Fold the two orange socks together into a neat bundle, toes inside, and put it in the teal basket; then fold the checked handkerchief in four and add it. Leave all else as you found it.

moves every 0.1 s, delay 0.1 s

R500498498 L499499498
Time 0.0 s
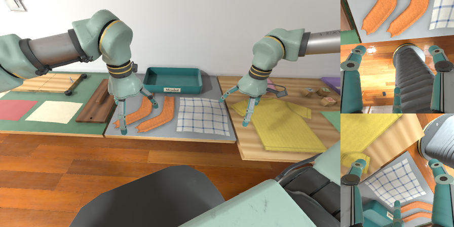C547 R573601349500600500407500462142t500418647i571541647m429541647e619519301 L469588331500600500593500538142t500582647i571459647m429459647e410535292 E478547

B503501495
B511502484
B522504467
R498500502 L499500502 B533506451
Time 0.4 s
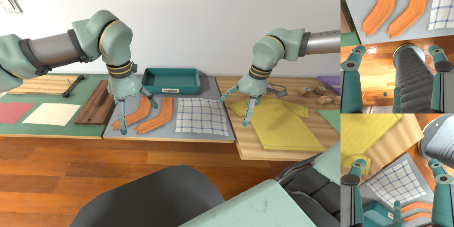C547 R573601350500600500407500462142t500418647i571541647m429541647e619519303 L469588331500600500593500538142t500582647i571459647m429459647e410536292 E478547

B542507438
B548507430
B550507426
B550507426
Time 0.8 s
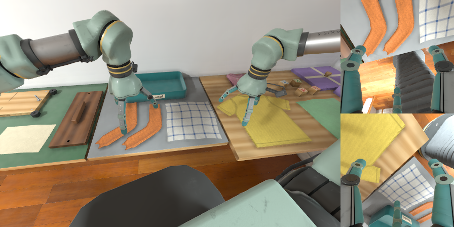C547 R573601350500600499407500462142t500418647i571541647m429541647e620519301 L469588331500600499593500538142t500582647i571459647m429459647e411536292 E478547

B547507430
B541507439
B532506452
B521504467
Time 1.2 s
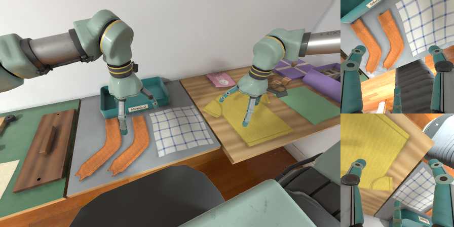C547 R573601349500600500407500462142t500418647i571541647m429541647e620519299 L470588330500600499593500538142t500582647i571459647m429459647e411535291 E478547

B510502484
hold
hold
hold
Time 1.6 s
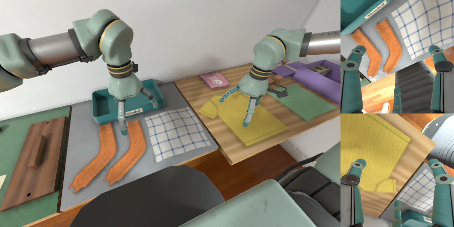C547 R573601349500600500407500462142t500418647i571541647m429541647e620519300 L469588331500600500593500538142t500582647i571459647m429459647e410535293 E478547

hold
hold
hold
hold
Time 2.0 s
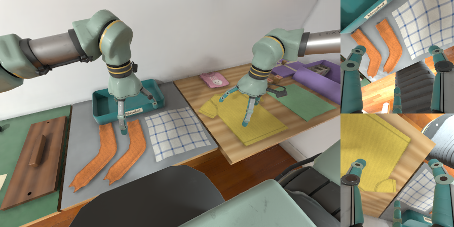C547 R573601349500600500407500462142t500418647i571541647m429541647e619519301 L469588331500600500593500538142t500582647i571459647m429459647e411535292 E478547

hold
hold
hold
hold
E507502
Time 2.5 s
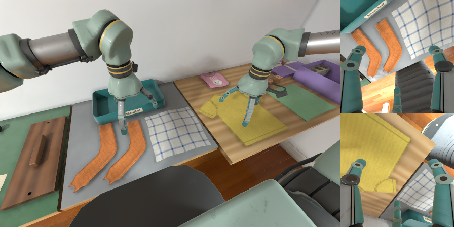C547 R573601349500600500407500462142t500418647i571541647m429541647e619519301 L469588331500600500593500538142t500582647i571459647m429459647e410535293 E478547

E528509
E557519
E579526
E582527
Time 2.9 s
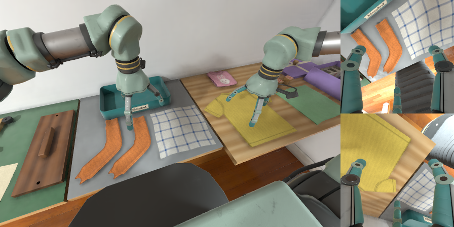C550 R588600340500600500403500474142t500418647i571541647m429541647e627518286 L482587335500600500597500526142t500582647i571459647m429459647e419535304 E485549

E561520
hold
hold
hold
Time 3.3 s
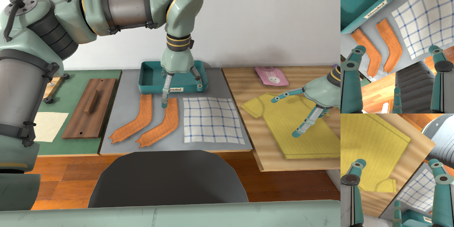C554 R612599316500600500400500499142t500418647i571541647m429541647e637517254 L509586337500600500600500501142t500582647i571459647m429459647e440533323 E499554

hold
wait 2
Rt500502500i498499500m502499500 L498500498t500497500i498501500m502501500
Rt500511500i491495500m509495500 L497501497500499500500t500489500i490506500m510506500
Rt500512500i490494500m510494500 L496502496500498500500t500488500i490506500m510506500
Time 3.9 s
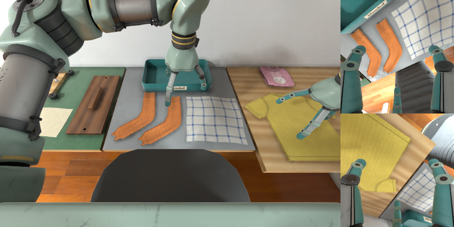C554 R613599315500600500400500499142t500419647i570541647m430541647e637517253 L510586337500600500600500500142t500581647i571459647m429459647e441533323 E500554

Rt500510500i491495500m509495500 L495503496500497500500t500490500i490506500m510506500
Rt500507499i491495499m509495499 L493505494500496500500t500493500i491505500m509505500
Rt500506500i491495500m509495500 L492506493500495500500t500494500i490505500m510506500
Rt500505500i491495500m509495500 L491508492500494500500t500495500i490505500m510505500
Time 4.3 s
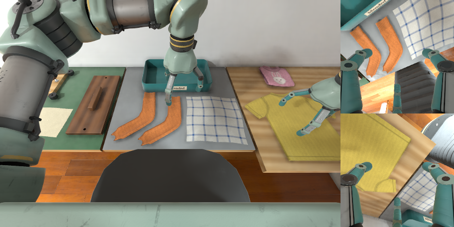C554 R613599315500600500400500499115t500433647i556533647m444533647e637517253 L508587336500600500600500505115t500567647i556468647m444468647e438535324 E500554

Rt500506500i490494500m510494500 L490509492500493500500t500494500i491506500m509505500
Rt500507500i490494500m510494500 L489510491500493500500t500493500i490506500m510506500
Rt500508500i490494500m510494500 L489510491500492500500t500492500i490506500m510506500
Rt500508500i490494500m510494500 L488510490500492500500t500492500i490506500m510506500
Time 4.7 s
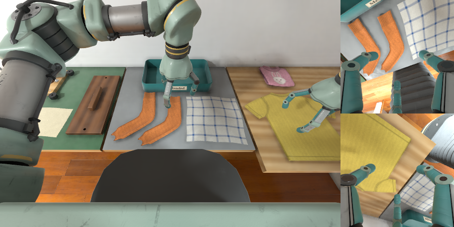C554 R613599315500600500400500499096t500440647i546527647m454527647e637517253 L505591334500600500599500512095t500560647i546473647m454473647e436537324 E500554

Rt500508500i490494500m510494500 L488510491500492500500t500492500i490506500m510506500
Rt500508500i490494500m510494500 L488510491500493500500t500492500i490506500m510506500
Rt500508500i489494500m511494500 L489510491500493500500t500492500i489506500m511506500
Rt500512500i489494500m511494500 L489510490500492500500t500489500i489506500m511506500
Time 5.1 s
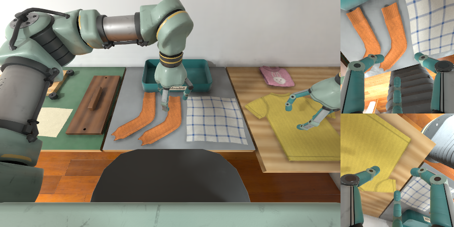C554 R613599315500600500400500499071t500450647i535520647m465520647e638517253 L501595331500600500598500521070t500550647i535480647m466480647e431541324 E500554

Rt500512500i490494500m510494500 L489510490500492500500t500488500i490506500m510506500
Rt500512500i495497500m505497500 L488511491500492500500t500487500i495503500m505503500
Rt500512500i496498500m504498500 L488511491500493500500t500487500i497502500m503502500
Rt500506499i498499499m502499499 L488510491500492500500t500498499i497502499m503502499
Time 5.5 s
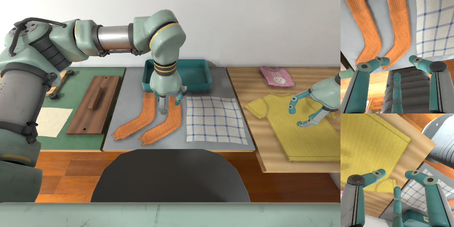C554 R613599315500600500400500499043t500465647i523514647m477514647e638517253 L497599327500600500595500532042t500534647i523487647m477487647e427546323 E500554

Rt500503499i493496498m507496498 L488510490500492500500t500496498i492504497m508504497
Rt500503500i499499500m501499500 L488510490500492500500t500498499i498501499m502501499
Rt500503500i497498499m503498499 L488511490500493500500t500493499i495503498m505503498
Rt500507498i494496497m506496497 L488512490500493500500t500490498i492505497m508505497
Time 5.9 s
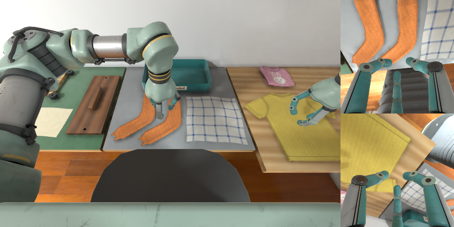C554 R613599315500600500400500499033t500471646i520511646m480511646e638517253 L493603324500600500591500541031t500529646i518489645m482489645e423550322 E500554

Rt500501500i501501500m499501500 L488513490500493500500t500489497i489506495m511506495
Rt500503499i497499499m503499499 L487515490500493500500t500503501i505497502m495497502
Rt500500501i505503502m495503502 L485517489500494500500t500504503i510494504m490494504
Rt500500501 L485519488500495500500t500505503
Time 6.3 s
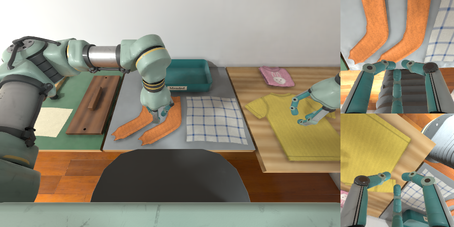C554 R613599316500600500400500499027t500475645i517510645m483510645e638517253 L489609321500600500587500549021t500522645i514492644m486492644e418555321 E500554

L484521487500496500500
L485521487500497500500m498499500
L485520488500497500500e486520493
L488517490
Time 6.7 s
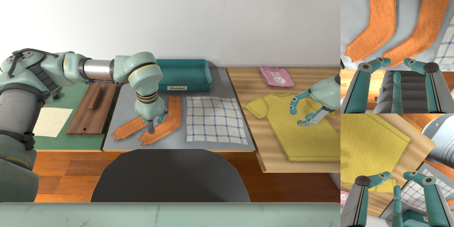C554 R613599316500600500400500499033t500475647i521512646m479512646e638517253 L484615317500600500585500553034t500525647i522487647m478487647e414559320 E500554

L490514492500498500500
L493510494
L494507496
hold
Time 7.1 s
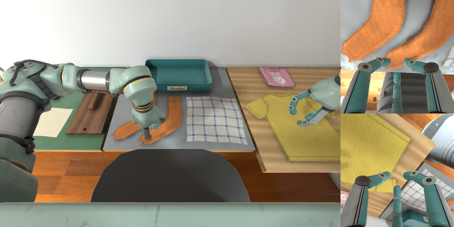C554 R613599316500600500400500499033t500475647i521512646m479512646e638517253 L481621314500600500584500555034t500525647i522487647m478487646e411564318 E500554

hold
hold
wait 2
R499497498 L499498498
hold
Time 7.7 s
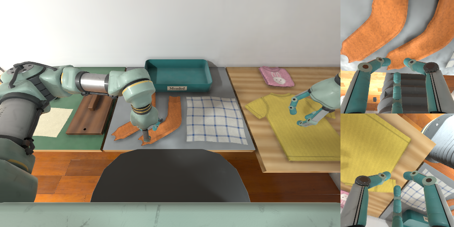C554 R613599316500600500400500499033t500475647i521512646m479512646e638517253 L480622314500600500584500555034t500525647i522487647m478487646e410565317 E500554

R498497498
hold
R499498498
hold
hold
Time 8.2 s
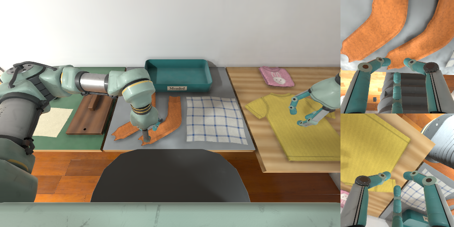C554 R613598315500600500400500499033t500475647i521512646m479512646e638517253 L480622314500600500584500555034t500525647i522487647m478487646e410565317 E500554

hold
R499499498
R501500497500501501500
R502501496500503503500
R504503494500504504500
R504505492500505506500
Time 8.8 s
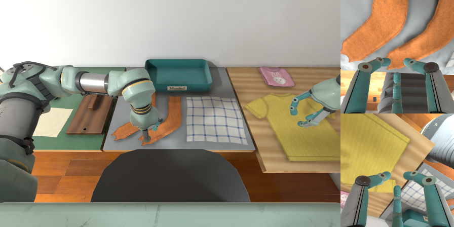C554 R614599315498600500400498502033t500475647i521512646m479512646e639519251 L480622314500600500584500555034t500525647i522487647m478487646e410565317 E500554

R504508491500506507500e510523488
R503510490499507509500e512529486
R501513490499507510500e512534487
R499516490499506512500e511537488 L499498499
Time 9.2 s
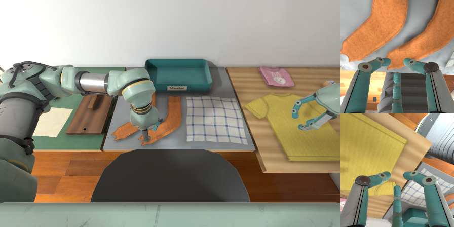C554 R615602312488599500401488509033t500475647i521512646m479512646e643528246 L480622314500600500584500555034t500525647i522487647m478487646e410565317 E500554

R494519491499506514500e510541489
R489522493498505515500e509546491
R482523495498504517500e507554495
R475525497497502518500
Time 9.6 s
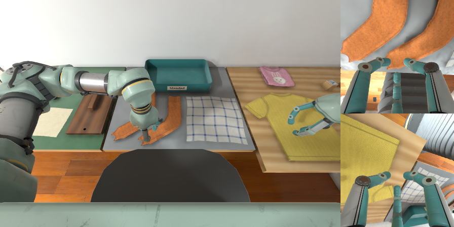C554 R613609310473596500405474516033t500475647i521512646m479512646e646539243 L480622314500600500584500555034t500525647i522487647m478487646e410565317 E500554

R467525501497501520500e500563507
R459525504496499521500e496565512
R450522509497497522500e490567522
R441519514496494522500e485565530
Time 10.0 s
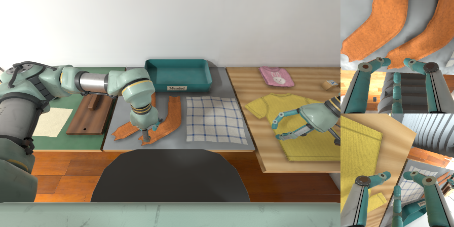C554 R600619311448585496416450519033t500475647i521512646m479512646e645566245 L480622314500600500584500555034t500525647i522487647m478487646e410565317 E500554

R433515518496492522500e478562540
R426511522495490521500e472556549
R420506524495489519500e466548556
R416502525495488516500e461539562
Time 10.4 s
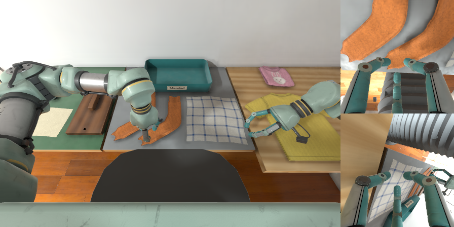C554 R579624316430570487428432515033t500475647i521512646m479512646e640582256 L480622314500600500584500555034t500525647i522487647m478487646e410565317 E500554

R414498525496487512500e457528566
R415495523497486507500e453517569
R417492521498485503500e450505569
R420490517499484499500e447494568
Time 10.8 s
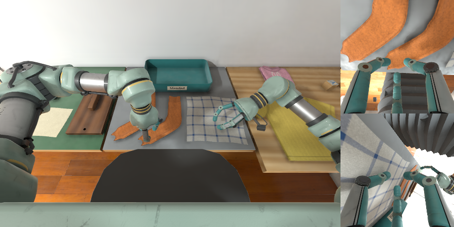C554 R545623325424556468439421508033t500475647i521512646m479512646e621593285 L480622314500600500584500555034t500525647i522487647m478487646e410565317 E500554

R424489515501484495500e446484564
R430489512504485492500e445476560
R438489511506486488500e446468554
R447491510509487486500e448462548
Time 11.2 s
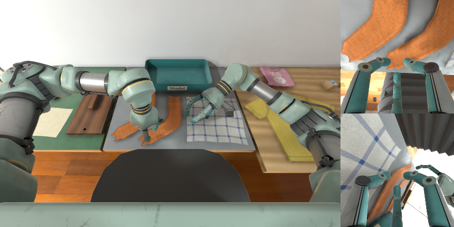C554 R519621330435561455434425494033t500475647i521512646m479512646e602586306 L480622313500600500584500555034t500525647i522487647m478487646e411565317 E500554

R456493512511488484500e449458542
R466495515514490482500e453457534
R475495519516492481500e456455528
R484494522518493481500e462454521
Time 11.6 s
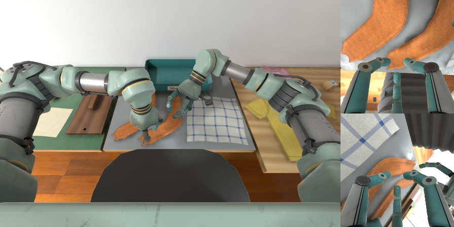C554 R504619335456578456423442474033t500475647i521512646m479512646e585571319 L480622313500600500584500555034t500525647i522487647m478487646e411565317 E500554

R491494525519494482500e466455516
R497492527519495483500e469456512
R500491528519496484500
R503489527518496485500
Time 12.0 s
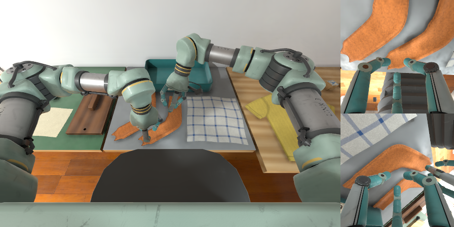C554 R502618345478594474415468458033t500475647i521512646m479512646e574555324 L480622313500600500584500555034t500525647i522487647m478487646e411565317 E500554

R505488525516497487500
R505488522514498489500e481473502
R505489519512499491500
R504490516510499493500
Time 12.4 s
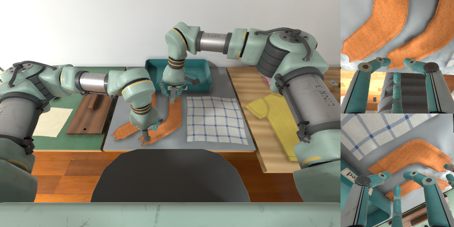C554 R503614355493599492413490451033t500475647i521512646m479512646e568545325 L480622313500600500584500555034t500525647i522487647m478487646e411565317 E500554

R504492511507499495500
R502494506504499497500
hold
hold
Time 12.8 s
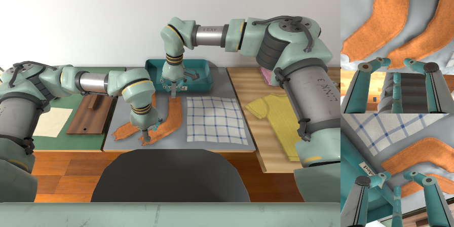C554 R505612359499600500414499450033t500475647i521512646m479512646e566542325 L480622313500600500584500555034t500525647i522487647m478487646e411565317 E500554

hold
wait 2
R502499498
hold
hold
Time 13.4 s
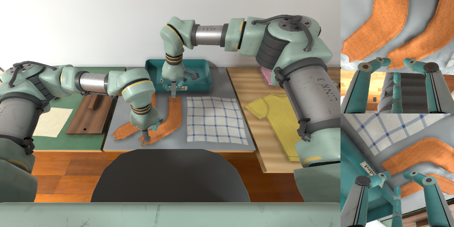C554 R505612359500600500414500449033t500475647i521512646m479512646e566542325 L480622313500600500584500555034t500525647i522487647m478487646e411565317 E500554

hold
R501500499
R501502499
R501505499
R500510499
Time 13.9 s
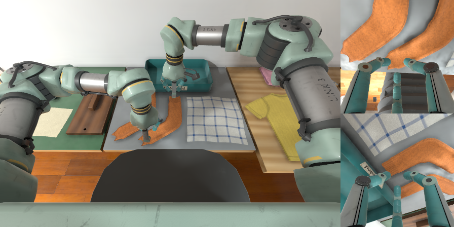C554 R505613359500600500414500449033t500475647i521512646m479512646e566543325 L480622313500600500584500555034t500525647i522487647m478487646e411565317 E500554

R500515499
R500518499
R501518499
R501515499
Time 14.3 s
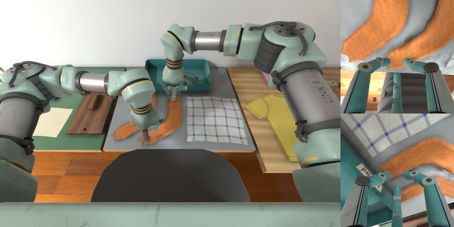C554 R505618359500600500414500449033t500475647i521512646m479512646e566547325 L480622313500600500584500555034t500525647i522487647m478487646e411565317 E500554

R501510499501500499500
R500505499
hold
hold
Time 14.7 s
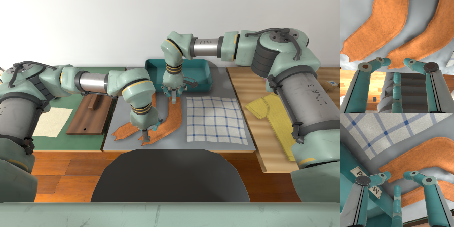C554 R505622359501600500414501449033t500475647i521512646m479512646e565549325 L480622313500600500584500555034t500525647i522487647m478487646e411565317 E500554

hold
R502502498500501500500 L501503499
R502507498 L501508499
R503513497 L502514499
R503516498500501501500 L502517499
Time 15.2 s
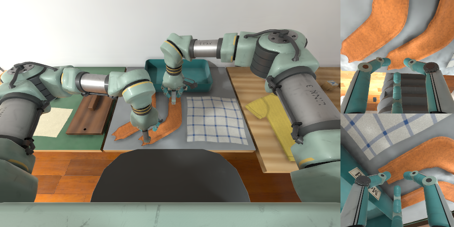C554 R505624359501600500413501450033t500475647i521512646m479512646e565550325 L480624313500600500584500555034t500525647i522487647m478487646e411567317 E500554

R503515498 L502516499501501500500
R503512498 L502513499
R502508498 L501509499
R501505498 L501506499
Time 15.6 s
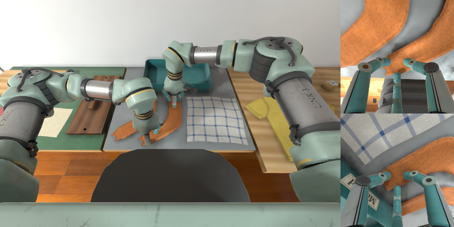C554 R506630359500600500413500451033t500475647i521512646m479512646e566554325 L481630313500600500584500554034t500525647i522487647m478487646e412570316 E500554

hold
R500501499
hold
Ri501501501
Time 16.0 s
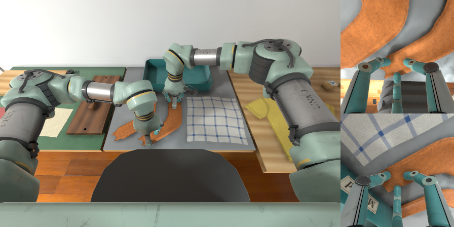C554 R506631359500600500413500451033t500475646i521512646m479512646e566554326 L481631314500600501584500554034t500525647i522487647m478487646e412570316 E500554

Rm499501501 Li500501500
Rt500504500i498499500m503499500 Lt500496500i496503500m503502501
Rt500505500i496498500m504498500 Lt500495500
R501500497t500505500 L501501500t500495500i496502500m504502500
R501500496t500505500i496498500m504498500 L502501500t500495500i496502500m504503500
R501500496t500505500i496498500m503498500 L503501501t500495500i496502500m504503500
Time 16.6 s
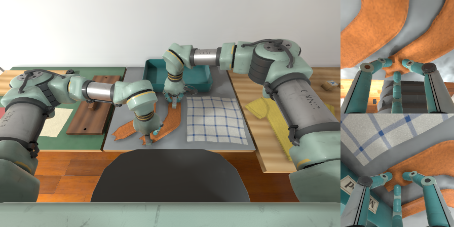C554 R506631359500600500413500451025t500480646i518511646m482510646e566554326 L481631314500600500584500554025t500520647i518490647m482489647e412570317 E500554

R500500496t500505500i497498500m503498500 L503501501t500495500i496503500m504503500
R500500496t500505500i497498500m503498500 L503501501t500495500i496503500m504503500
R500500495t500504500i497498500m503498500 L503501501t500495500i496503500m504503500
R501500495t500504500i497498500m504498500 L503501501t500495500i496502500m504502500
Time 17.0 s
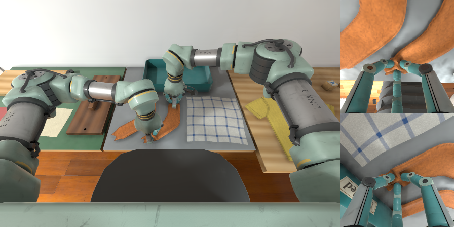C554 R506631358500600500413500451016t500485646i515509646m485508646e567554326 L482631314500600500584500554015t500515646i514492646m486492646e412570317 E500554

R501500495t500504500i497498500 L503501500t500495500i496502500m504502500
R501500495t500504500i497498500m504498500 L503501500t500495500i496503500m504502500
R500500495t500504500i497498500 L503501500t500495500i496503500m504503500
R500500495t500504500i497498500m504498500 L503501501t500495500i496503500m504503500
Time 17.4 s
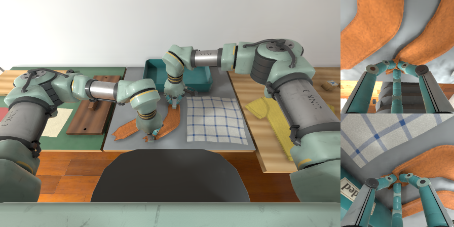C554 R506631356500600500413500451007t500491646i511506646m489506646e567554325 L483630315500600501584500554005t500509647i510494647m490493647e414570317 E500554

R501500495t500505500i497498500m504498500 L504501501t500499499i499501499m505504499
R501500496t500504500i496498500m505497500 L504502501t500495497i493505496m506505496
R501501496t500501499i496497500m501499499 L503502501t500490495i488508493m512508493
Ri495496500 Lt500486493i483510490m515511490
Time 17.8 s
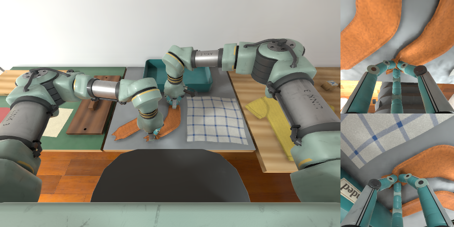C554 R506630355500600501413500451005t500492648i509506647m490506648e568554325 L484630316500600500584500554004t500508647i509494647m491493647e415570318 E500554

Ri494496499 L502501500
R501501498t500504498i496498498m504498498 Lm515511490
R501499499t500509496i492495494m510495495 L501499500
R501496499t500513494i487492491m515492492 L500496499
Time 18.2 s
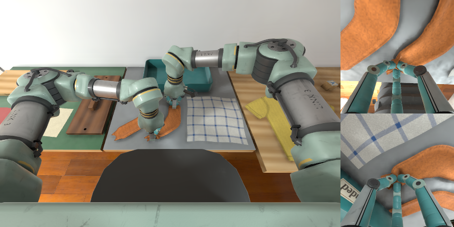C554 R506630355500600500413500451004t500491647i507505648m490505647e568554325 L485630316500600500584500554003t500507647i509494647m492493647e415570318 E500554

R500490499t500514493i485491490m516491491 L500490499
R498483499 L498484499
R493477500 L494478500
R489475500 L490476500
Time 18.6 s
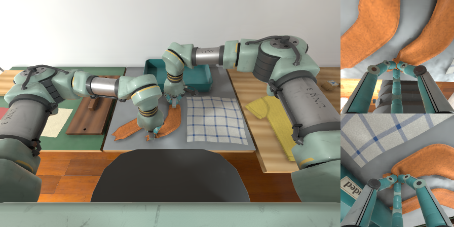C554 R505626354500600500413500451003t500492647i507505647m491506647e568551325 L484626316500600500584500554003t500508647i509494647m492493647e414567318 E500554

R488478501 L489478501
R490483501 L491483501
R494490500 L495490500
hold
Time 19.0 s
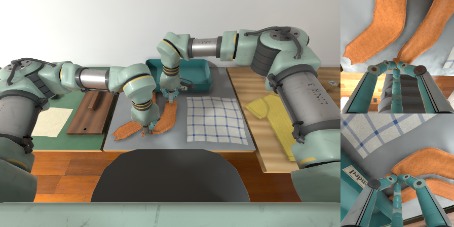C554 R502620355500600500413500451003t500492647i507505647m491506647e565547325 L481620316500600500584500554003t500508647i509494647m492493647e411563317 E500554

L500498499
hold
hold
hold
hold
L501499499
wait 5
R495499501 L495499500
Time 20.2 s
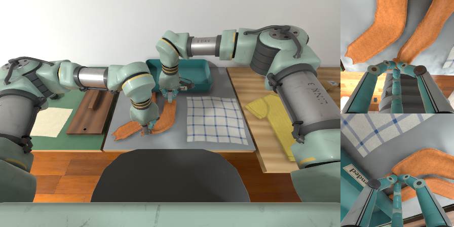C554 R501619355500600500413500451003t500492647i507505647m491506647e564547325 L480620316500600500584500554003t500508647i509494647m492493647e411562317 E500554

R488499502 L489499501500499500500
R476500504500499500500 L477499503
R466500506 L468500505500498500500
R459500508500498500500 L461500506500498500500
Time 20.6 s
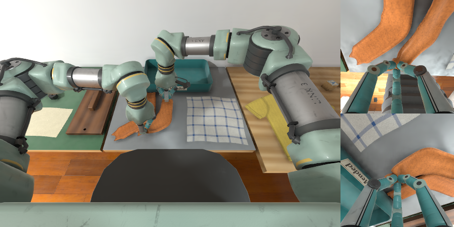C554 R494620357500600500413500450003t500492647i507505647m491506647e556548326 L473620318500600500584500555003t500508647i509494647m492493647e404561314 E500554

R457501508500498500500 L459501506500497500500
R461504507 L463504506
R467508506501499500500 L469508505500498500500
R477513504501499500500 L478512504
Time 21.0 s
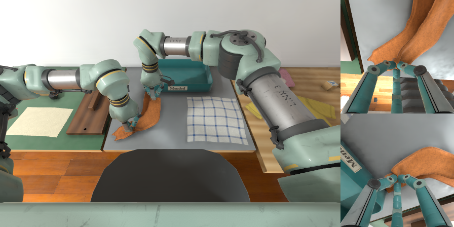C554 R482621360500600499414500449003t500492647i507505647m491506647e544549325 L462621320500600500582500557003t500508647i509494647m492493647e394561307 E500554

R485516503 L485515502
R492517501 L492516501
R496515500 L496515500
R498511499 L499511499
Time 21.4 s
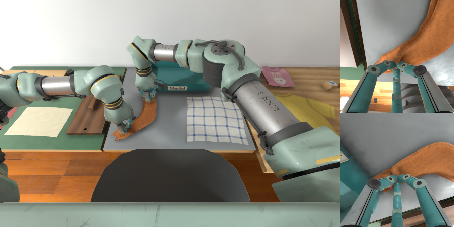C554 R476628361501600500415500448003t500492647i507505647m491506647e534555323 L456627321500600500582500558003t500508647i509494647m492493647e389564303 E500554

R500507499 L500508499
hold
hold
hold
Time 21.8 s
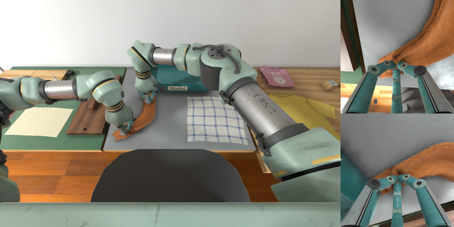C554 R475630361500600500415500448003t500492647i507505647m491506647e533556323 L456630321500600500582500558003t500508647i509494647m492493647e388565302 E500554

hold
hold
R502499499
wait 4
R502500499i486491490m515491491 Li485510490
R502500500t500504496i494496494m507496495 L500500499t500496496i492505494m507506494
R501501501t500488499i509505499m492504499 L499501498t500512499i507497498m492497498
R501501502t500477500i520510500m482510500 L498501497t500523500i518491500m482491500
R501501502t500475501i522512501m480512501 L498500497t500524501i520489501m480489501
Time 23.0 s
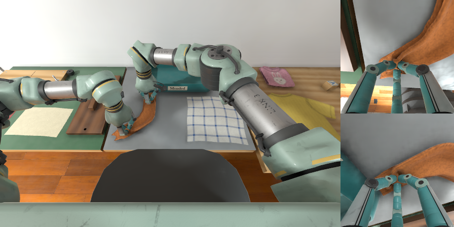C554 R475630362500600500415500448017t500482646i513508646m485508646e533557323 L455630321500600500582500558017t500517646i514492645m486492645e388565302 E500554

R501500502t500480500i520511501m483510501 L498500497t500520500i516490501m485492501
R501500501t500487499i515508500m489506500 L498500497t500514499i511493500m490495500
R501500502t500492499i511506500m497501500 L498500497i508495500m497499500
R501500502t500499500i503502500m502498500 L498499497t500504500i502499500m502501500
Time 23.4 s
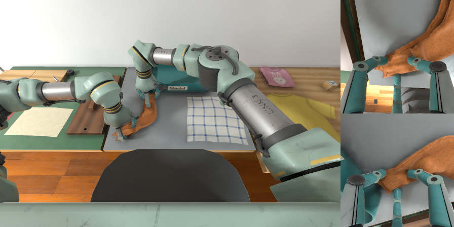C554 R476630363500600500415500448058t500461646i532518646m469518646e532557323 L454630320500600500582500558055t500537645i530482646m471483646e387566301 E500554

R501499502t500511499i488493498m513493497 L498499497t500491499i489507497m511506497
R501499502t500519496i477487493m521488492 L498499497t500482497i478513493m520511493
R501498502t500521494i473485490m523487489 L498498497t500500501i499500501m498499501
R501495501t500514496i482490493m515491493 L498495498t500502502i502499502m498499502
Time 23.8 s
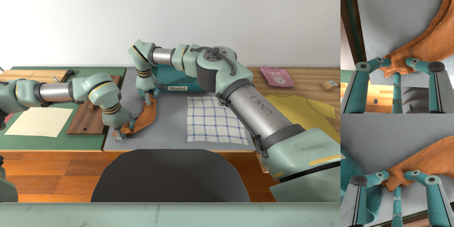C554 R475630364500600500415500448019t500478642i514508641m487507640e530557322 L453630319500600500582500558028t500527644i517490643m484490643e386565300 E500554

R501490501t500505500i495497500m504498500 L499490498t500497500i497502500m504502500
R501482499t500499503i502501504m497502505 L500483499t500500501i505497501m494496501
R503476498t500497503i503503504m496503505 L502476499500501500500m493496501
R510470495500501500500t500497502i503502503 L505474502501504500500i508495502
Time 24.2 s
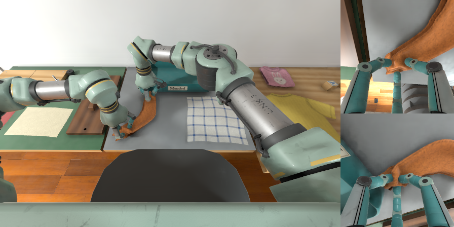C554 R475626365500600500415500448013t500481644i511506642m489506642e531554322 L453626319500600500582500558040t500530646i524486646m477486646e386563300 E500554

R519469492500503500500t500499502i502502503m498502503 L510476503500509500500
R532470487500505500500t500499501i502501502m498502502 L516483507500517499500t500501500
R544472484500506500500t500494502i509505503m491506503 L521488509500523499500
R553473482500507500500t500487501i515509502m485509502 L523492511500527499500
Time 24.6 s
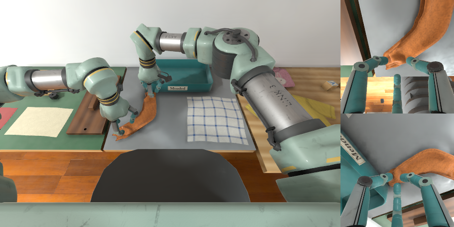C554 R485616361501600501412501452021t500479646i515509645m485509645e545546325 L457619321501600500591499542047t500532647i527484646m473484646e389558304 E500554

R556473482499508500500t500488501 L524493511500528499500
R558474481499509500500 L523495511500528499500
R559476481499509500500 L522497509500527499500
R563480482500510500500 L519499508501524499500
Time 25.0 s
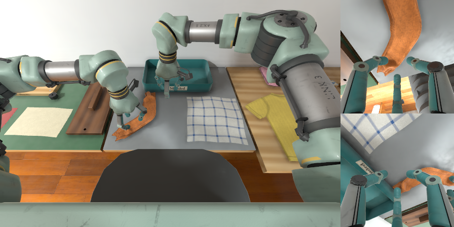C554 R502608356500600501408501460049t500467647i528516647m472516647e562540325 L464618325502600499599498513048t500532646i528484646m473484646e394555308 E500554

R568485483499510500500 L516501506501522499500
R572489484499511500500 L512502506501519499500
R573490485499511500500 L511504504500519499500
R573491485500512500500 L510504504500518499500e508504505
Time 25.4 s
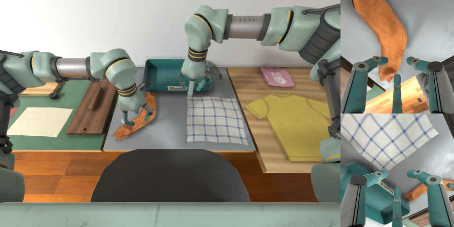C554 R529602350500600500403500474050t500467647i528517647m472517647e591535317 L470619328503600499599497483048t500532646i528484646m473484646e400554312 E500554

R573491485500512500500 L510504504500518499500
R573491485500512499500 L510504504500517499500
R572490485499511499500 L510505504500517499500
R569491485499511499500 L510505504500517499500
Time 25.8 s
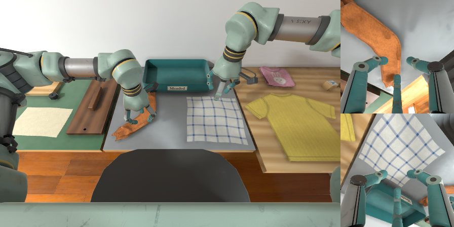C554 R555599345500600501401500489050t500467647i528517647m472517647e613534304 L473621330504600498593496462048t500532646i528484646m473484646e403555314 E500554

R564492486499510500500 L508504504500516499500
R551493488500508500500 L506503503500513499500
R536495492500506500500 L504501501500509499500
R519496495 L502500500501505500500
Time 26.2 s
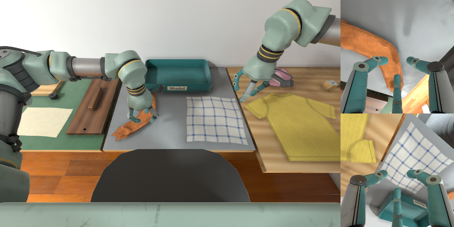C554 R575597341499600500400499499050t500467647i529517647m472517647e625535291 L476622331505600497585495447048t500532646i528484646m473484646e405555315 E500554

hold
hold
R499499499500500499500
L499499499
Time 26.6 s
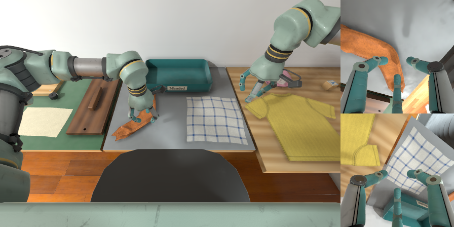C554 R577597341500600500400500500050t500467647i528517647m472517647e626535290 L476623331504600498584495445048t500532646i528484646m473484646e406554316 E500554

R499499499
hold
R498498500
R497498500 L498499499
hold
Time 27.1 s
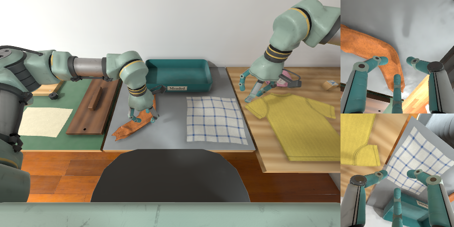C554 R577597341500600500400500500050t500467647i528517647m472517647e626535291 L476623331504600498584495446048t500532646i528484646m473484646e406555316 E500554

hold
hold
L499499502500499500500
L499499504500497500500
L499499506500496499500
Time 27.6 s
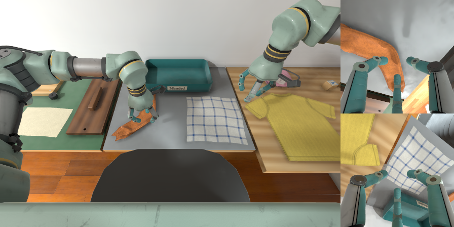C554 R577597341500600500400500500050t500467647i529517647m472517647e626535291 L476623332504600498584495446048t500532646i528484646m473484646e406555316 E500554

L499499505500496499500
hold
hold
hold
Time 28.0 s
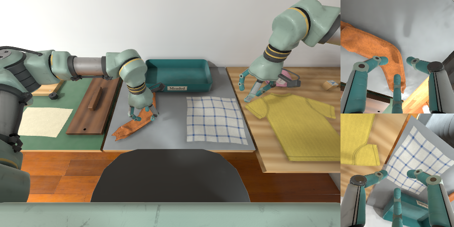C554 R577597341500600500400500500050t500467647i529517647m472517647e626535291 L476623333505600498586494449048t500532646i528484646m473484646e406555315 E500554

L499504500
L499510500500499500500
L499516500
L499517499
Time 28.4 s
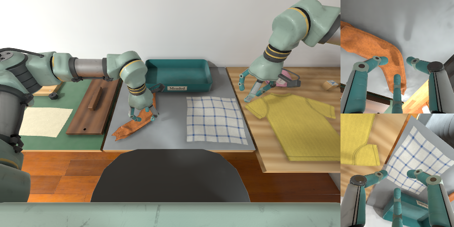C554 R577597341500600500400500500050t500467647i528517647m472517647e626535291 L475626334505600497587494450048t500532646i528484646m473484646e406557315 E500554

L499514499
L499509499
L499504499
hold
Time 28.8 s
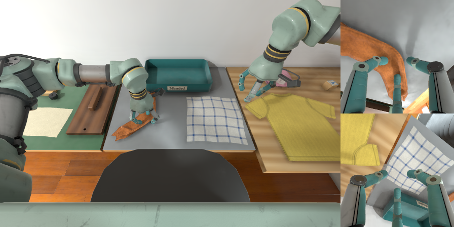C554 R577597341500600500400500500050t500467647i528517647m472517647e626535291 L475630334505600498587495450048t500532646i528484646m473484646e406559315 E500554

hold
Lt500513500i495503501m505503501
hold
Li495503501m505503501
Li495503501m505503501
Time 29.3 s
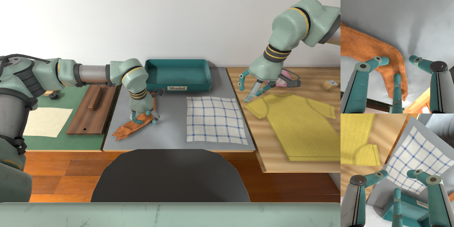C554 R577597341500600500400500500050t500467647i528517647m472517647e626535291 L475630334505600498587495450050t500543647i524486647m476486647e406559315 E500554

Li495503501m505503501
L500501499i494503501m505503501
L500501499i493503500m506503500
Li492504499m507504499
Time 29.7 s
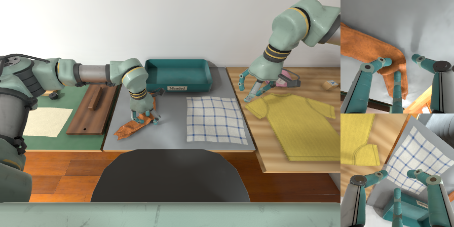C554 R577597341500600500400500500050t500467647i528517647m472517647e626535291 L475630334505600498587495450044t500545647i520489648m481489648e406559316 E500554

Li492504498m508504499
Li492505497m508504498
Li492505497m508504498
Li492504497m508504497
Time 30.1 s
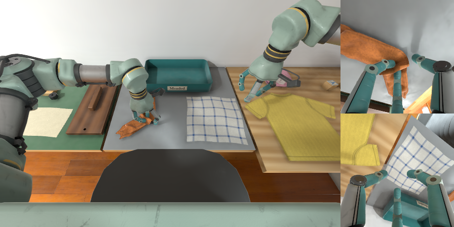C554 R577597341500600500400500500050t500467647i528517647m472517647e626535291 L475630334505600498587495450031t500545646i511494647m488494647e406559315 E500554

hold
Li494502498
L499499499
L499496499
L500492500
L500487502
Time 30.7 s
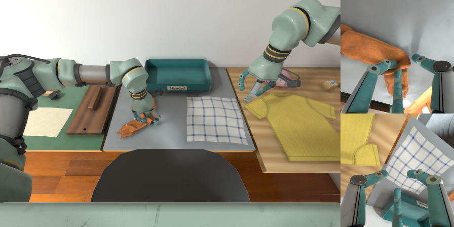C554 R577597341500600500400500500050t500467647i528517647m472517647e626535291 L475630334505600498587495450028t500545646i510497647m490497646e406559315 E500554

L500481504501500500500
L500474507502500499500
L501468511504500498500
L502464515505500497500
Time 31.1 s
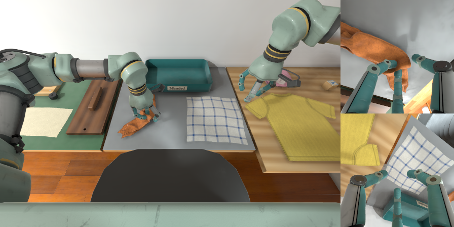C554 R577597341500600500400500500050t500467647i528517647m472517647e626535291 L476624336505600499587495450028t500545646i510497647m490497646e406556316 E500554

L502462519507500496500
L501462522508500495500
L500464524509500495500
L500466528509500495500
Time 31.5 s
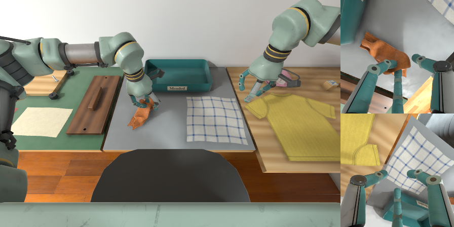C554 R577597341500600500400500500050t500467647i528517647m472517647e626535291 L476610343510599507586495450028t500545646i510497647m490497646e404547314 E500554

L500469529510500495500
L500470530510500494500
L500474527509500495500
L500479521507500496500
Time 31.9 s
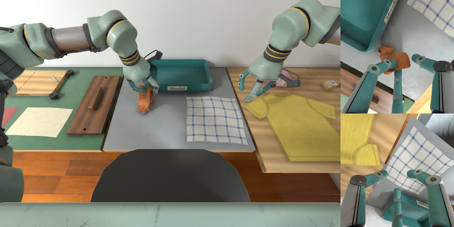C554 R577597341500600500400500500050t500467647i528517647m472517647e626535291 L477600353516597517586495449027t500545646i510497647m491497646e403544314 E500554

L500485514505500497500
L500492507
hold
hold
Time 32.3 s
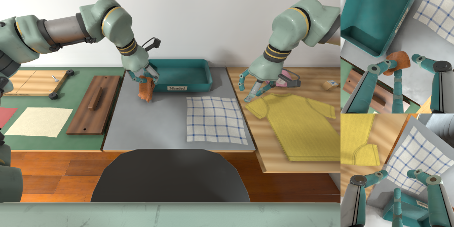C554 R577597341500600500400500500050t500467647i528517647m472517647e626535291 L477594360520595524586495449027t500545646i510497647m491497646e403542313 E500554

hold
hold
hold
hold
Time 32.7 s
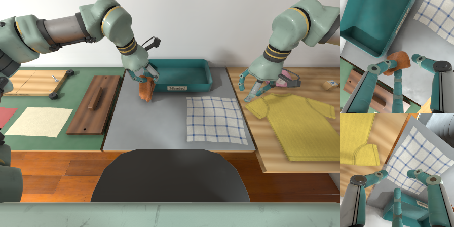C554 R577597341500600500400500500050t500467647i528517647m472517647e626535291 L477594360520595524586495449027t500545646i510497647m491497646e403542313 E500554

hold
L499503497
L500507496501500500500
L500514492
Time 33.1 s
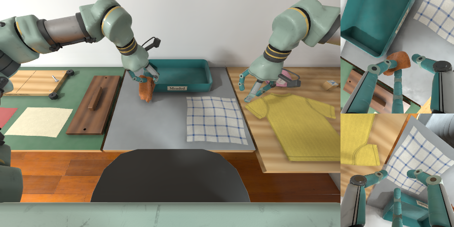C554 R577597341500600500400500500050t500467647i528517647m472517647e626535291 L477595360520595524586495449027t500545646i510497647m491497646e403542313 E500554

L500517489502499499500
L499518481
L497516474501500499500
L496515468
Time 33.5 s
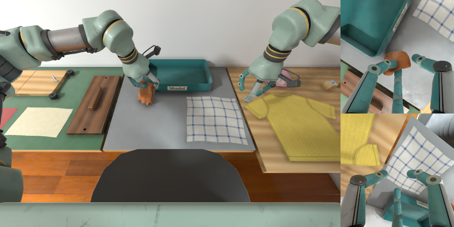C554 R577597341500600500400500500050t500467647i528517647m472517647e626535291 L477601355520594526586495449027t500545646i510497647m491497646e400547312 E500554

L495516466e490516494
L496519468499500501500e490517495
L495521470498500501500e493516496
L495523472497500501500
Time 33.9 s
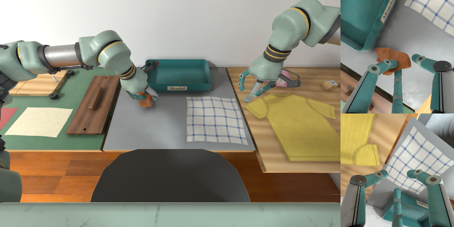C554 R577597341500600500400500500050t500467647i528517647m472517647e626535291 L476608344520594526586495449027t500545646i510497647m491497646e396552310 E500554

L494524472497500501500
L494524472497500501500
L494525472498500502500
L495524473498500502500
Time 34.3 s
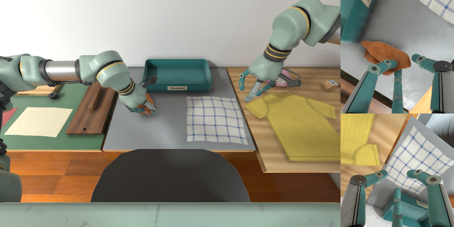C554 R577597341500600500400500500050t500467647i528517647m472517647e626535291 L474615336519595523586495449027t500545646i510497647m491497646e394555308 E500554

L496522475498500501500
L496519478498500501500
L497516482498500501500
L497511487
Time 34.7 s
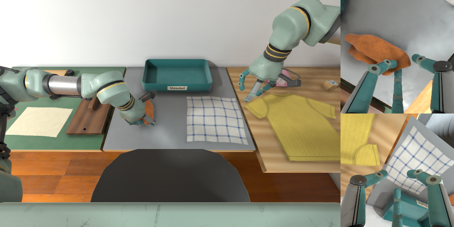C554 R577597341500600500400500500050t500467647i528517647m472517647e626535291 L473625326517596520586495449027t500545646i510497647m491497646e393561307 E500554

L498507492
L499503495499500500500
hold
hold
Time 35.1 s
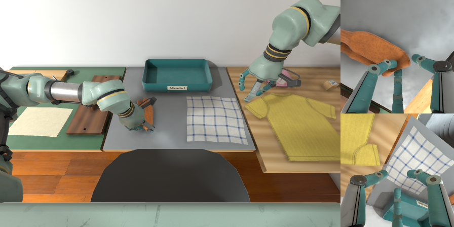C554 R577597341500600500400500500050t500467647i528517647m472517647e626535291 L472627323517597519586495449027t500545646i510497647m491497646e393563307 E500554

hold
Lt500487500i509492500m490492500
Lt500493500i529480498m471480499
Li532479497m467478498
Li519488499m481488499
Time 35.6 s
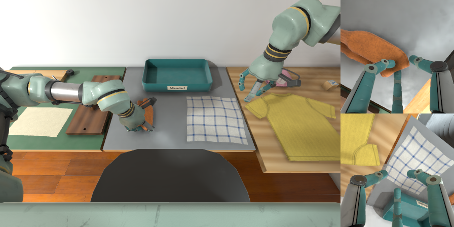C554 R577597341500600500400500500050t500467647i528517647m472517647e626535291 L472627323517597518586495449046t500537647i524486646m476486646e393563307 E500554

Li504498500m496498500
Li496503501m504503501
Li496503501
hold
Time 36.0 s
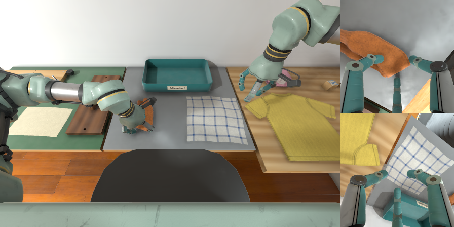C554 R577597341500600500400500500050t500467647i529517647m472517647e626535291 L472627323517597518586495449064t500538647i535479646m465479646e393563307 E500554

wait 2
L499498498
hold
L499498497
L500498498
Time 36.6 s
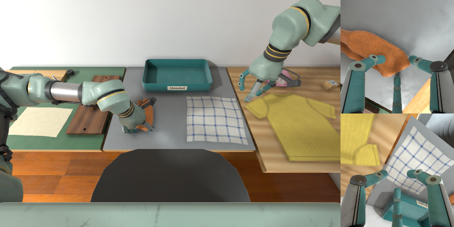C554 R577597341500600500400500500050t500467647i529517647m472517647e626535291 L472627323517597518586495449060t500538647i533481646m467481646e393563307 E500554

L500498498
L500497498
L500495498499500501500
L500490499497500502500
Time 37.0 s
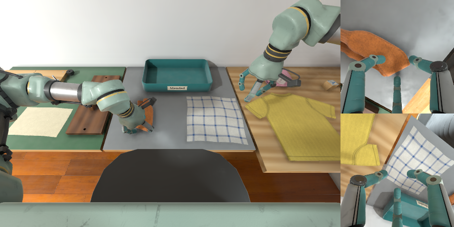C554 R577597341500600500400500500050t500467647i528517647m472517647e626535291 L472627322517597518586495449060t500538647i533481646m467481646e393562307 E500554

L500484500495500503500
L500479503493499504500
L501477505492497504500
L502480509492492504500
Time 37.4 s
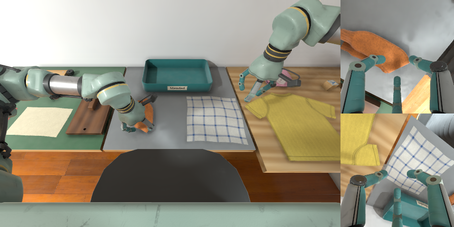C554 R577597341500600500400500500050t500467647i528517647m472517647e626535291 L472622323513598512587495450060t500538647i533481646m467481646e396557309 E500554

L502486512493487503500
L503493516494482502500
L503497518495479501500
L503499519496478501500
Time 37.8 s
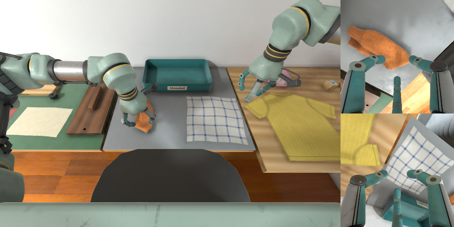C554 R577597341500600500400500500050t500467647i528517647m472517647e626535291 L473617328508600505594494466060t500538647i533481646m467481646e400555312 E500554

L504500519497477501500
L504501519497477501500
L503502519497478500500
L502504516497481500500
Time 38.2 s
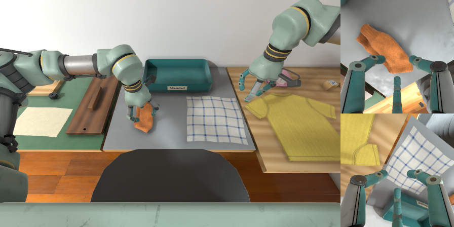C554 R577597341500600500400500500050t500467647i528517647m472517647e626535291 L475618335506600502600494494060t500538647i533481646m467481646e404556315 E500554

L501507512498486500500
L501508507499491500500
L500508503
hold
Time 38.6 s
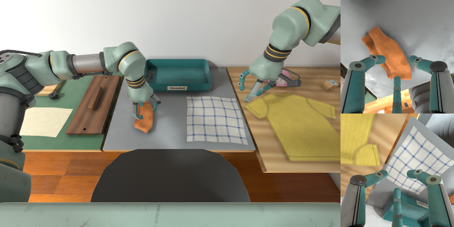C554 R577597341500600500400500500050t500467647i528517647m472517647e626535291 L475620339506600500599494510060t500538647i533481646m467481646e405558315 E500554

hold
hold
L500504498500498500500
L499510497500495500500
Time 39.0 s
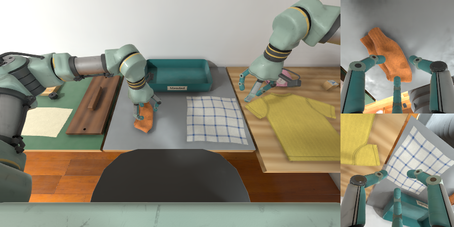C554 R577597341500600500400500500050t500467647i528517647m472517647e626535291 L475622339506600501599494512060t500538647i533481646m467481646e406559315 E500554

L499516496500493500500
L499517496501493500500
L499514497
L499510498
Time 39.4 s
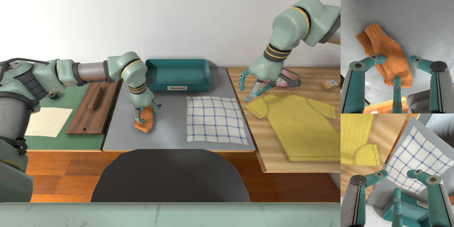C554 R577597341500600500400500500050t500467647i528517647m472517647e626535291 L475627338506600501598494519060t500538647i533481646m467481646e405562315 E500554

hold
hold
Lm500500501
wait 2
Lt500513500i493503501m507504501
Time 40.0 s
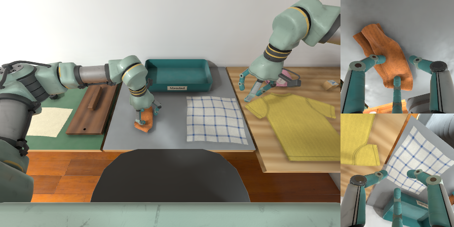C554 R577597341500600500400500500050t500467647i528517647m472517647e626535291 L475629338505600502598494520060t500538647i533481646m467481646e405564315 E500554

Li494503502m505503502
Li494503502m505503502
Li494503502m506503502
Li494503501m506504501
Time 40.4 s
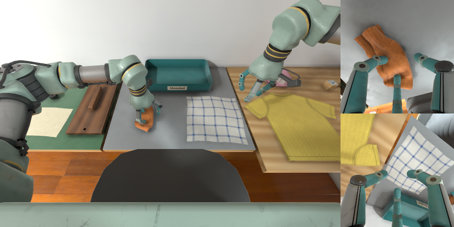C554 R577597341500600500400500500050t500467647i528517647m472517647e626535291 L475628338505600502598495520061t500550647i529484648m471483648e405564315 E500554

Li493503501m507504500
Li492504500m508505499
Li492504499m508505499
Li491505498m509505499
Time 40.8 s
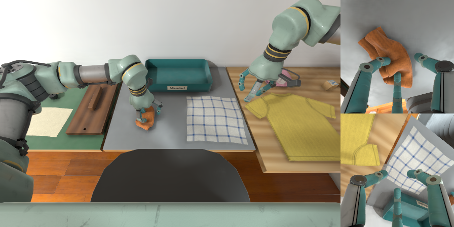C554 R577597341500600500400500500050t500467647i528517647m472517647e626535291 L475628338505600502598495520051t500550646i522488649m478488649e405564315 E500554

Li491505498m509504499
Li491505498m509504498
Li491504498m510505497
Li491504497m510505497
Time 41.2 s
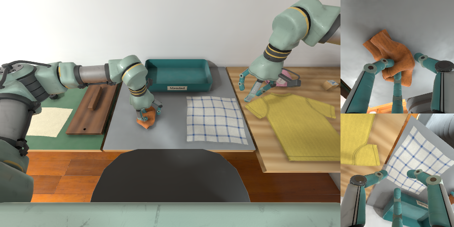C554 R577597341500600500400500500050t500467647i529517647m472517647e626535291 L475628338505600502598494520039t500550647i515493648m486493648e405564315 E500554

Li490504497m510504497
Li490504497
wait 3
L500499499
L500495499
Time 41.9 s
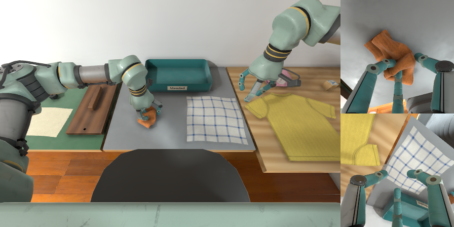C554 R577597341500600500400500500050t500467647i528517647m472517647e626535291 L475628338505600502598494520036t500551647i513495648m488496648e405564315 E500554

L500489499
L499481500500499500500
L497474501500497500500
L494468505501493500500i491502496
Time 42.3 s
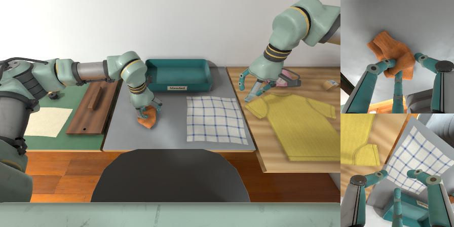C554 R577597341500600500400500500050t500467647i528517647m472517647e626535291 L475624338505600502598495520035t500551647i513496648m488497648e405562315 E500554

L491464509502489500500
L488463514503484499500
L485464519504481499500
L480468525505477499500
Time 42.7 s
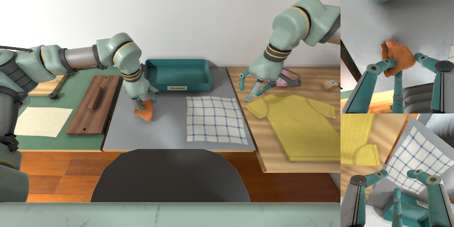C554 R577597341500600500400500500050t500467647i528517647m472517647e626535291 L471611343505600506593493537035t500551647i513496648m488497648e402553314 E500554

L476473529506474500500
L474477533506472499500
L473479534506472499500
L473481534506472499500
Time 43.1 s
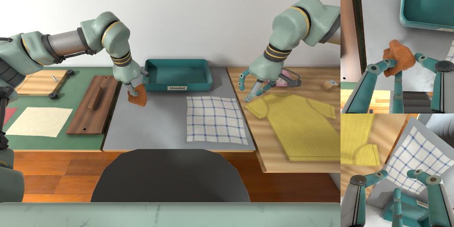C554 R577597341500600500400500500050t500467647i528517647m472517647e626535291 L464603353503599513578489561035t500551647i513496648m488496648e400550312 E500554

L475483531506474500500
L481486525505479500500
L486489517504485500500
L493494509502492500500
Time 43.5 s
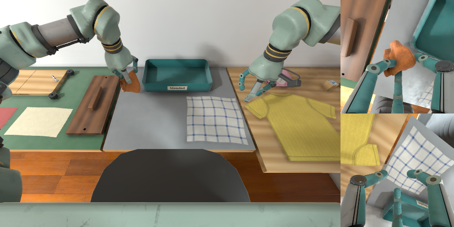C554 R577597341500600500400500500050t500467647i528517647m472517647e626535291 L455597365499598520555484582035t500551647i512497648m488496648e399546311 E500554

hold
hold
hold
hold
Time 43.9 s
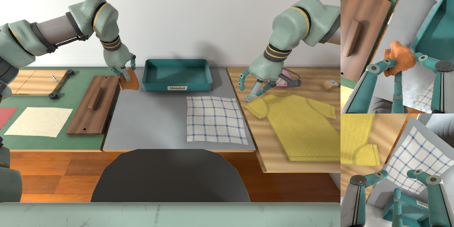C554 R577597341500600500400500500050t500467647i529517647m472517647e626535291 L454597366498598521553483583035t500551647i512497648m488496648e399546312 E500554

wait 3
L499499500
L498500504501497500500
L498501512502494500500
L496504523503488499500e514508509
Re498497502 L495505534503483499500e520511512
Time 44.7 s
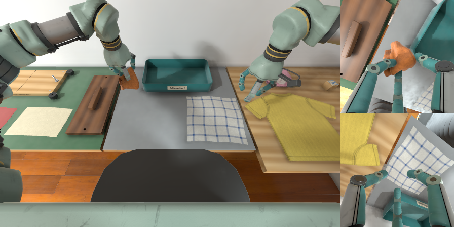C554 R577597341500600500400500500050t500467647i528517647m472517647e626535291 L454597369497598522549482585035t500551647i512497648m488496648e401547313 E500554

L493508542504478499500
L494507547505476499500
L494510548506476500500
L497509546506477501500
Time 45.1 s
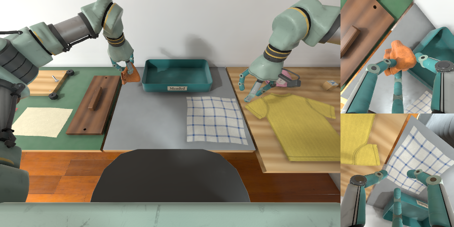C554 R577597341500600500400500500050t500467647i528517647m472517647e626534290 L452601384492597525525478594035t500551647i512497648m488496648e411551318 E500554

L506510537506481504500
L515511527505485506500
Re498500502 L527512515504491509500e551500513
L533512506504495510500e551497511
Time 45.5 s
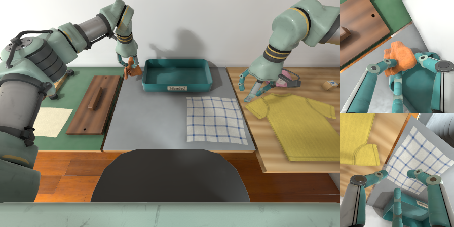C554 R577597341500600500400500500050t500467647i528517647m472517647e626534290 L453604397484595527506474596035t500551647i512497648m488496648e423552322 E500554

L538511501503498510500e551496508
L537511499503499509500
L536509499502499506500
L533512498502499504500
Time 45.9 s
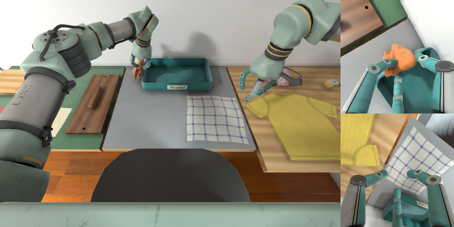C554 R577596341500600500400500500050t500467647i528517647m472517647e625534290 L467609399470591530505470595035t500551647i512497648m488496648e443551325 E500554

L531513498501500503500
L529512498
L526515497501500501500e535510497
L523517498502500500500
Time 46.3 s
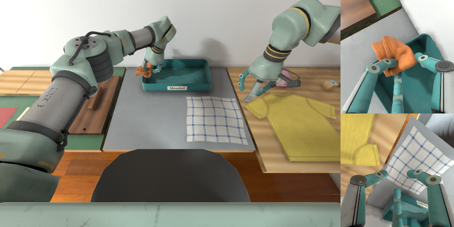C554 R576597341500600500400500500050t500467647i529517647m472517647e625534290 L478614399467589530505470595035t500551647i512497647m488496648e455554325 E500554

L521517498
L520516498
L519515498
L518514498501500500500
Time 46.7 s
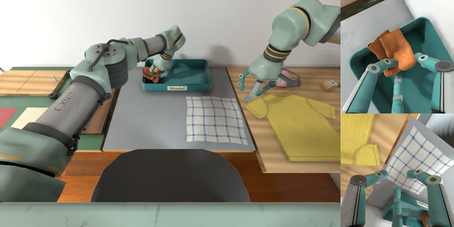C554 R576597341500600500400500500050t500467647i528517647m472517647e625534290 L486621399467589531505468595035t500551647i512497647m488496648e465558324 E500554

L516511498
L514509498
L510506498
L507504497
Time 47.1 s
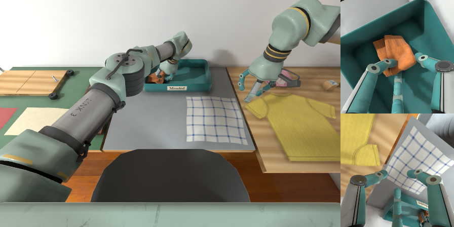C554 R576597341500600500400500500050t500467647i529517647m472517647e625534290 L491625399466589532505468595035t500551647i512497647m488496648e473562321 E500554

hold
L500499496
hold
hold
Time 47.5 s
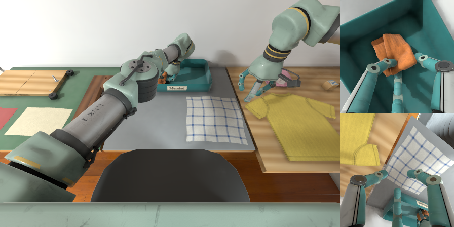C554 R576597341500600500400500500050t500467647i528517647m472517647e625534291 L494626400466589532505468595035t500551647i512497647m488496648e481564318 E500554

hold
hold
Rt500496500i504502500m496502500 Lt500484500i507491499m493493498
Rt500488500i511506500m489506500 Lt500492500i530477497m469479496
L498499496t500498500i536473495m464475494e513504494
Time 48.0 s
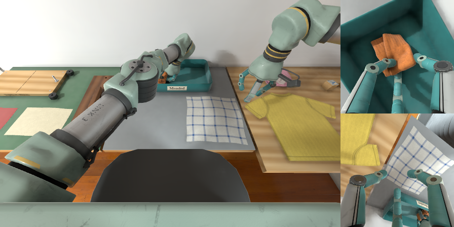C554 R576597341500600500400500500054t500465647i530518647m470518647e625534291 L494626400466589532505468595035t500543647i515494647m485493647e481564318 E500554

Ri507504500 Li534476494m471482496e515504493
Lt500503500i523484494m488493500
Li500501502
Li490508505m495497504
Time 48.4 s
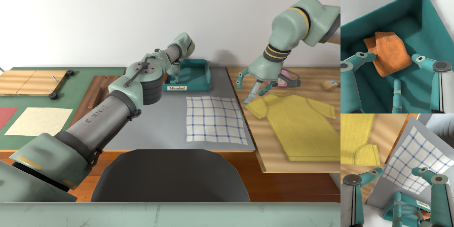C554 R576597341500600500400500500074t500455647i539522647m461523647e625534291 L494626400466589532505468595085t500545647i552468642m461477643e484564317 E500554

L499500495i487510505
Lm494496504e506503497
L499501495t500494499i495503500m503502502e502503499
L499501495t500488498i490506499m511507499e496502502
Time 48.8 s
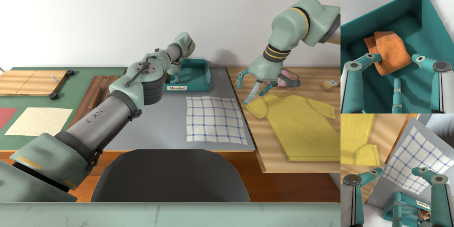C554 R576597341500600500400500500074t500455647i539523647m461523647e625534291 L494625400467589532505468595074t500545647i540477646m463478646e485564317 E500554

L499501495t500488498i490506498m512507498e494502502
Li493504499m508505499e501503498
L500498495t500496500m504503500
L500495494t500498501m501501501
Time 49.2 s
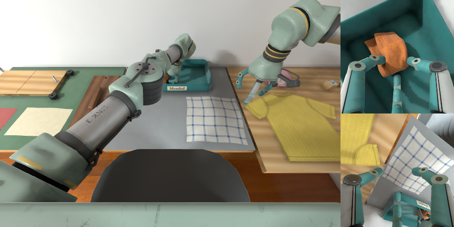C555 R576597341500600500400500500074t500455647i539523647m461523647e625534290 L495626399466589532505468595050t500532645i531482645m474485645e486564316 E500554

L501490495i500500501m500500501
L500485496e495493503
L500479497e494489504
L499473497e491484507
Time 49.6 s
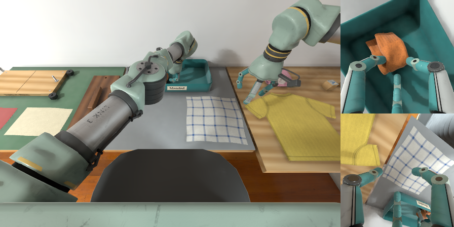C554 R576597341500600500400500500074t500455647i539523647m461523647e625534290 L496622400466589532505468595049t500531646i531482646m474485646e485562317 E500554

L499467493500498499500t500511501i505497501m490494501e484477509
Re499502502 L500464489500495498500t500514501i508496501m487493501e478471510
L499462481500488496500
R499500498 L499464474501482494500
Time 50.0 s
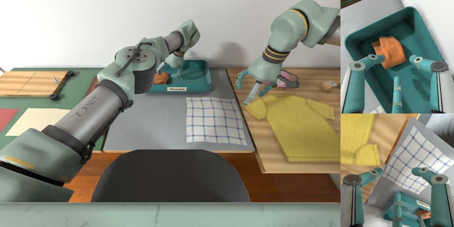C554 R576598341500600500400500500074t500455647i539523647m461523647e625534291 L497611397466589531499467594070t500543647i538479647m463479647e477552320 E500554

R500500498 L503468467501475491500
R501503497500501499500 L508475462501471490500
R502508496 L514488458500469489500
R504511496500502498500 L519498456500468489500
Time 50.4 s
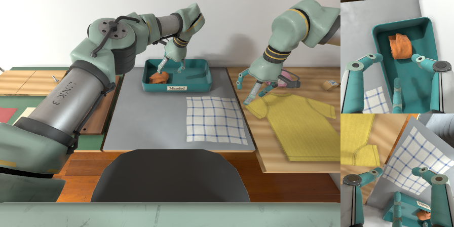C554 R577598341501600500400501501074t500455647i539523647m461523647e626535290 L499602385468592521465468588074t500545647i539478647m461478647e469542322 E500554

R505512496500502498500 L522506456500468489500
R505512496500502498500 L523509456500468489500
R504512495500502498500 L523510456501468490500
R504513495500501497500 L523509456501468490500
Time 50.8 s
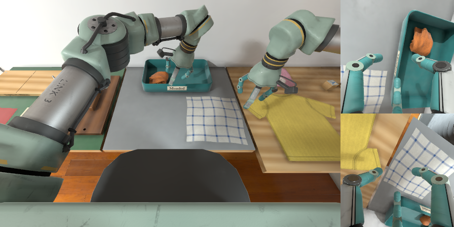C554 R579603339503600500400503504074t500455647i539523647m461523647e626537290 L508605370474596510430474567074t500545647i539478647m461478647e465542323 E500554

R504513495500501497500 L524510456501468489500
R504513495500502498500 L523510457500468489500
R504515496500502498500 L521513460500470490500
R503517496 L518515463500473491500
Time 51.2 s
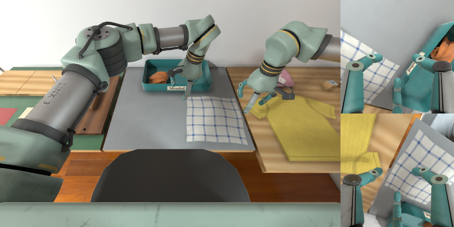C554 R581608338506600500400506505074t500455647i539523647m461523647e627539290 L516609356483598504409483539074t500545647i539478647m461478647e462547324 E500554

R503522497500501499500 L512520468500478493500
R501524498 L507523474500483494500
R500526498 L503526480500488496500
R499524499 L501525484500491497500
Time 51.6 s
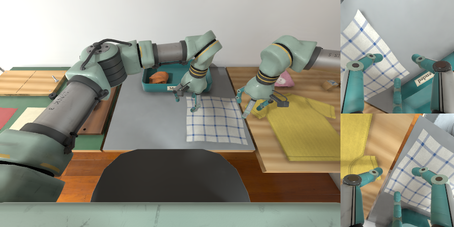C554 R582618337507600499400507506074t500455647i539523647m461523647e627544290 L521617345491600501401491512074t500545647i539478647m461478647e458559325 E500554

R500519499 L499520488500494498500
R499513499 L499513492500496498500
R499506499 L499506496
R499502499 L499502497
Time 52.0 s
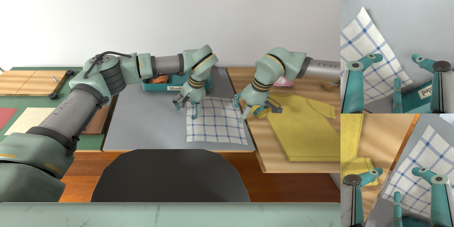C554 R582624337507600499400507506074t500455647i539523647m461523647e627547291 L521624342493600500400493506074t500545647i539478647m461478647e457564324 E500554

hold
hold
hold
R499503499 L499504499
R499509499 L498509499
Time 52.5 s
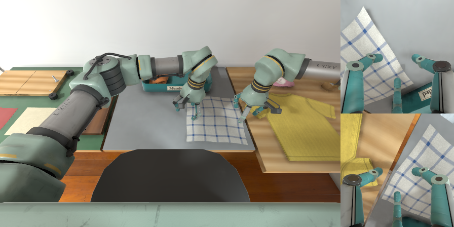C554 R582624338507600499400507506074t500455647i539523647m461523647e627548291 L521624342493600500400493506074t500545647i539478647m461478647e457565324 E500554

R499514499 L498515499
R500516499 L498516499
R499513499 L499514498
R499509499 L499509498
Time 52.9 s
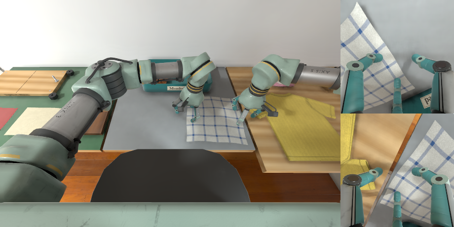C554 R582630337507600499400507507074t500455647i539523647m461523647e627551291 L521630341493600500400493506074t500545647i539478647m461478647e456569324 E500554

L499504499
L499502499i500499500m500499500
R500501499500500499500
Rm500501500
hold
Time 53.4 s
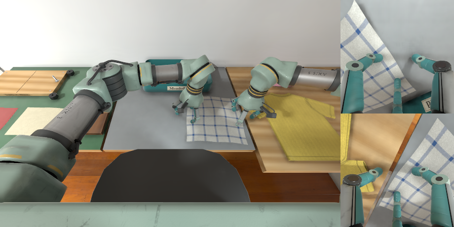C554 R582630338507600499400507507074t500455647i539522647m461522647e627551292 L521631342494600500400494506074t500545647i539478646m461478646e457569324 E500554

Rt500504500i496498500m504498500 Lt500496500i496501500m504501500
R499501499t500505500 Lt500495500i495502500m505502500
R498501499t500505500 L500502499t500495500
R498502499t500505500i496498500m504498500 L500502499t500495500i496502500m504502500
R498502499t500505500i496498500m504498500 L501502499t500495500i496502500m504502500
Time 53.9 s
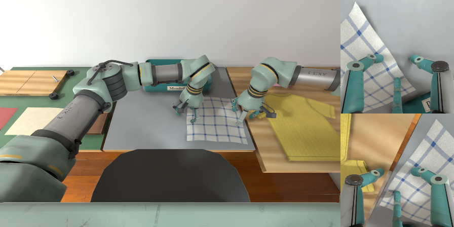C554 R582630338507600500400507507067t500460647i537521646m463521646e627551292 L521631342494600500400494506066t500540647i536479646m464479646e457569324 E500554

R498502499t500505500i496498500m504498500 Lt500495500
R498502499t500505500i496498500m504498500 L501502499t500495500i496502501m504502501
R498502499t500505500i496498500m505498500 Lt500495500i496502501m504502501
R497502498t500505500i496498500 L501502499t500495500
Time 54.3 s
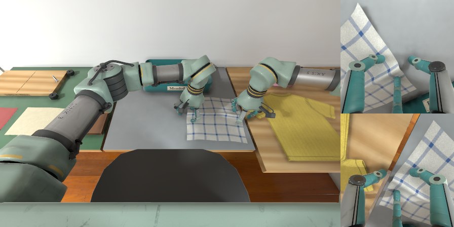C554 R581631338507600500400507507060t500465647i534519646m465519646e627551293 L522631342494600500400494506058t500534647i534481646m467481646e457569324 E500554

Rt500505500i496499500m505499500 L501503499t500495500i495502500m504502500
R497502498t500505500i496499500m505499500 Lt500495500i495502500m505502500
Rt500505500i496499501 L500503499t500495500i495501500
R497502499t500505500m504499500 L500503499t500495500i495501500m504501500
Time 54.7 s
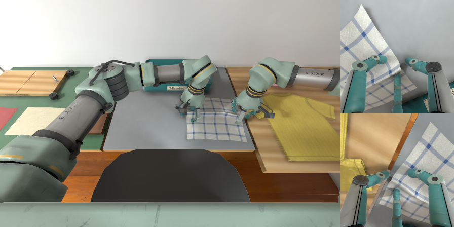C554 R580631338507600500400507507049t500472647i530516646m468517646e626551293 L523631342494600500400494506046t500527647i530484646m471485646e458569324 E500554

Rt500505500i497499501m504499501 L501503499t500495500i495501500m504501500
R498502499t500505500i496499500m504499500 Lt500495500i496501500m504501500
R498503499t500505500i496499500m504499500 L501503499t500495500i496501501
R498503498t500505500i496499500m505499500 Lt500495500i496501501m503501501
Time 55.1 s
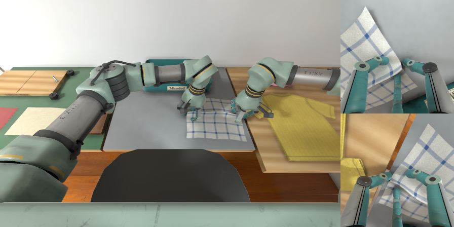C554 R580631338507600500400507507041t500478647i527514646m471515646e626551294 L523631342494600500400494506037t500522647i526487646m475486646e459570324 E500554

R497503498t500505500i496499501 L501503499t500495500m503501501
Rt500505500m504499501 Lt500495500i496501501m503501501
R498503499t500505500i497499501m504499501 L501503500t500495500i496501501m504501501
R498503499t500505500i496499501m504499501 Lt500495500i496501501m504501501
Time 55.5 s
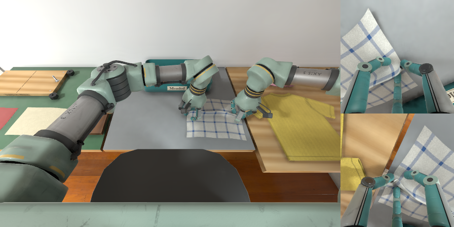C554 R579631338507600500400507507029t500485647i522512646m475513646e625552294 L524631342494600500400494506026t500515647i522489646m478489646e460569324 E500554

Rt500505500m505499500 L501504499t500495500i495501501m504501501
R497503498t500505500i496499500m505499500 Lt500495500i495501500m504501500
Rt500505500i496499500m505499500 L501504499t500495499i495501500m504501500
R497503498t500505500i496499501 Lt500494500i496501501m504501501
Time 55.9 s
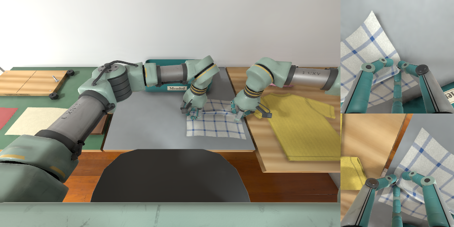C554 R579631339507600500400507507021t500490647i519510646m478511646e625552294 L525631342494600500400494506016t500510647i517492646m483491646e460569324 E500554

Rt500505500m504500501 L501504499t500495500i496501501
R497503498t500505500i497499501m504500501 Lt500495500i497500501m503500501
Rt500506500i496499501m504499501 Lt500495500i496501501m504501501
R498504499i496498500m505499500 L500504499i496501500
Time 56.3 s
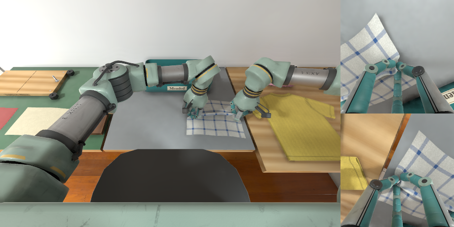C554 R578631339507600500400507507009t500496647i514507646m483508646e625552295 L525631342494600501400494506005t500505647i512494646m487494646e461569324 E500554

Rt500501499i496498500m505499500 Li495502500m505502500
R499503498t500500499i496497500m505498500 L500504499t500496498i498500499m502500499
R499498498i496497500m505498500e499496502 L500499499t500487493i488506493m512506493e501504499
R499491498i496497500m506499500 L500493499t500480488i478511486m521511486e501494501
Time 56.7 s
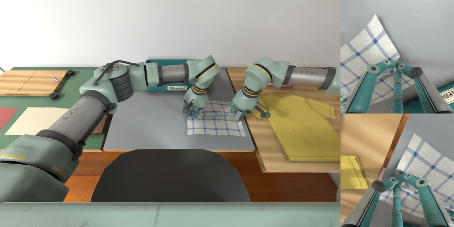C554 R578631339507600500400507507005t500497647i510506647m485507647e625552295 L526631342494600501400494506004t500504649i511495647m488494647e462569324 E500554

R499484498i495497499m507498499 L500485498t500475483i472515479m527515480e501489502
R498478498i494497499m507497499 L499478498i476514481e502484503
R498477498i493497499m507496499 L499477497
R498480498i493496499m503499499 L499480498t500478485
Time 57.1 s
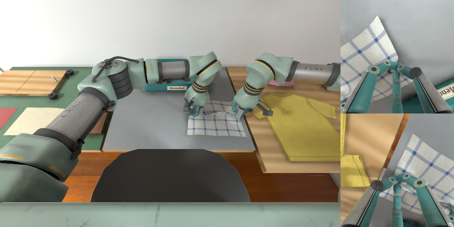C554 R577625338507600499400507507003t500495648i509504648m488506648e624547294 L526625341493600501400493506000t500501647i508495645m492493645e461565324 E500554

R499487499i492496498m503499498 L499487499m523516482
Rt500508496i490495494m511495494 L499494500
Rt500516491i480490486m521489487
Rt500523485i472485477m529483479
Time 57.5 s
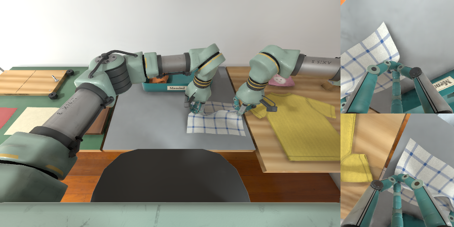C554 R577621338507600499400507507002t500495648i508504649m488506648e625546294 L526622341493600500400493506000t500501647i508496645m493493646e461563324 E500554

Rt500524484i470483475m531482477
hold
Ri471484476
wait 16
R498494501501500500500 L498494500501500500500
R497488503 L496488502
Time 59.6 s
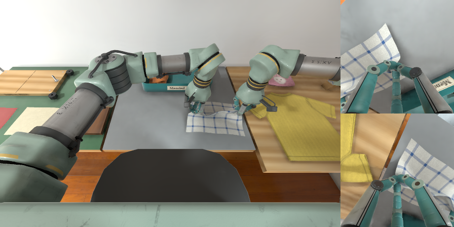C554 R577621338507600499400507507000t500496648i506503648m489506648e625546294 L526621341493600500400493506000t500501647i508496645m493492646e461562324 E500554

R494478506502500500500 L493478506502500500500
R492470509502500500500 L491470509502500500500
R489463513503500500500 L488463513503500500500
R487460518503499499500 L485459517503500500500
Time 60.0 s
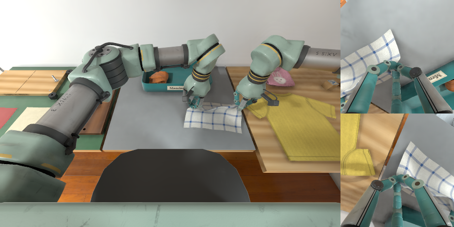C554 R575612341507600502400507507000t500496648i506503648m489506648e623541295 L523612344493600503400493506000t500501647i508496645m493492646e459556325 E500554

R484459524503499499500 L481458522503499500500
R480458529503499499500 L478458526503499500500
R477459533504499500500 L476459530504498500500
R475461535504498500500 L475461532504498500500
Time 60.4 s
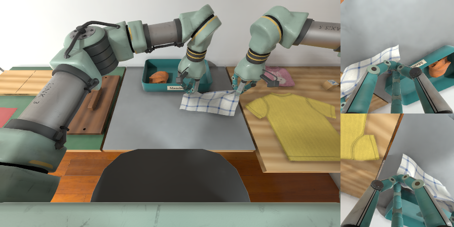C554 R570600350508600505400507506000t500496648i506503648m489506648e618535299 L517600352493600506400493504000t500501647i508496645m493493646e455547325 E500554

R474465536504498500500 L474465534504498500500
R473471538505498500500 L472471535504499500500
R471480540505499500500 L470481536504499500500
R469488541505499500500 L469488538505499500500
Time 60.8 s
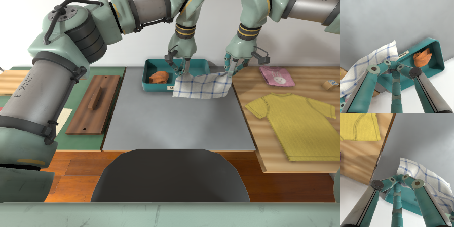C554 R559588365507599511400507504000t500496648i506503648m489506648e604528308 L507587367493599511400493502000t500501647i508496645m493493645e450537324 E500554

R468493542504499499500 L468493539505498500500
R468496542505498499500 L467495540505498500500
R470499540506498499500 L469499538505499500500
R474503537506499500500 L473503535506499500500
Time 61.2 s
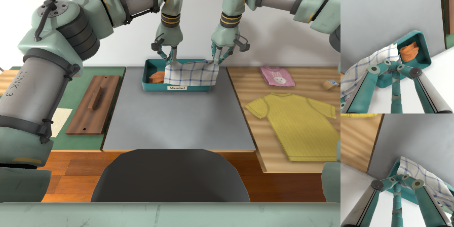C555 R550586379508599515400507503000t500496648i506503648m489506648e592528314 L497586379493599516400493500000t500501647i508496645m493493645e448536324 E500554

R481510532507499500500 L480511531507499500500
R487517527508499500500 L487518525508499500500
R494524516509499500500 L493524514509500500500
R498526504509500500500 L497525503509500500500
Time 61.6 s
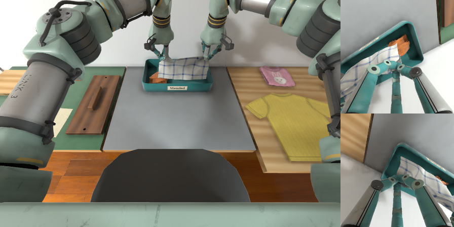C555 R543592391508597524400507502000t500496648i506503648m489506648e581533320 L490592391493597525400493498000t500501647i508496645m493493645e447541324 E500554

R500524487508500500500e520512496 L499524488508500499500
R499521475507500500500e525509493 L500521475507500499500e473523500
R499519466506500500500 L499520466506500500500
R499519462505500500500 L499520462505500500500
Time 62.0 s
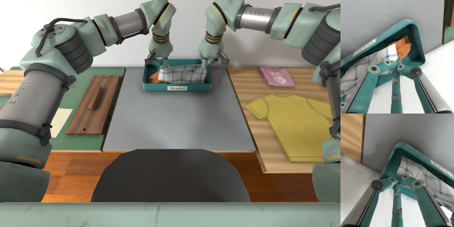C555 R543600387508594532400507503000t500496648i506503648m489506648e587536318 L490599387493594533400494498000t500501647i508496645m493493645e439546324 E500554

R499521461505500500500 L500521461505500500500
R500522461505500500500 L500522462505500500500e481510497
R500524462505500500500 L500523463505500500500e485508498
R500524463505500500500 L499524463504500500500
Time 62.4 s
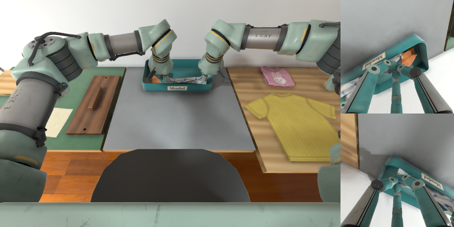C554 R543608374508592539400507503000t500496648i506504648m489506648e597540315 L490607374493592539400494497000t500501647i508496645m493493645e430552324 E500554

R499524464504500500500 L499525463504500500500
R499524464504500500500 L499524464504500500500
R499522465504500500500 L499522465504500500500
R499521466504500500500 L500521466504500500500
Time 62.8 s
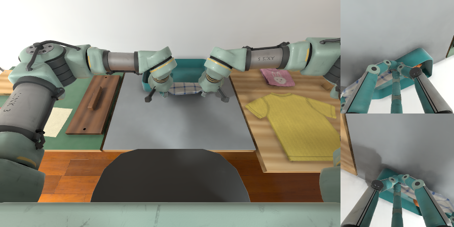C554 R543617360508589545400507504000t500496647i506504648m489506648e603546313 L490617360493589545400494497000t500501647i508496645m493493645e425557323 E500554

R499518467504500500500e503510499 L500518466504500500500
R499517467503500500500 L500517467503500500500
R499514469503500500500 L499515469503500500500e502506500
R500514471 L499514472e505501501
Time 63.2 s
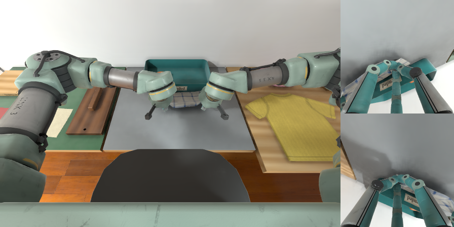C554 R543624350507587548400506504000t500496647i506504648m489506648e604549312 L490624350493587548400494497000t500501647i508496645m493493645e425560323 E500554

R500511476 L500511476e508495502
R500509481501500500500 L500508481501500500500e508493502
R499506487 L500506487e506494502
R499504491e497500502 L499504491e502498501
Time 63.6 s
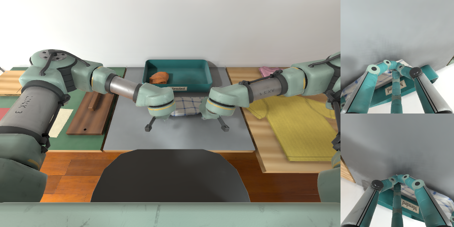C554 R543629342507586550400506504000t500496647i506504648m489506648e604553312 L490629342493586550400494496000t500501647i508496645m493493645e428559323 E500554

R499502495 Le501500500
hold
hold
hold
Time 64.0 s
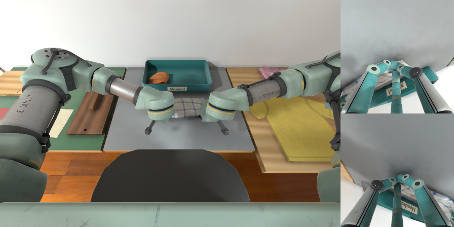C554 R543630341507586550400506504000t500496647i506504648m489506648e603553313 L490630341493586550400494496000t500501647i508496645m493493645e429559323 E500554

hold
Rt500523485i472484477e498494501 Lt500478485i476513482e501498500
Rt500510491i484490486m519489486 Lt500491492i486507490m512510490
R499498498t500485499i507504496m497502496 L500498498t500519501i507495499m491498499
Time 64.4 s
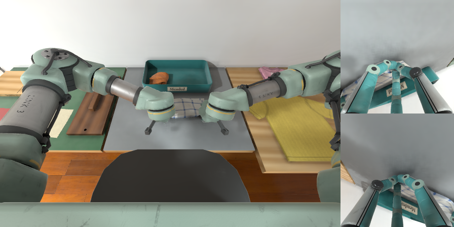C554 R543630341507586550400506504000t500496647i506503648m489506648e602551313 L490630341493586550400494496000t500502647i509497645m493493645e429558323 E500554

R499498498t500468501i524514499m480512499 Lt500535501i522485501m476489501
Rt500470500i528518500m477515500 Lt500535500i526483502m473486502
Rt500478500i523514502 Lt500522499i520488502m480489502
Rt500492499m491505500
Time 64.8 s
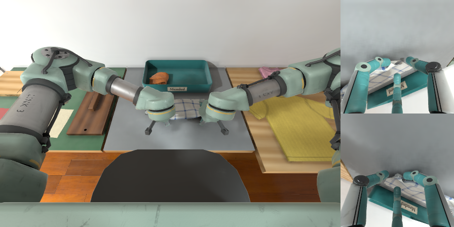C554 R543630341507586550400506504050t500465647i525515645m469518647e602551313 L491629341493586550400494496052t500537647i525485645m469482646e429558324 E500554

Ri512507502 L499501499t500501500i510494502m498499500
Ri513507502 L499501499i511494502
R500501498i514508502 L499501498i512494502
R500500497i515508503 L499500497i513493503
R499500496i516508503 Li515493503
R499500496i517508503 L500500496i515493503
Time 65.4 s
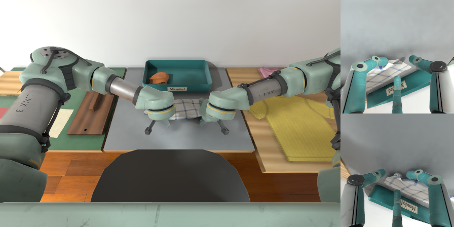C554 R543629341507586550400506504057t500462647i528517644m467519647e603550313 L490629340493586550400494496056t500538647i528483645m467481646e429558324 E500554

R499500496i517508503 L500500496i516493503
R500500496i518508503 L500500496i516493503
R500498496499500499500i518507503 L499498496499500500500i517493503
R500495496497500499500i518507503 L499495495497500500500
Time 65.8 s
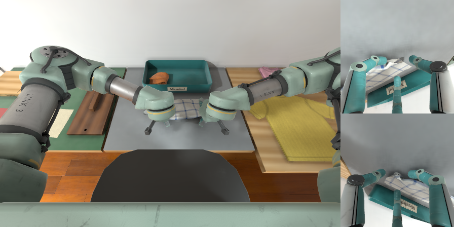C554 R543629340507586550400506504059t500462647i530519645m467519647e603550313 L491629340493586550400494496058t500538647i530482646m467481646e429557324 E500554

R500488496493500499500e504499497 L499487495493500500500i516493502
R500480496490500500500i515505502 L499480496489500500500
R499474497487498500500 L496473497487501500500i508498500
R497471498487494499500i493496499 L492469497486502500500i493504499
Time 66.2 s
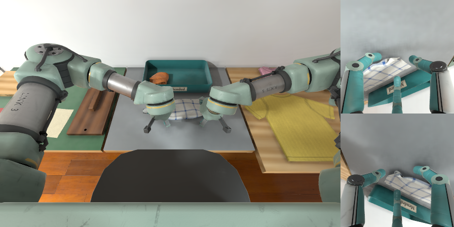C554 R543625339508590544400507504069t500462647i545525648m467519647e604549312 L490625339493590544400494497068t500538647i544475648m467481646e427555323 E500554

R494476501488487497500i487494498 L481470497487505501500i488506499
R491482504490480496500i487495498 L471472498489508501500
R488489507492473495500i492497499 L461475499491511501500i493503499e457481484
R487493508493469495500 L456477500492512500500e451482479
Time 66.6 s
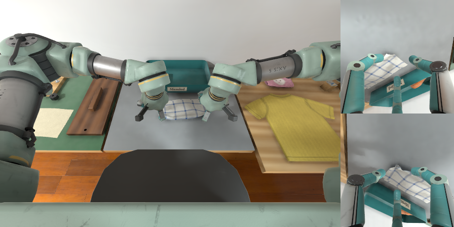C554 R541617339505595531401509489063t500462647i536520647m467519647e605542311 L485615337494595529400493503062t500538647i536480647m467481646e419549321 E500554

R486494509494466495500 L454478500492512500500
R486496509494466495500 L454480500492512500500
R484497511494466495500 L458481501492512500500
R482500513494466495500 L461483502492512501500
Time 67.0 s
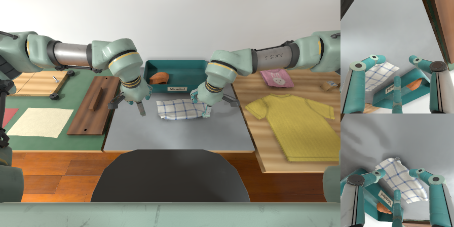C554 R536615342500597524414513451060t500462647i533519647m467519647e602539312 L470608337498598520402494519060t500538647i533481647m467481646e402543313 E500554

R478504514494466495500 L466486503493511501500
R476506516495466495500e470497514 L468489504494511501500
R475507517495466495500 L470490505494511500500
R475507517495466496500 L471490505494511500500
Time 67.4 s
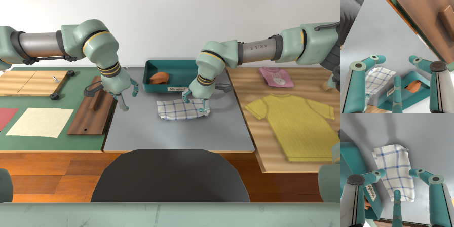C554 R528617348498599515447512416060t500462647i533519647m467519647e591537318 L455602339500599511406496534060t500538647i533481647m467481646e390539304 E500554

R476507516494466496500 L472490504494510501500
R477509515495468496500 L473491504494509501500
R481510513496474496500 L478492503495508501500
R486513510497480497500 L484493502496506500500
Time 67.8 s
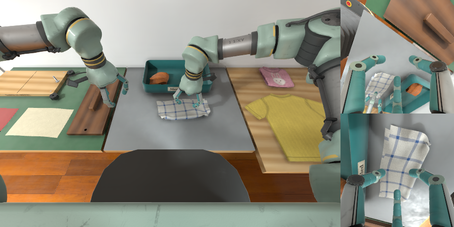C554 R519620354499600508485507401060t500462647i533519647m467519647e579538322 L445599340501600503411499546060t500538647i533481647m467481646e386537299 E500554

R492512505498488498500 L492496501
R497510501 L497498499499501501500
R500505499 L500498499
hold
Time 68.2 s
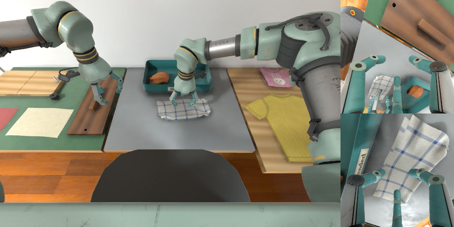C554 R516624356501600505500505400060t500462647i533519647m467519647e575540323 L442598341501600500413501550060t500538647i533481647m467481646e385536298 E500554

hold
R501499499
hold
L501499499
hold
R502499499 L502499499
R503499499 L503499499
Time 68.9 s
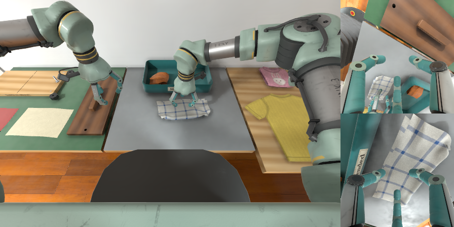C554 R516625356501600505500505400060t500462647i533519647m467519647e575541323 L442598341500600500413500550060t500538647i533481647m467481646e385536298 E500554

hold
hold
hold
hold
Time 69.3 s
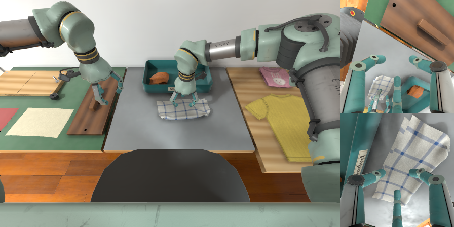C554 R517625356501600505500505400060t500462647i533519647m467519647e576541323 L442598341500600500413500550060t500538647i533481647m467481646e385536299 E500554

R500503499500498500500
R500508499500496500500
R500514499500494500500
R501515499500494500500
R501513498
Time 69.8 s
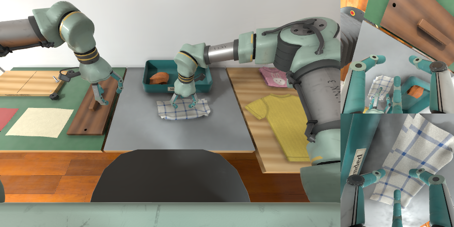C554 R517630356500600505505505400060t500462647i533519647m467519647e575544324 L442598341500600500413500550060t500538647i533481647m467481646e386536299 E500554

R501509498501498500500
hold
hold
R501501499
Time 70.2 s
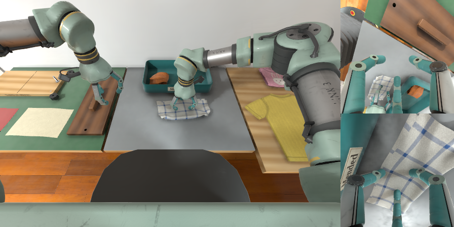C554 R517632356500600506507506400060t500462647i533519647m467519646e575545324 L442598341500600500413500550060t500538647i533481647m467481646e385536299 E500554

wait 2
Rt500480500i494497502m506497502 L501498499
Rt500484501
Rt500486501
Rt500493501i494497502m506497502
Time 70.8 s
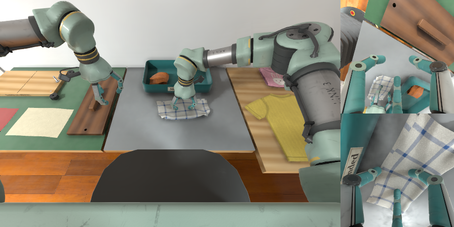C554 R517631356500600506507506400065t500447647i530517648m470517648e575545324 L442598341500600500413500550060t500538647i533481647m467481646e386536299 E500554

Rt500493501i494497502m506497502
Rt500493501i493496501m506496501
Rt500493500i491495499m508495499
Rt500493500i490495498m509495498
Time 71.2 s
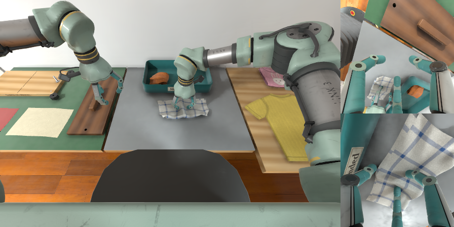C554 R516631356500600506507505400062t500439649i525514650m475514649e575545324 L442598341500600500413500550060t500538647i533481647m467481646e386536299 E500554

Rt500494500i491495498m509495498
Rt500494500i491495498m509496499
Rt500494500i492495498m508496499
Rt500494500i492495498m508496498
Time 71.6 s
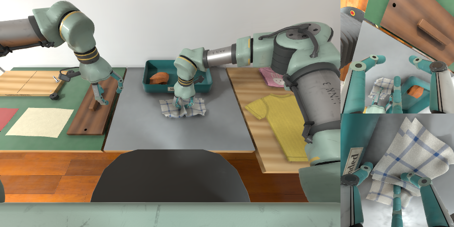C554 R517632356500600506507505400052t500431649i514508647m485508647e575545324 L442598341500600500413500550060t500538647i533481647m467481646e386536299 E500554

Rt500494499i492496497m508496497
Rt500493499i494497498
Rt500493498
R501497499t500494498
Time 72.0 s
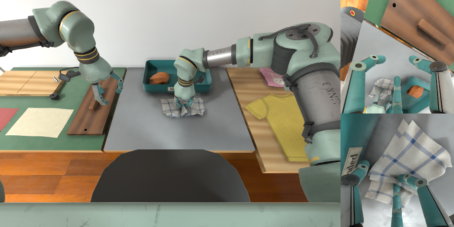C554 R517632356500600506507506400049t500422648i508504646m491504646e575545324 L442598341500600500413500550060t500538647i533481647m467481646e385536299 E500554

R501493499t500493498
R501488499
R501482499t500495498
R502477499t500492496
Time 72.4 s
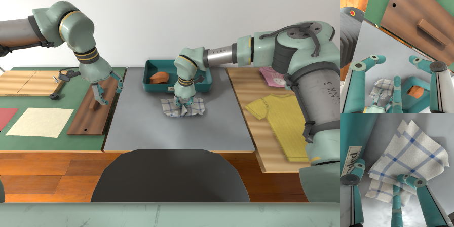C554 R517630356500600506507505400052t500415646i508503646m491503646e575544323 L442598341500600500413500550060t500538647i533481647m467481646e386536299 E500554

R503472499502500501500t500490495
R505466499503501501500
R507462499504502500500t500493496
R510458500505502500500t500495497
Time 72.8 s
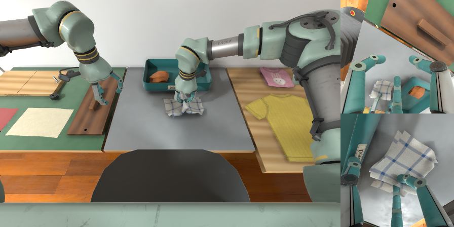C554 R517622356500600507507507401058t500407642i508503646m491503646e577538322 L442598341500600500413500550060t500538647i533481647m467481646e386536299 E500554

R513459499506502500500t500503501
R519461500506502500500t500507504
R526465501506503500500t500507504
R536470502505503500500
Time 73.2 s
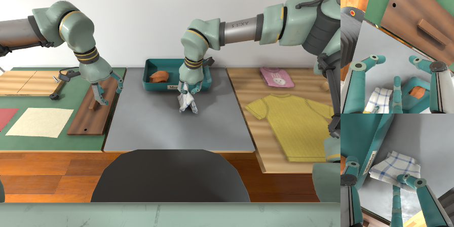C554 R523606356500599515504515401057t500408643i508503646m491503646e585526317 L442598341500600500413500550060t500538647i533481647m467481646e386536299 E500554

R542474502505502500500t500502501
R545477502505502500500
R542480502505502500500
R534484502504502500500
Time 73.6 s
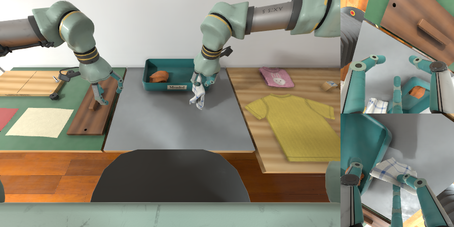C554 R535598357500598521501521402055t500411644i508503646m491503646e595523312 L442598341500600500413500550060t500538647i533481647m467481646e385536299 E500554

R523489501
R512493500
hold
hold
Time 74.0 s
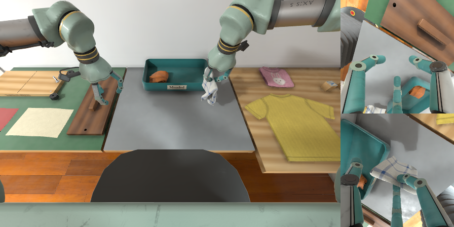C554 R544593358500597524500524403055t500411644i508503646m491503646e602521307 L442598341500600500413500550060t500538647i533481647m467481646e385536299 E500554

hold
hold
hold
hold
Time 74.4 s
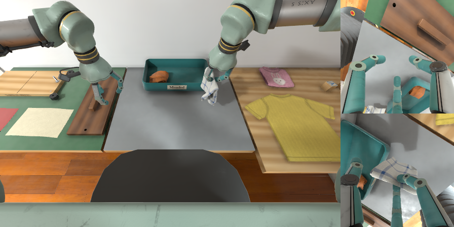C554 R545593358501597524500524403055t500411644i508503646m491503646e602521307 L442598341500600500413500550060t500538647i533481647m467481646e385536299 E500554

R499498499
hold
hold
hold
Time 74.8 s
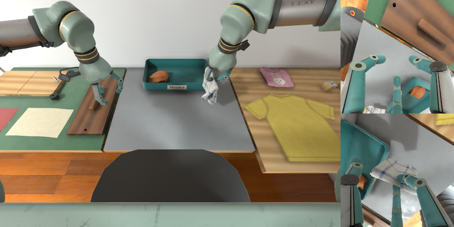C554 R544593358501597524500524403055t500411644i508503646m491503646e602521307 L442598341500600500413500550060t500538647i533481647m467481646e385536299 E500554

hold
hold
hold
hold
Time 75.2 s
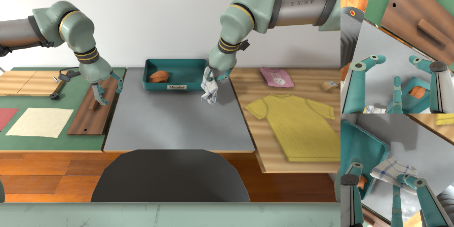C554 R544593358501597524500524403055t500411644i508503646m491503646e602521307 L442598341500600500413500550060t500538647i533481647m467481646e385536299 E500554

hold
hold
hold
hold
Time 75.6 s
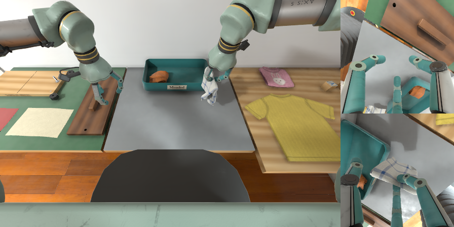C554 R544593358501597524500524403055t500411644i508503646m491503646e602521307 L442598341500600500413500550060t500538647i533481647m467481646e385536299 E500554

hold
R506500503501500500500
R512500508
R523501516502500499500
R531501522502500498500e506503497
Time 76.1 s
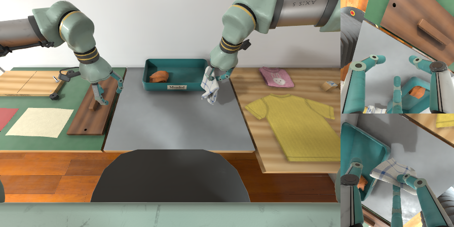C554 R548593361501597525500525403055t500411644i508503646m491503646e604522306 L442598341500600500413500550060t500538647i533481647m467481646e385536299 E500554

R539501528502500497500
R541501532502500497500
R539502536503500497500
R532503539503500496500
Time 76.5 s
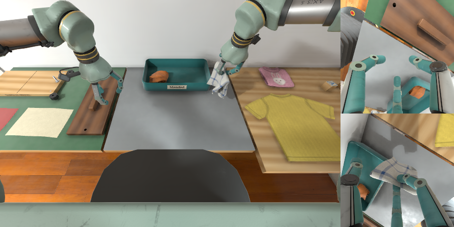C554 R562594373504596527501527404055t500411644i508503646m491503646e606523305 L442598341500600500413500550060t500538647i533481647m467481646e385536299 E500554

R522504543504500496500
R513504546504501495500
R506505548504501495500
R501506548504501495500
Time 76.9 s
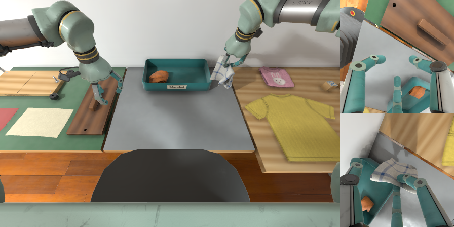C554 R568596389509595531501531405055t500411644i508503646m491503646e599527311 L442598341500600500413500550060t500538647i533481647m467481646e385536299 E500554

R494508543504501494500
R487509534504501494500
R477511522504501493500
R469513511503501492500
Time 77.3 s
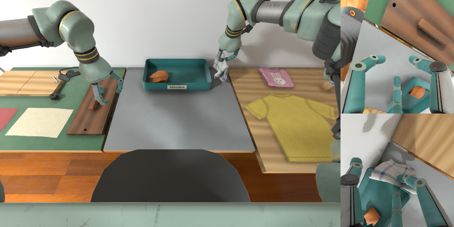C555 R565600403516593534503534406055t500411644i508503646m491503646e585533319 L442598341500600500413500550060t500538647i533481647m467481646e385536298 E500554

R462516504503501491500
R460517500503501491500
R460518499502501492500
R462518498502501493500
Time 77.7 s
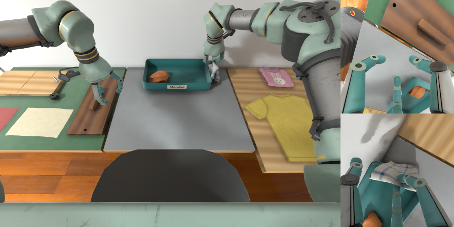C554 R551606404526589536505536407055t500411644i508503646m491503646e571536323 L442598341500600500413500550060t500538647i533481647m467481646e385536299 E500554

R465519498502501495500
R467521498502501496500
R470520499
R471521498501500498500
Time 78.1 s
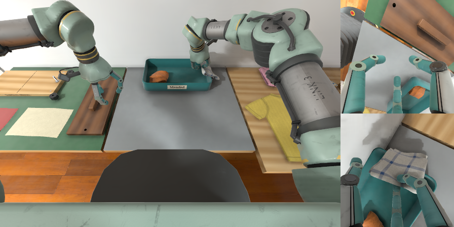C554 R539614404532587538506538408055t500411644i508503646m491503646e558542325 L442598341500600500413500550060t500538647i533481647m467481646e385536299 E500554

R473519498
R474519498501500499500
R476516499501500499500
R478515498
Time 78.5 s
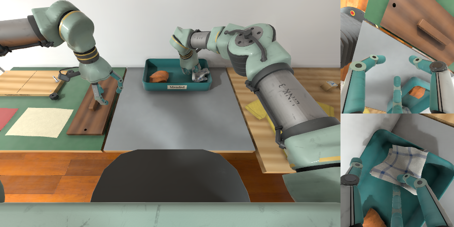C554 R529621404533586538507538408055t500411644i508503646m491503646e548549325 L442598341500600500413500550060t500538647i533481647m467481646e386536299 E500554

R479513498
R481511498
R482510498
R485509498
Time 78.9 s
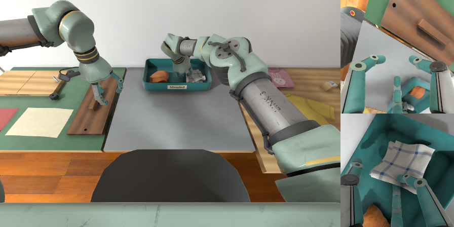C554 R522626405534586538507538408055t500411644i508503646m491503646e539555324 L442598341500600500413500550060t500538647i533481647m467481646e386536299 E500554

R488507497
R492504497
hold
hold
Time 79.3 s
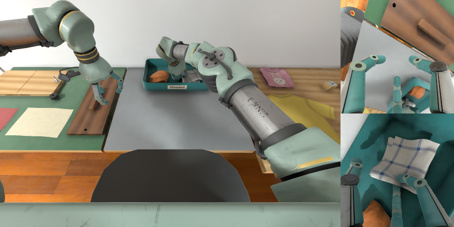C554 R518628405534586538507538408055t500411644i508503646m491503646e533559323 L442598341500600500413500550060t500538647i533481647m467481646e386536299 E500554

R502499497
hold
hold
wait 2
R503498496
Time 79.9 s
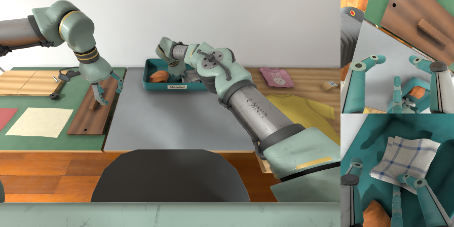C554 R518628405534586539507538408055t500411644i508503646m491503646e533559323 L442598341500600500413500550060t500538647i533481647m467481646e386536299 E500554

R503498495
hold
hold
hold
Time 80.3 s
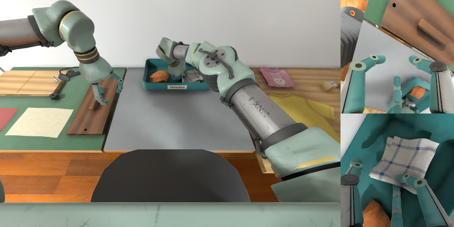C554 R518628404534586539507539408055t500411644i508503646m491503646e535558323 L442598341500600500413500550060t500538647i533481647m467481646e386536299 E500554

hold
Rt500515502i522514501m479514501
R501498497t500519503i523515501m478515501
Rt500518502
Rt500517500m490506500
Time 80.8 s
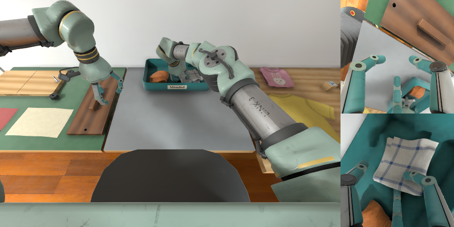C554 R518628404534586539507539408071t500429647i527516647m476514646e535558323 L442598341500600500413500550060t500538647i533481647m467481646e386536299 E500554

R501499497t500520500
Rt500519500
Rt500515500
Rt500511499
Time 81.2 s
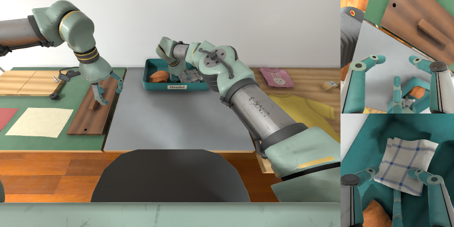C554 R518628404534586539507539408061t500451647i531518647m474515645e534558323 L442598341500600500413500550060t500538647i533481647m467481646e386536299 E500554

Rt500512499
Rt500502499i495497499m502499500
Rt500507499i486492496m511494497
Rt500513497i478487492m520489493
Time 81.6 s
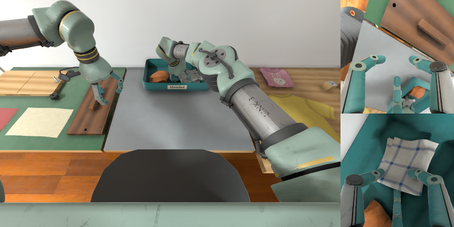C554 R518628404533586539507539408053t500459646i529517646m475515645e534558323 L442598341500600500413500550060t500538647i533481647m467481646e386536299 E500554

Rt500505501i505503501m493504502
R501498498
R500497497
R499498497m492505501
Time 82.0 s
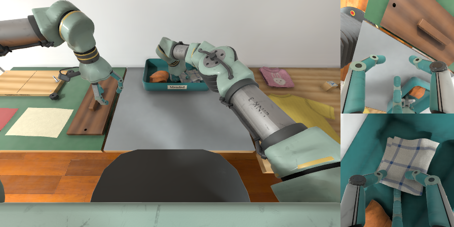C554 R518628404534586539507539408047t500465647i527516646m476514646e534558323 L442598341500600500413500550060t500538647i533481647m467481646e386536299 E500554

R498499496t500499500m492504501
R499499497m493504501
R499499497m492505502
R498499497m492505502
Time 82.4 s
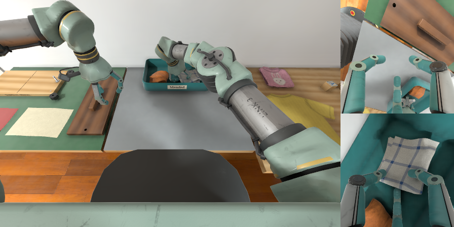C554 R517627405534586539507539408053t500464647i531518647m472516646e533558323 L442598341500600500413500550060t500538647i533481647m467481646e386536299 E500554

R498496497m491505502
R498492496
R499485496m491505502
R499477497
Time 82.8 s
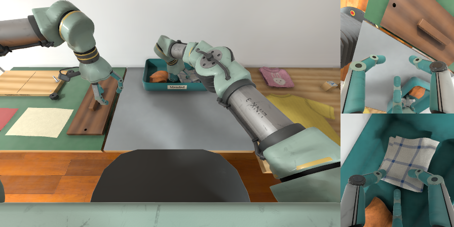C554 R516626404533586538507538408058t500464647i531518647m466519647e532558322 L442598341500600500413500550060t500538647i533481647m467481646e386536299 E500554

R500469496m501500500
R501465493499500501500m505497499
R505463489497500503500
R509462482494500505500m504498499e526469504
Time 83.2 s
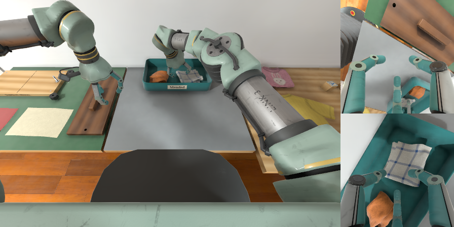C554 R516614403533587538507538408057t500464647i531518647m467519647e536547323 L442598341500600500413500550060t500538647i533481647m467481646e386536299 E500554

R514462475492500507500e539466503
R520465466491500508500
R527472459490501509500
R532481452490501508500
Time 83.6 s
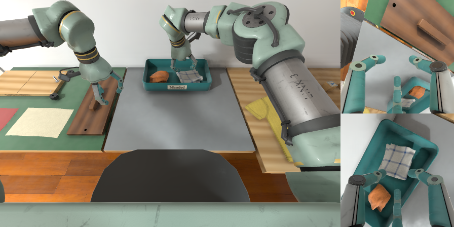C554 R522603392525593529504529404056t500464647i531518647m469518647e554534324 L442598341500600500413500550060t500538647i533481647m467481646e386536299 E500554

R536488448490501508500
R538493446491500508500
R540496445491500508500
R541497444491500508500
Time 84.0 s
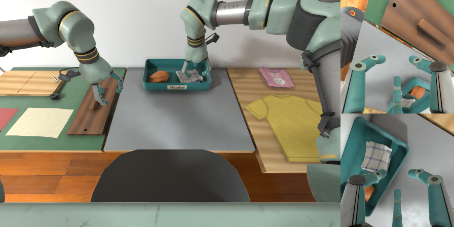C554 R534600374515597519501519402056t500464647i531518647m469518647e579527319 L442598341500600500413500550060t500538647i533481647m467481646e385536299 E500554

R541497444490500507500
R540497444490500507500
R538497446491500507500
R536497449492501507500
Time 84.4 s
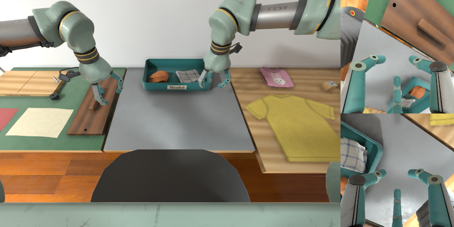C554 R546599357508599510501509400056t500464647i531518647m469518647e595525312 L442598341500600500413500550060t500538647i533481647m467481646e385536299 E500554

R531498456492501506500
R524498467494500504500
R515498479496500503500 L500499499
R507499489
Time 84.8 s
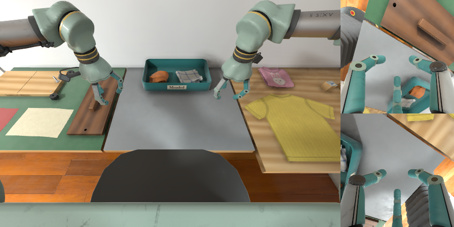C554 R556598342501600502500502400056t500464647i531518647m469518647e612527302 L442598341500600500413500550060t500538647i533481647m467481646e385536299 E500554

hold
hold
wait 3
R499499500
R499499501
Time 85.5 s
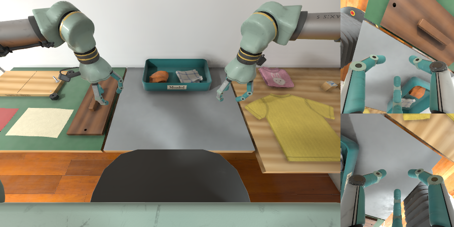C554 R557598341500600500499500400056t500464647i531518647m469518647e614527300 L442598341500600500413500550060t500538647i533481647m467481646e385536299 E500554

hold
hold
hold
hold
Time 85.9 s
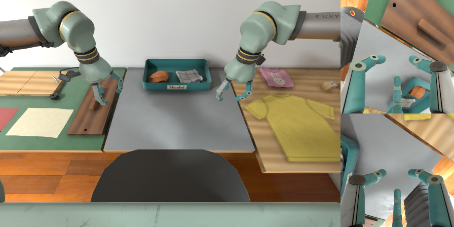C554 R557598341500600500499500400056t500464647i531518647m469518647e614527301 L442598341500600500413500550060t500538647i533481647m467481646e385536299 E500554

hold
hold
hold
hold
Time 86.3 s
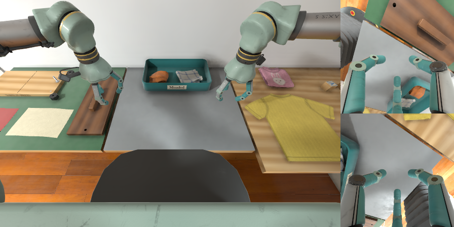C554 R557598341500600500499500400056t500464647i531518647m469518647e614527301 L442598341500600500413500550060t500538647i533481647m467481646e385536299 E500554

hold
hold
hold
hold
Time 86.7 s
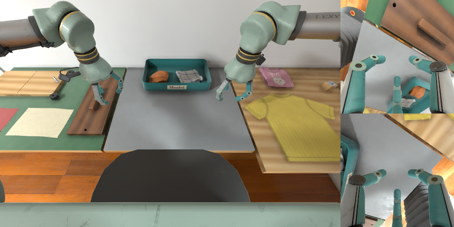C554 R557598341500600500499500400056t500464647i531518647m469518647e614527301 L442598341500600500413500550060t500538647i533481647m467481646e385536299 E500554

done
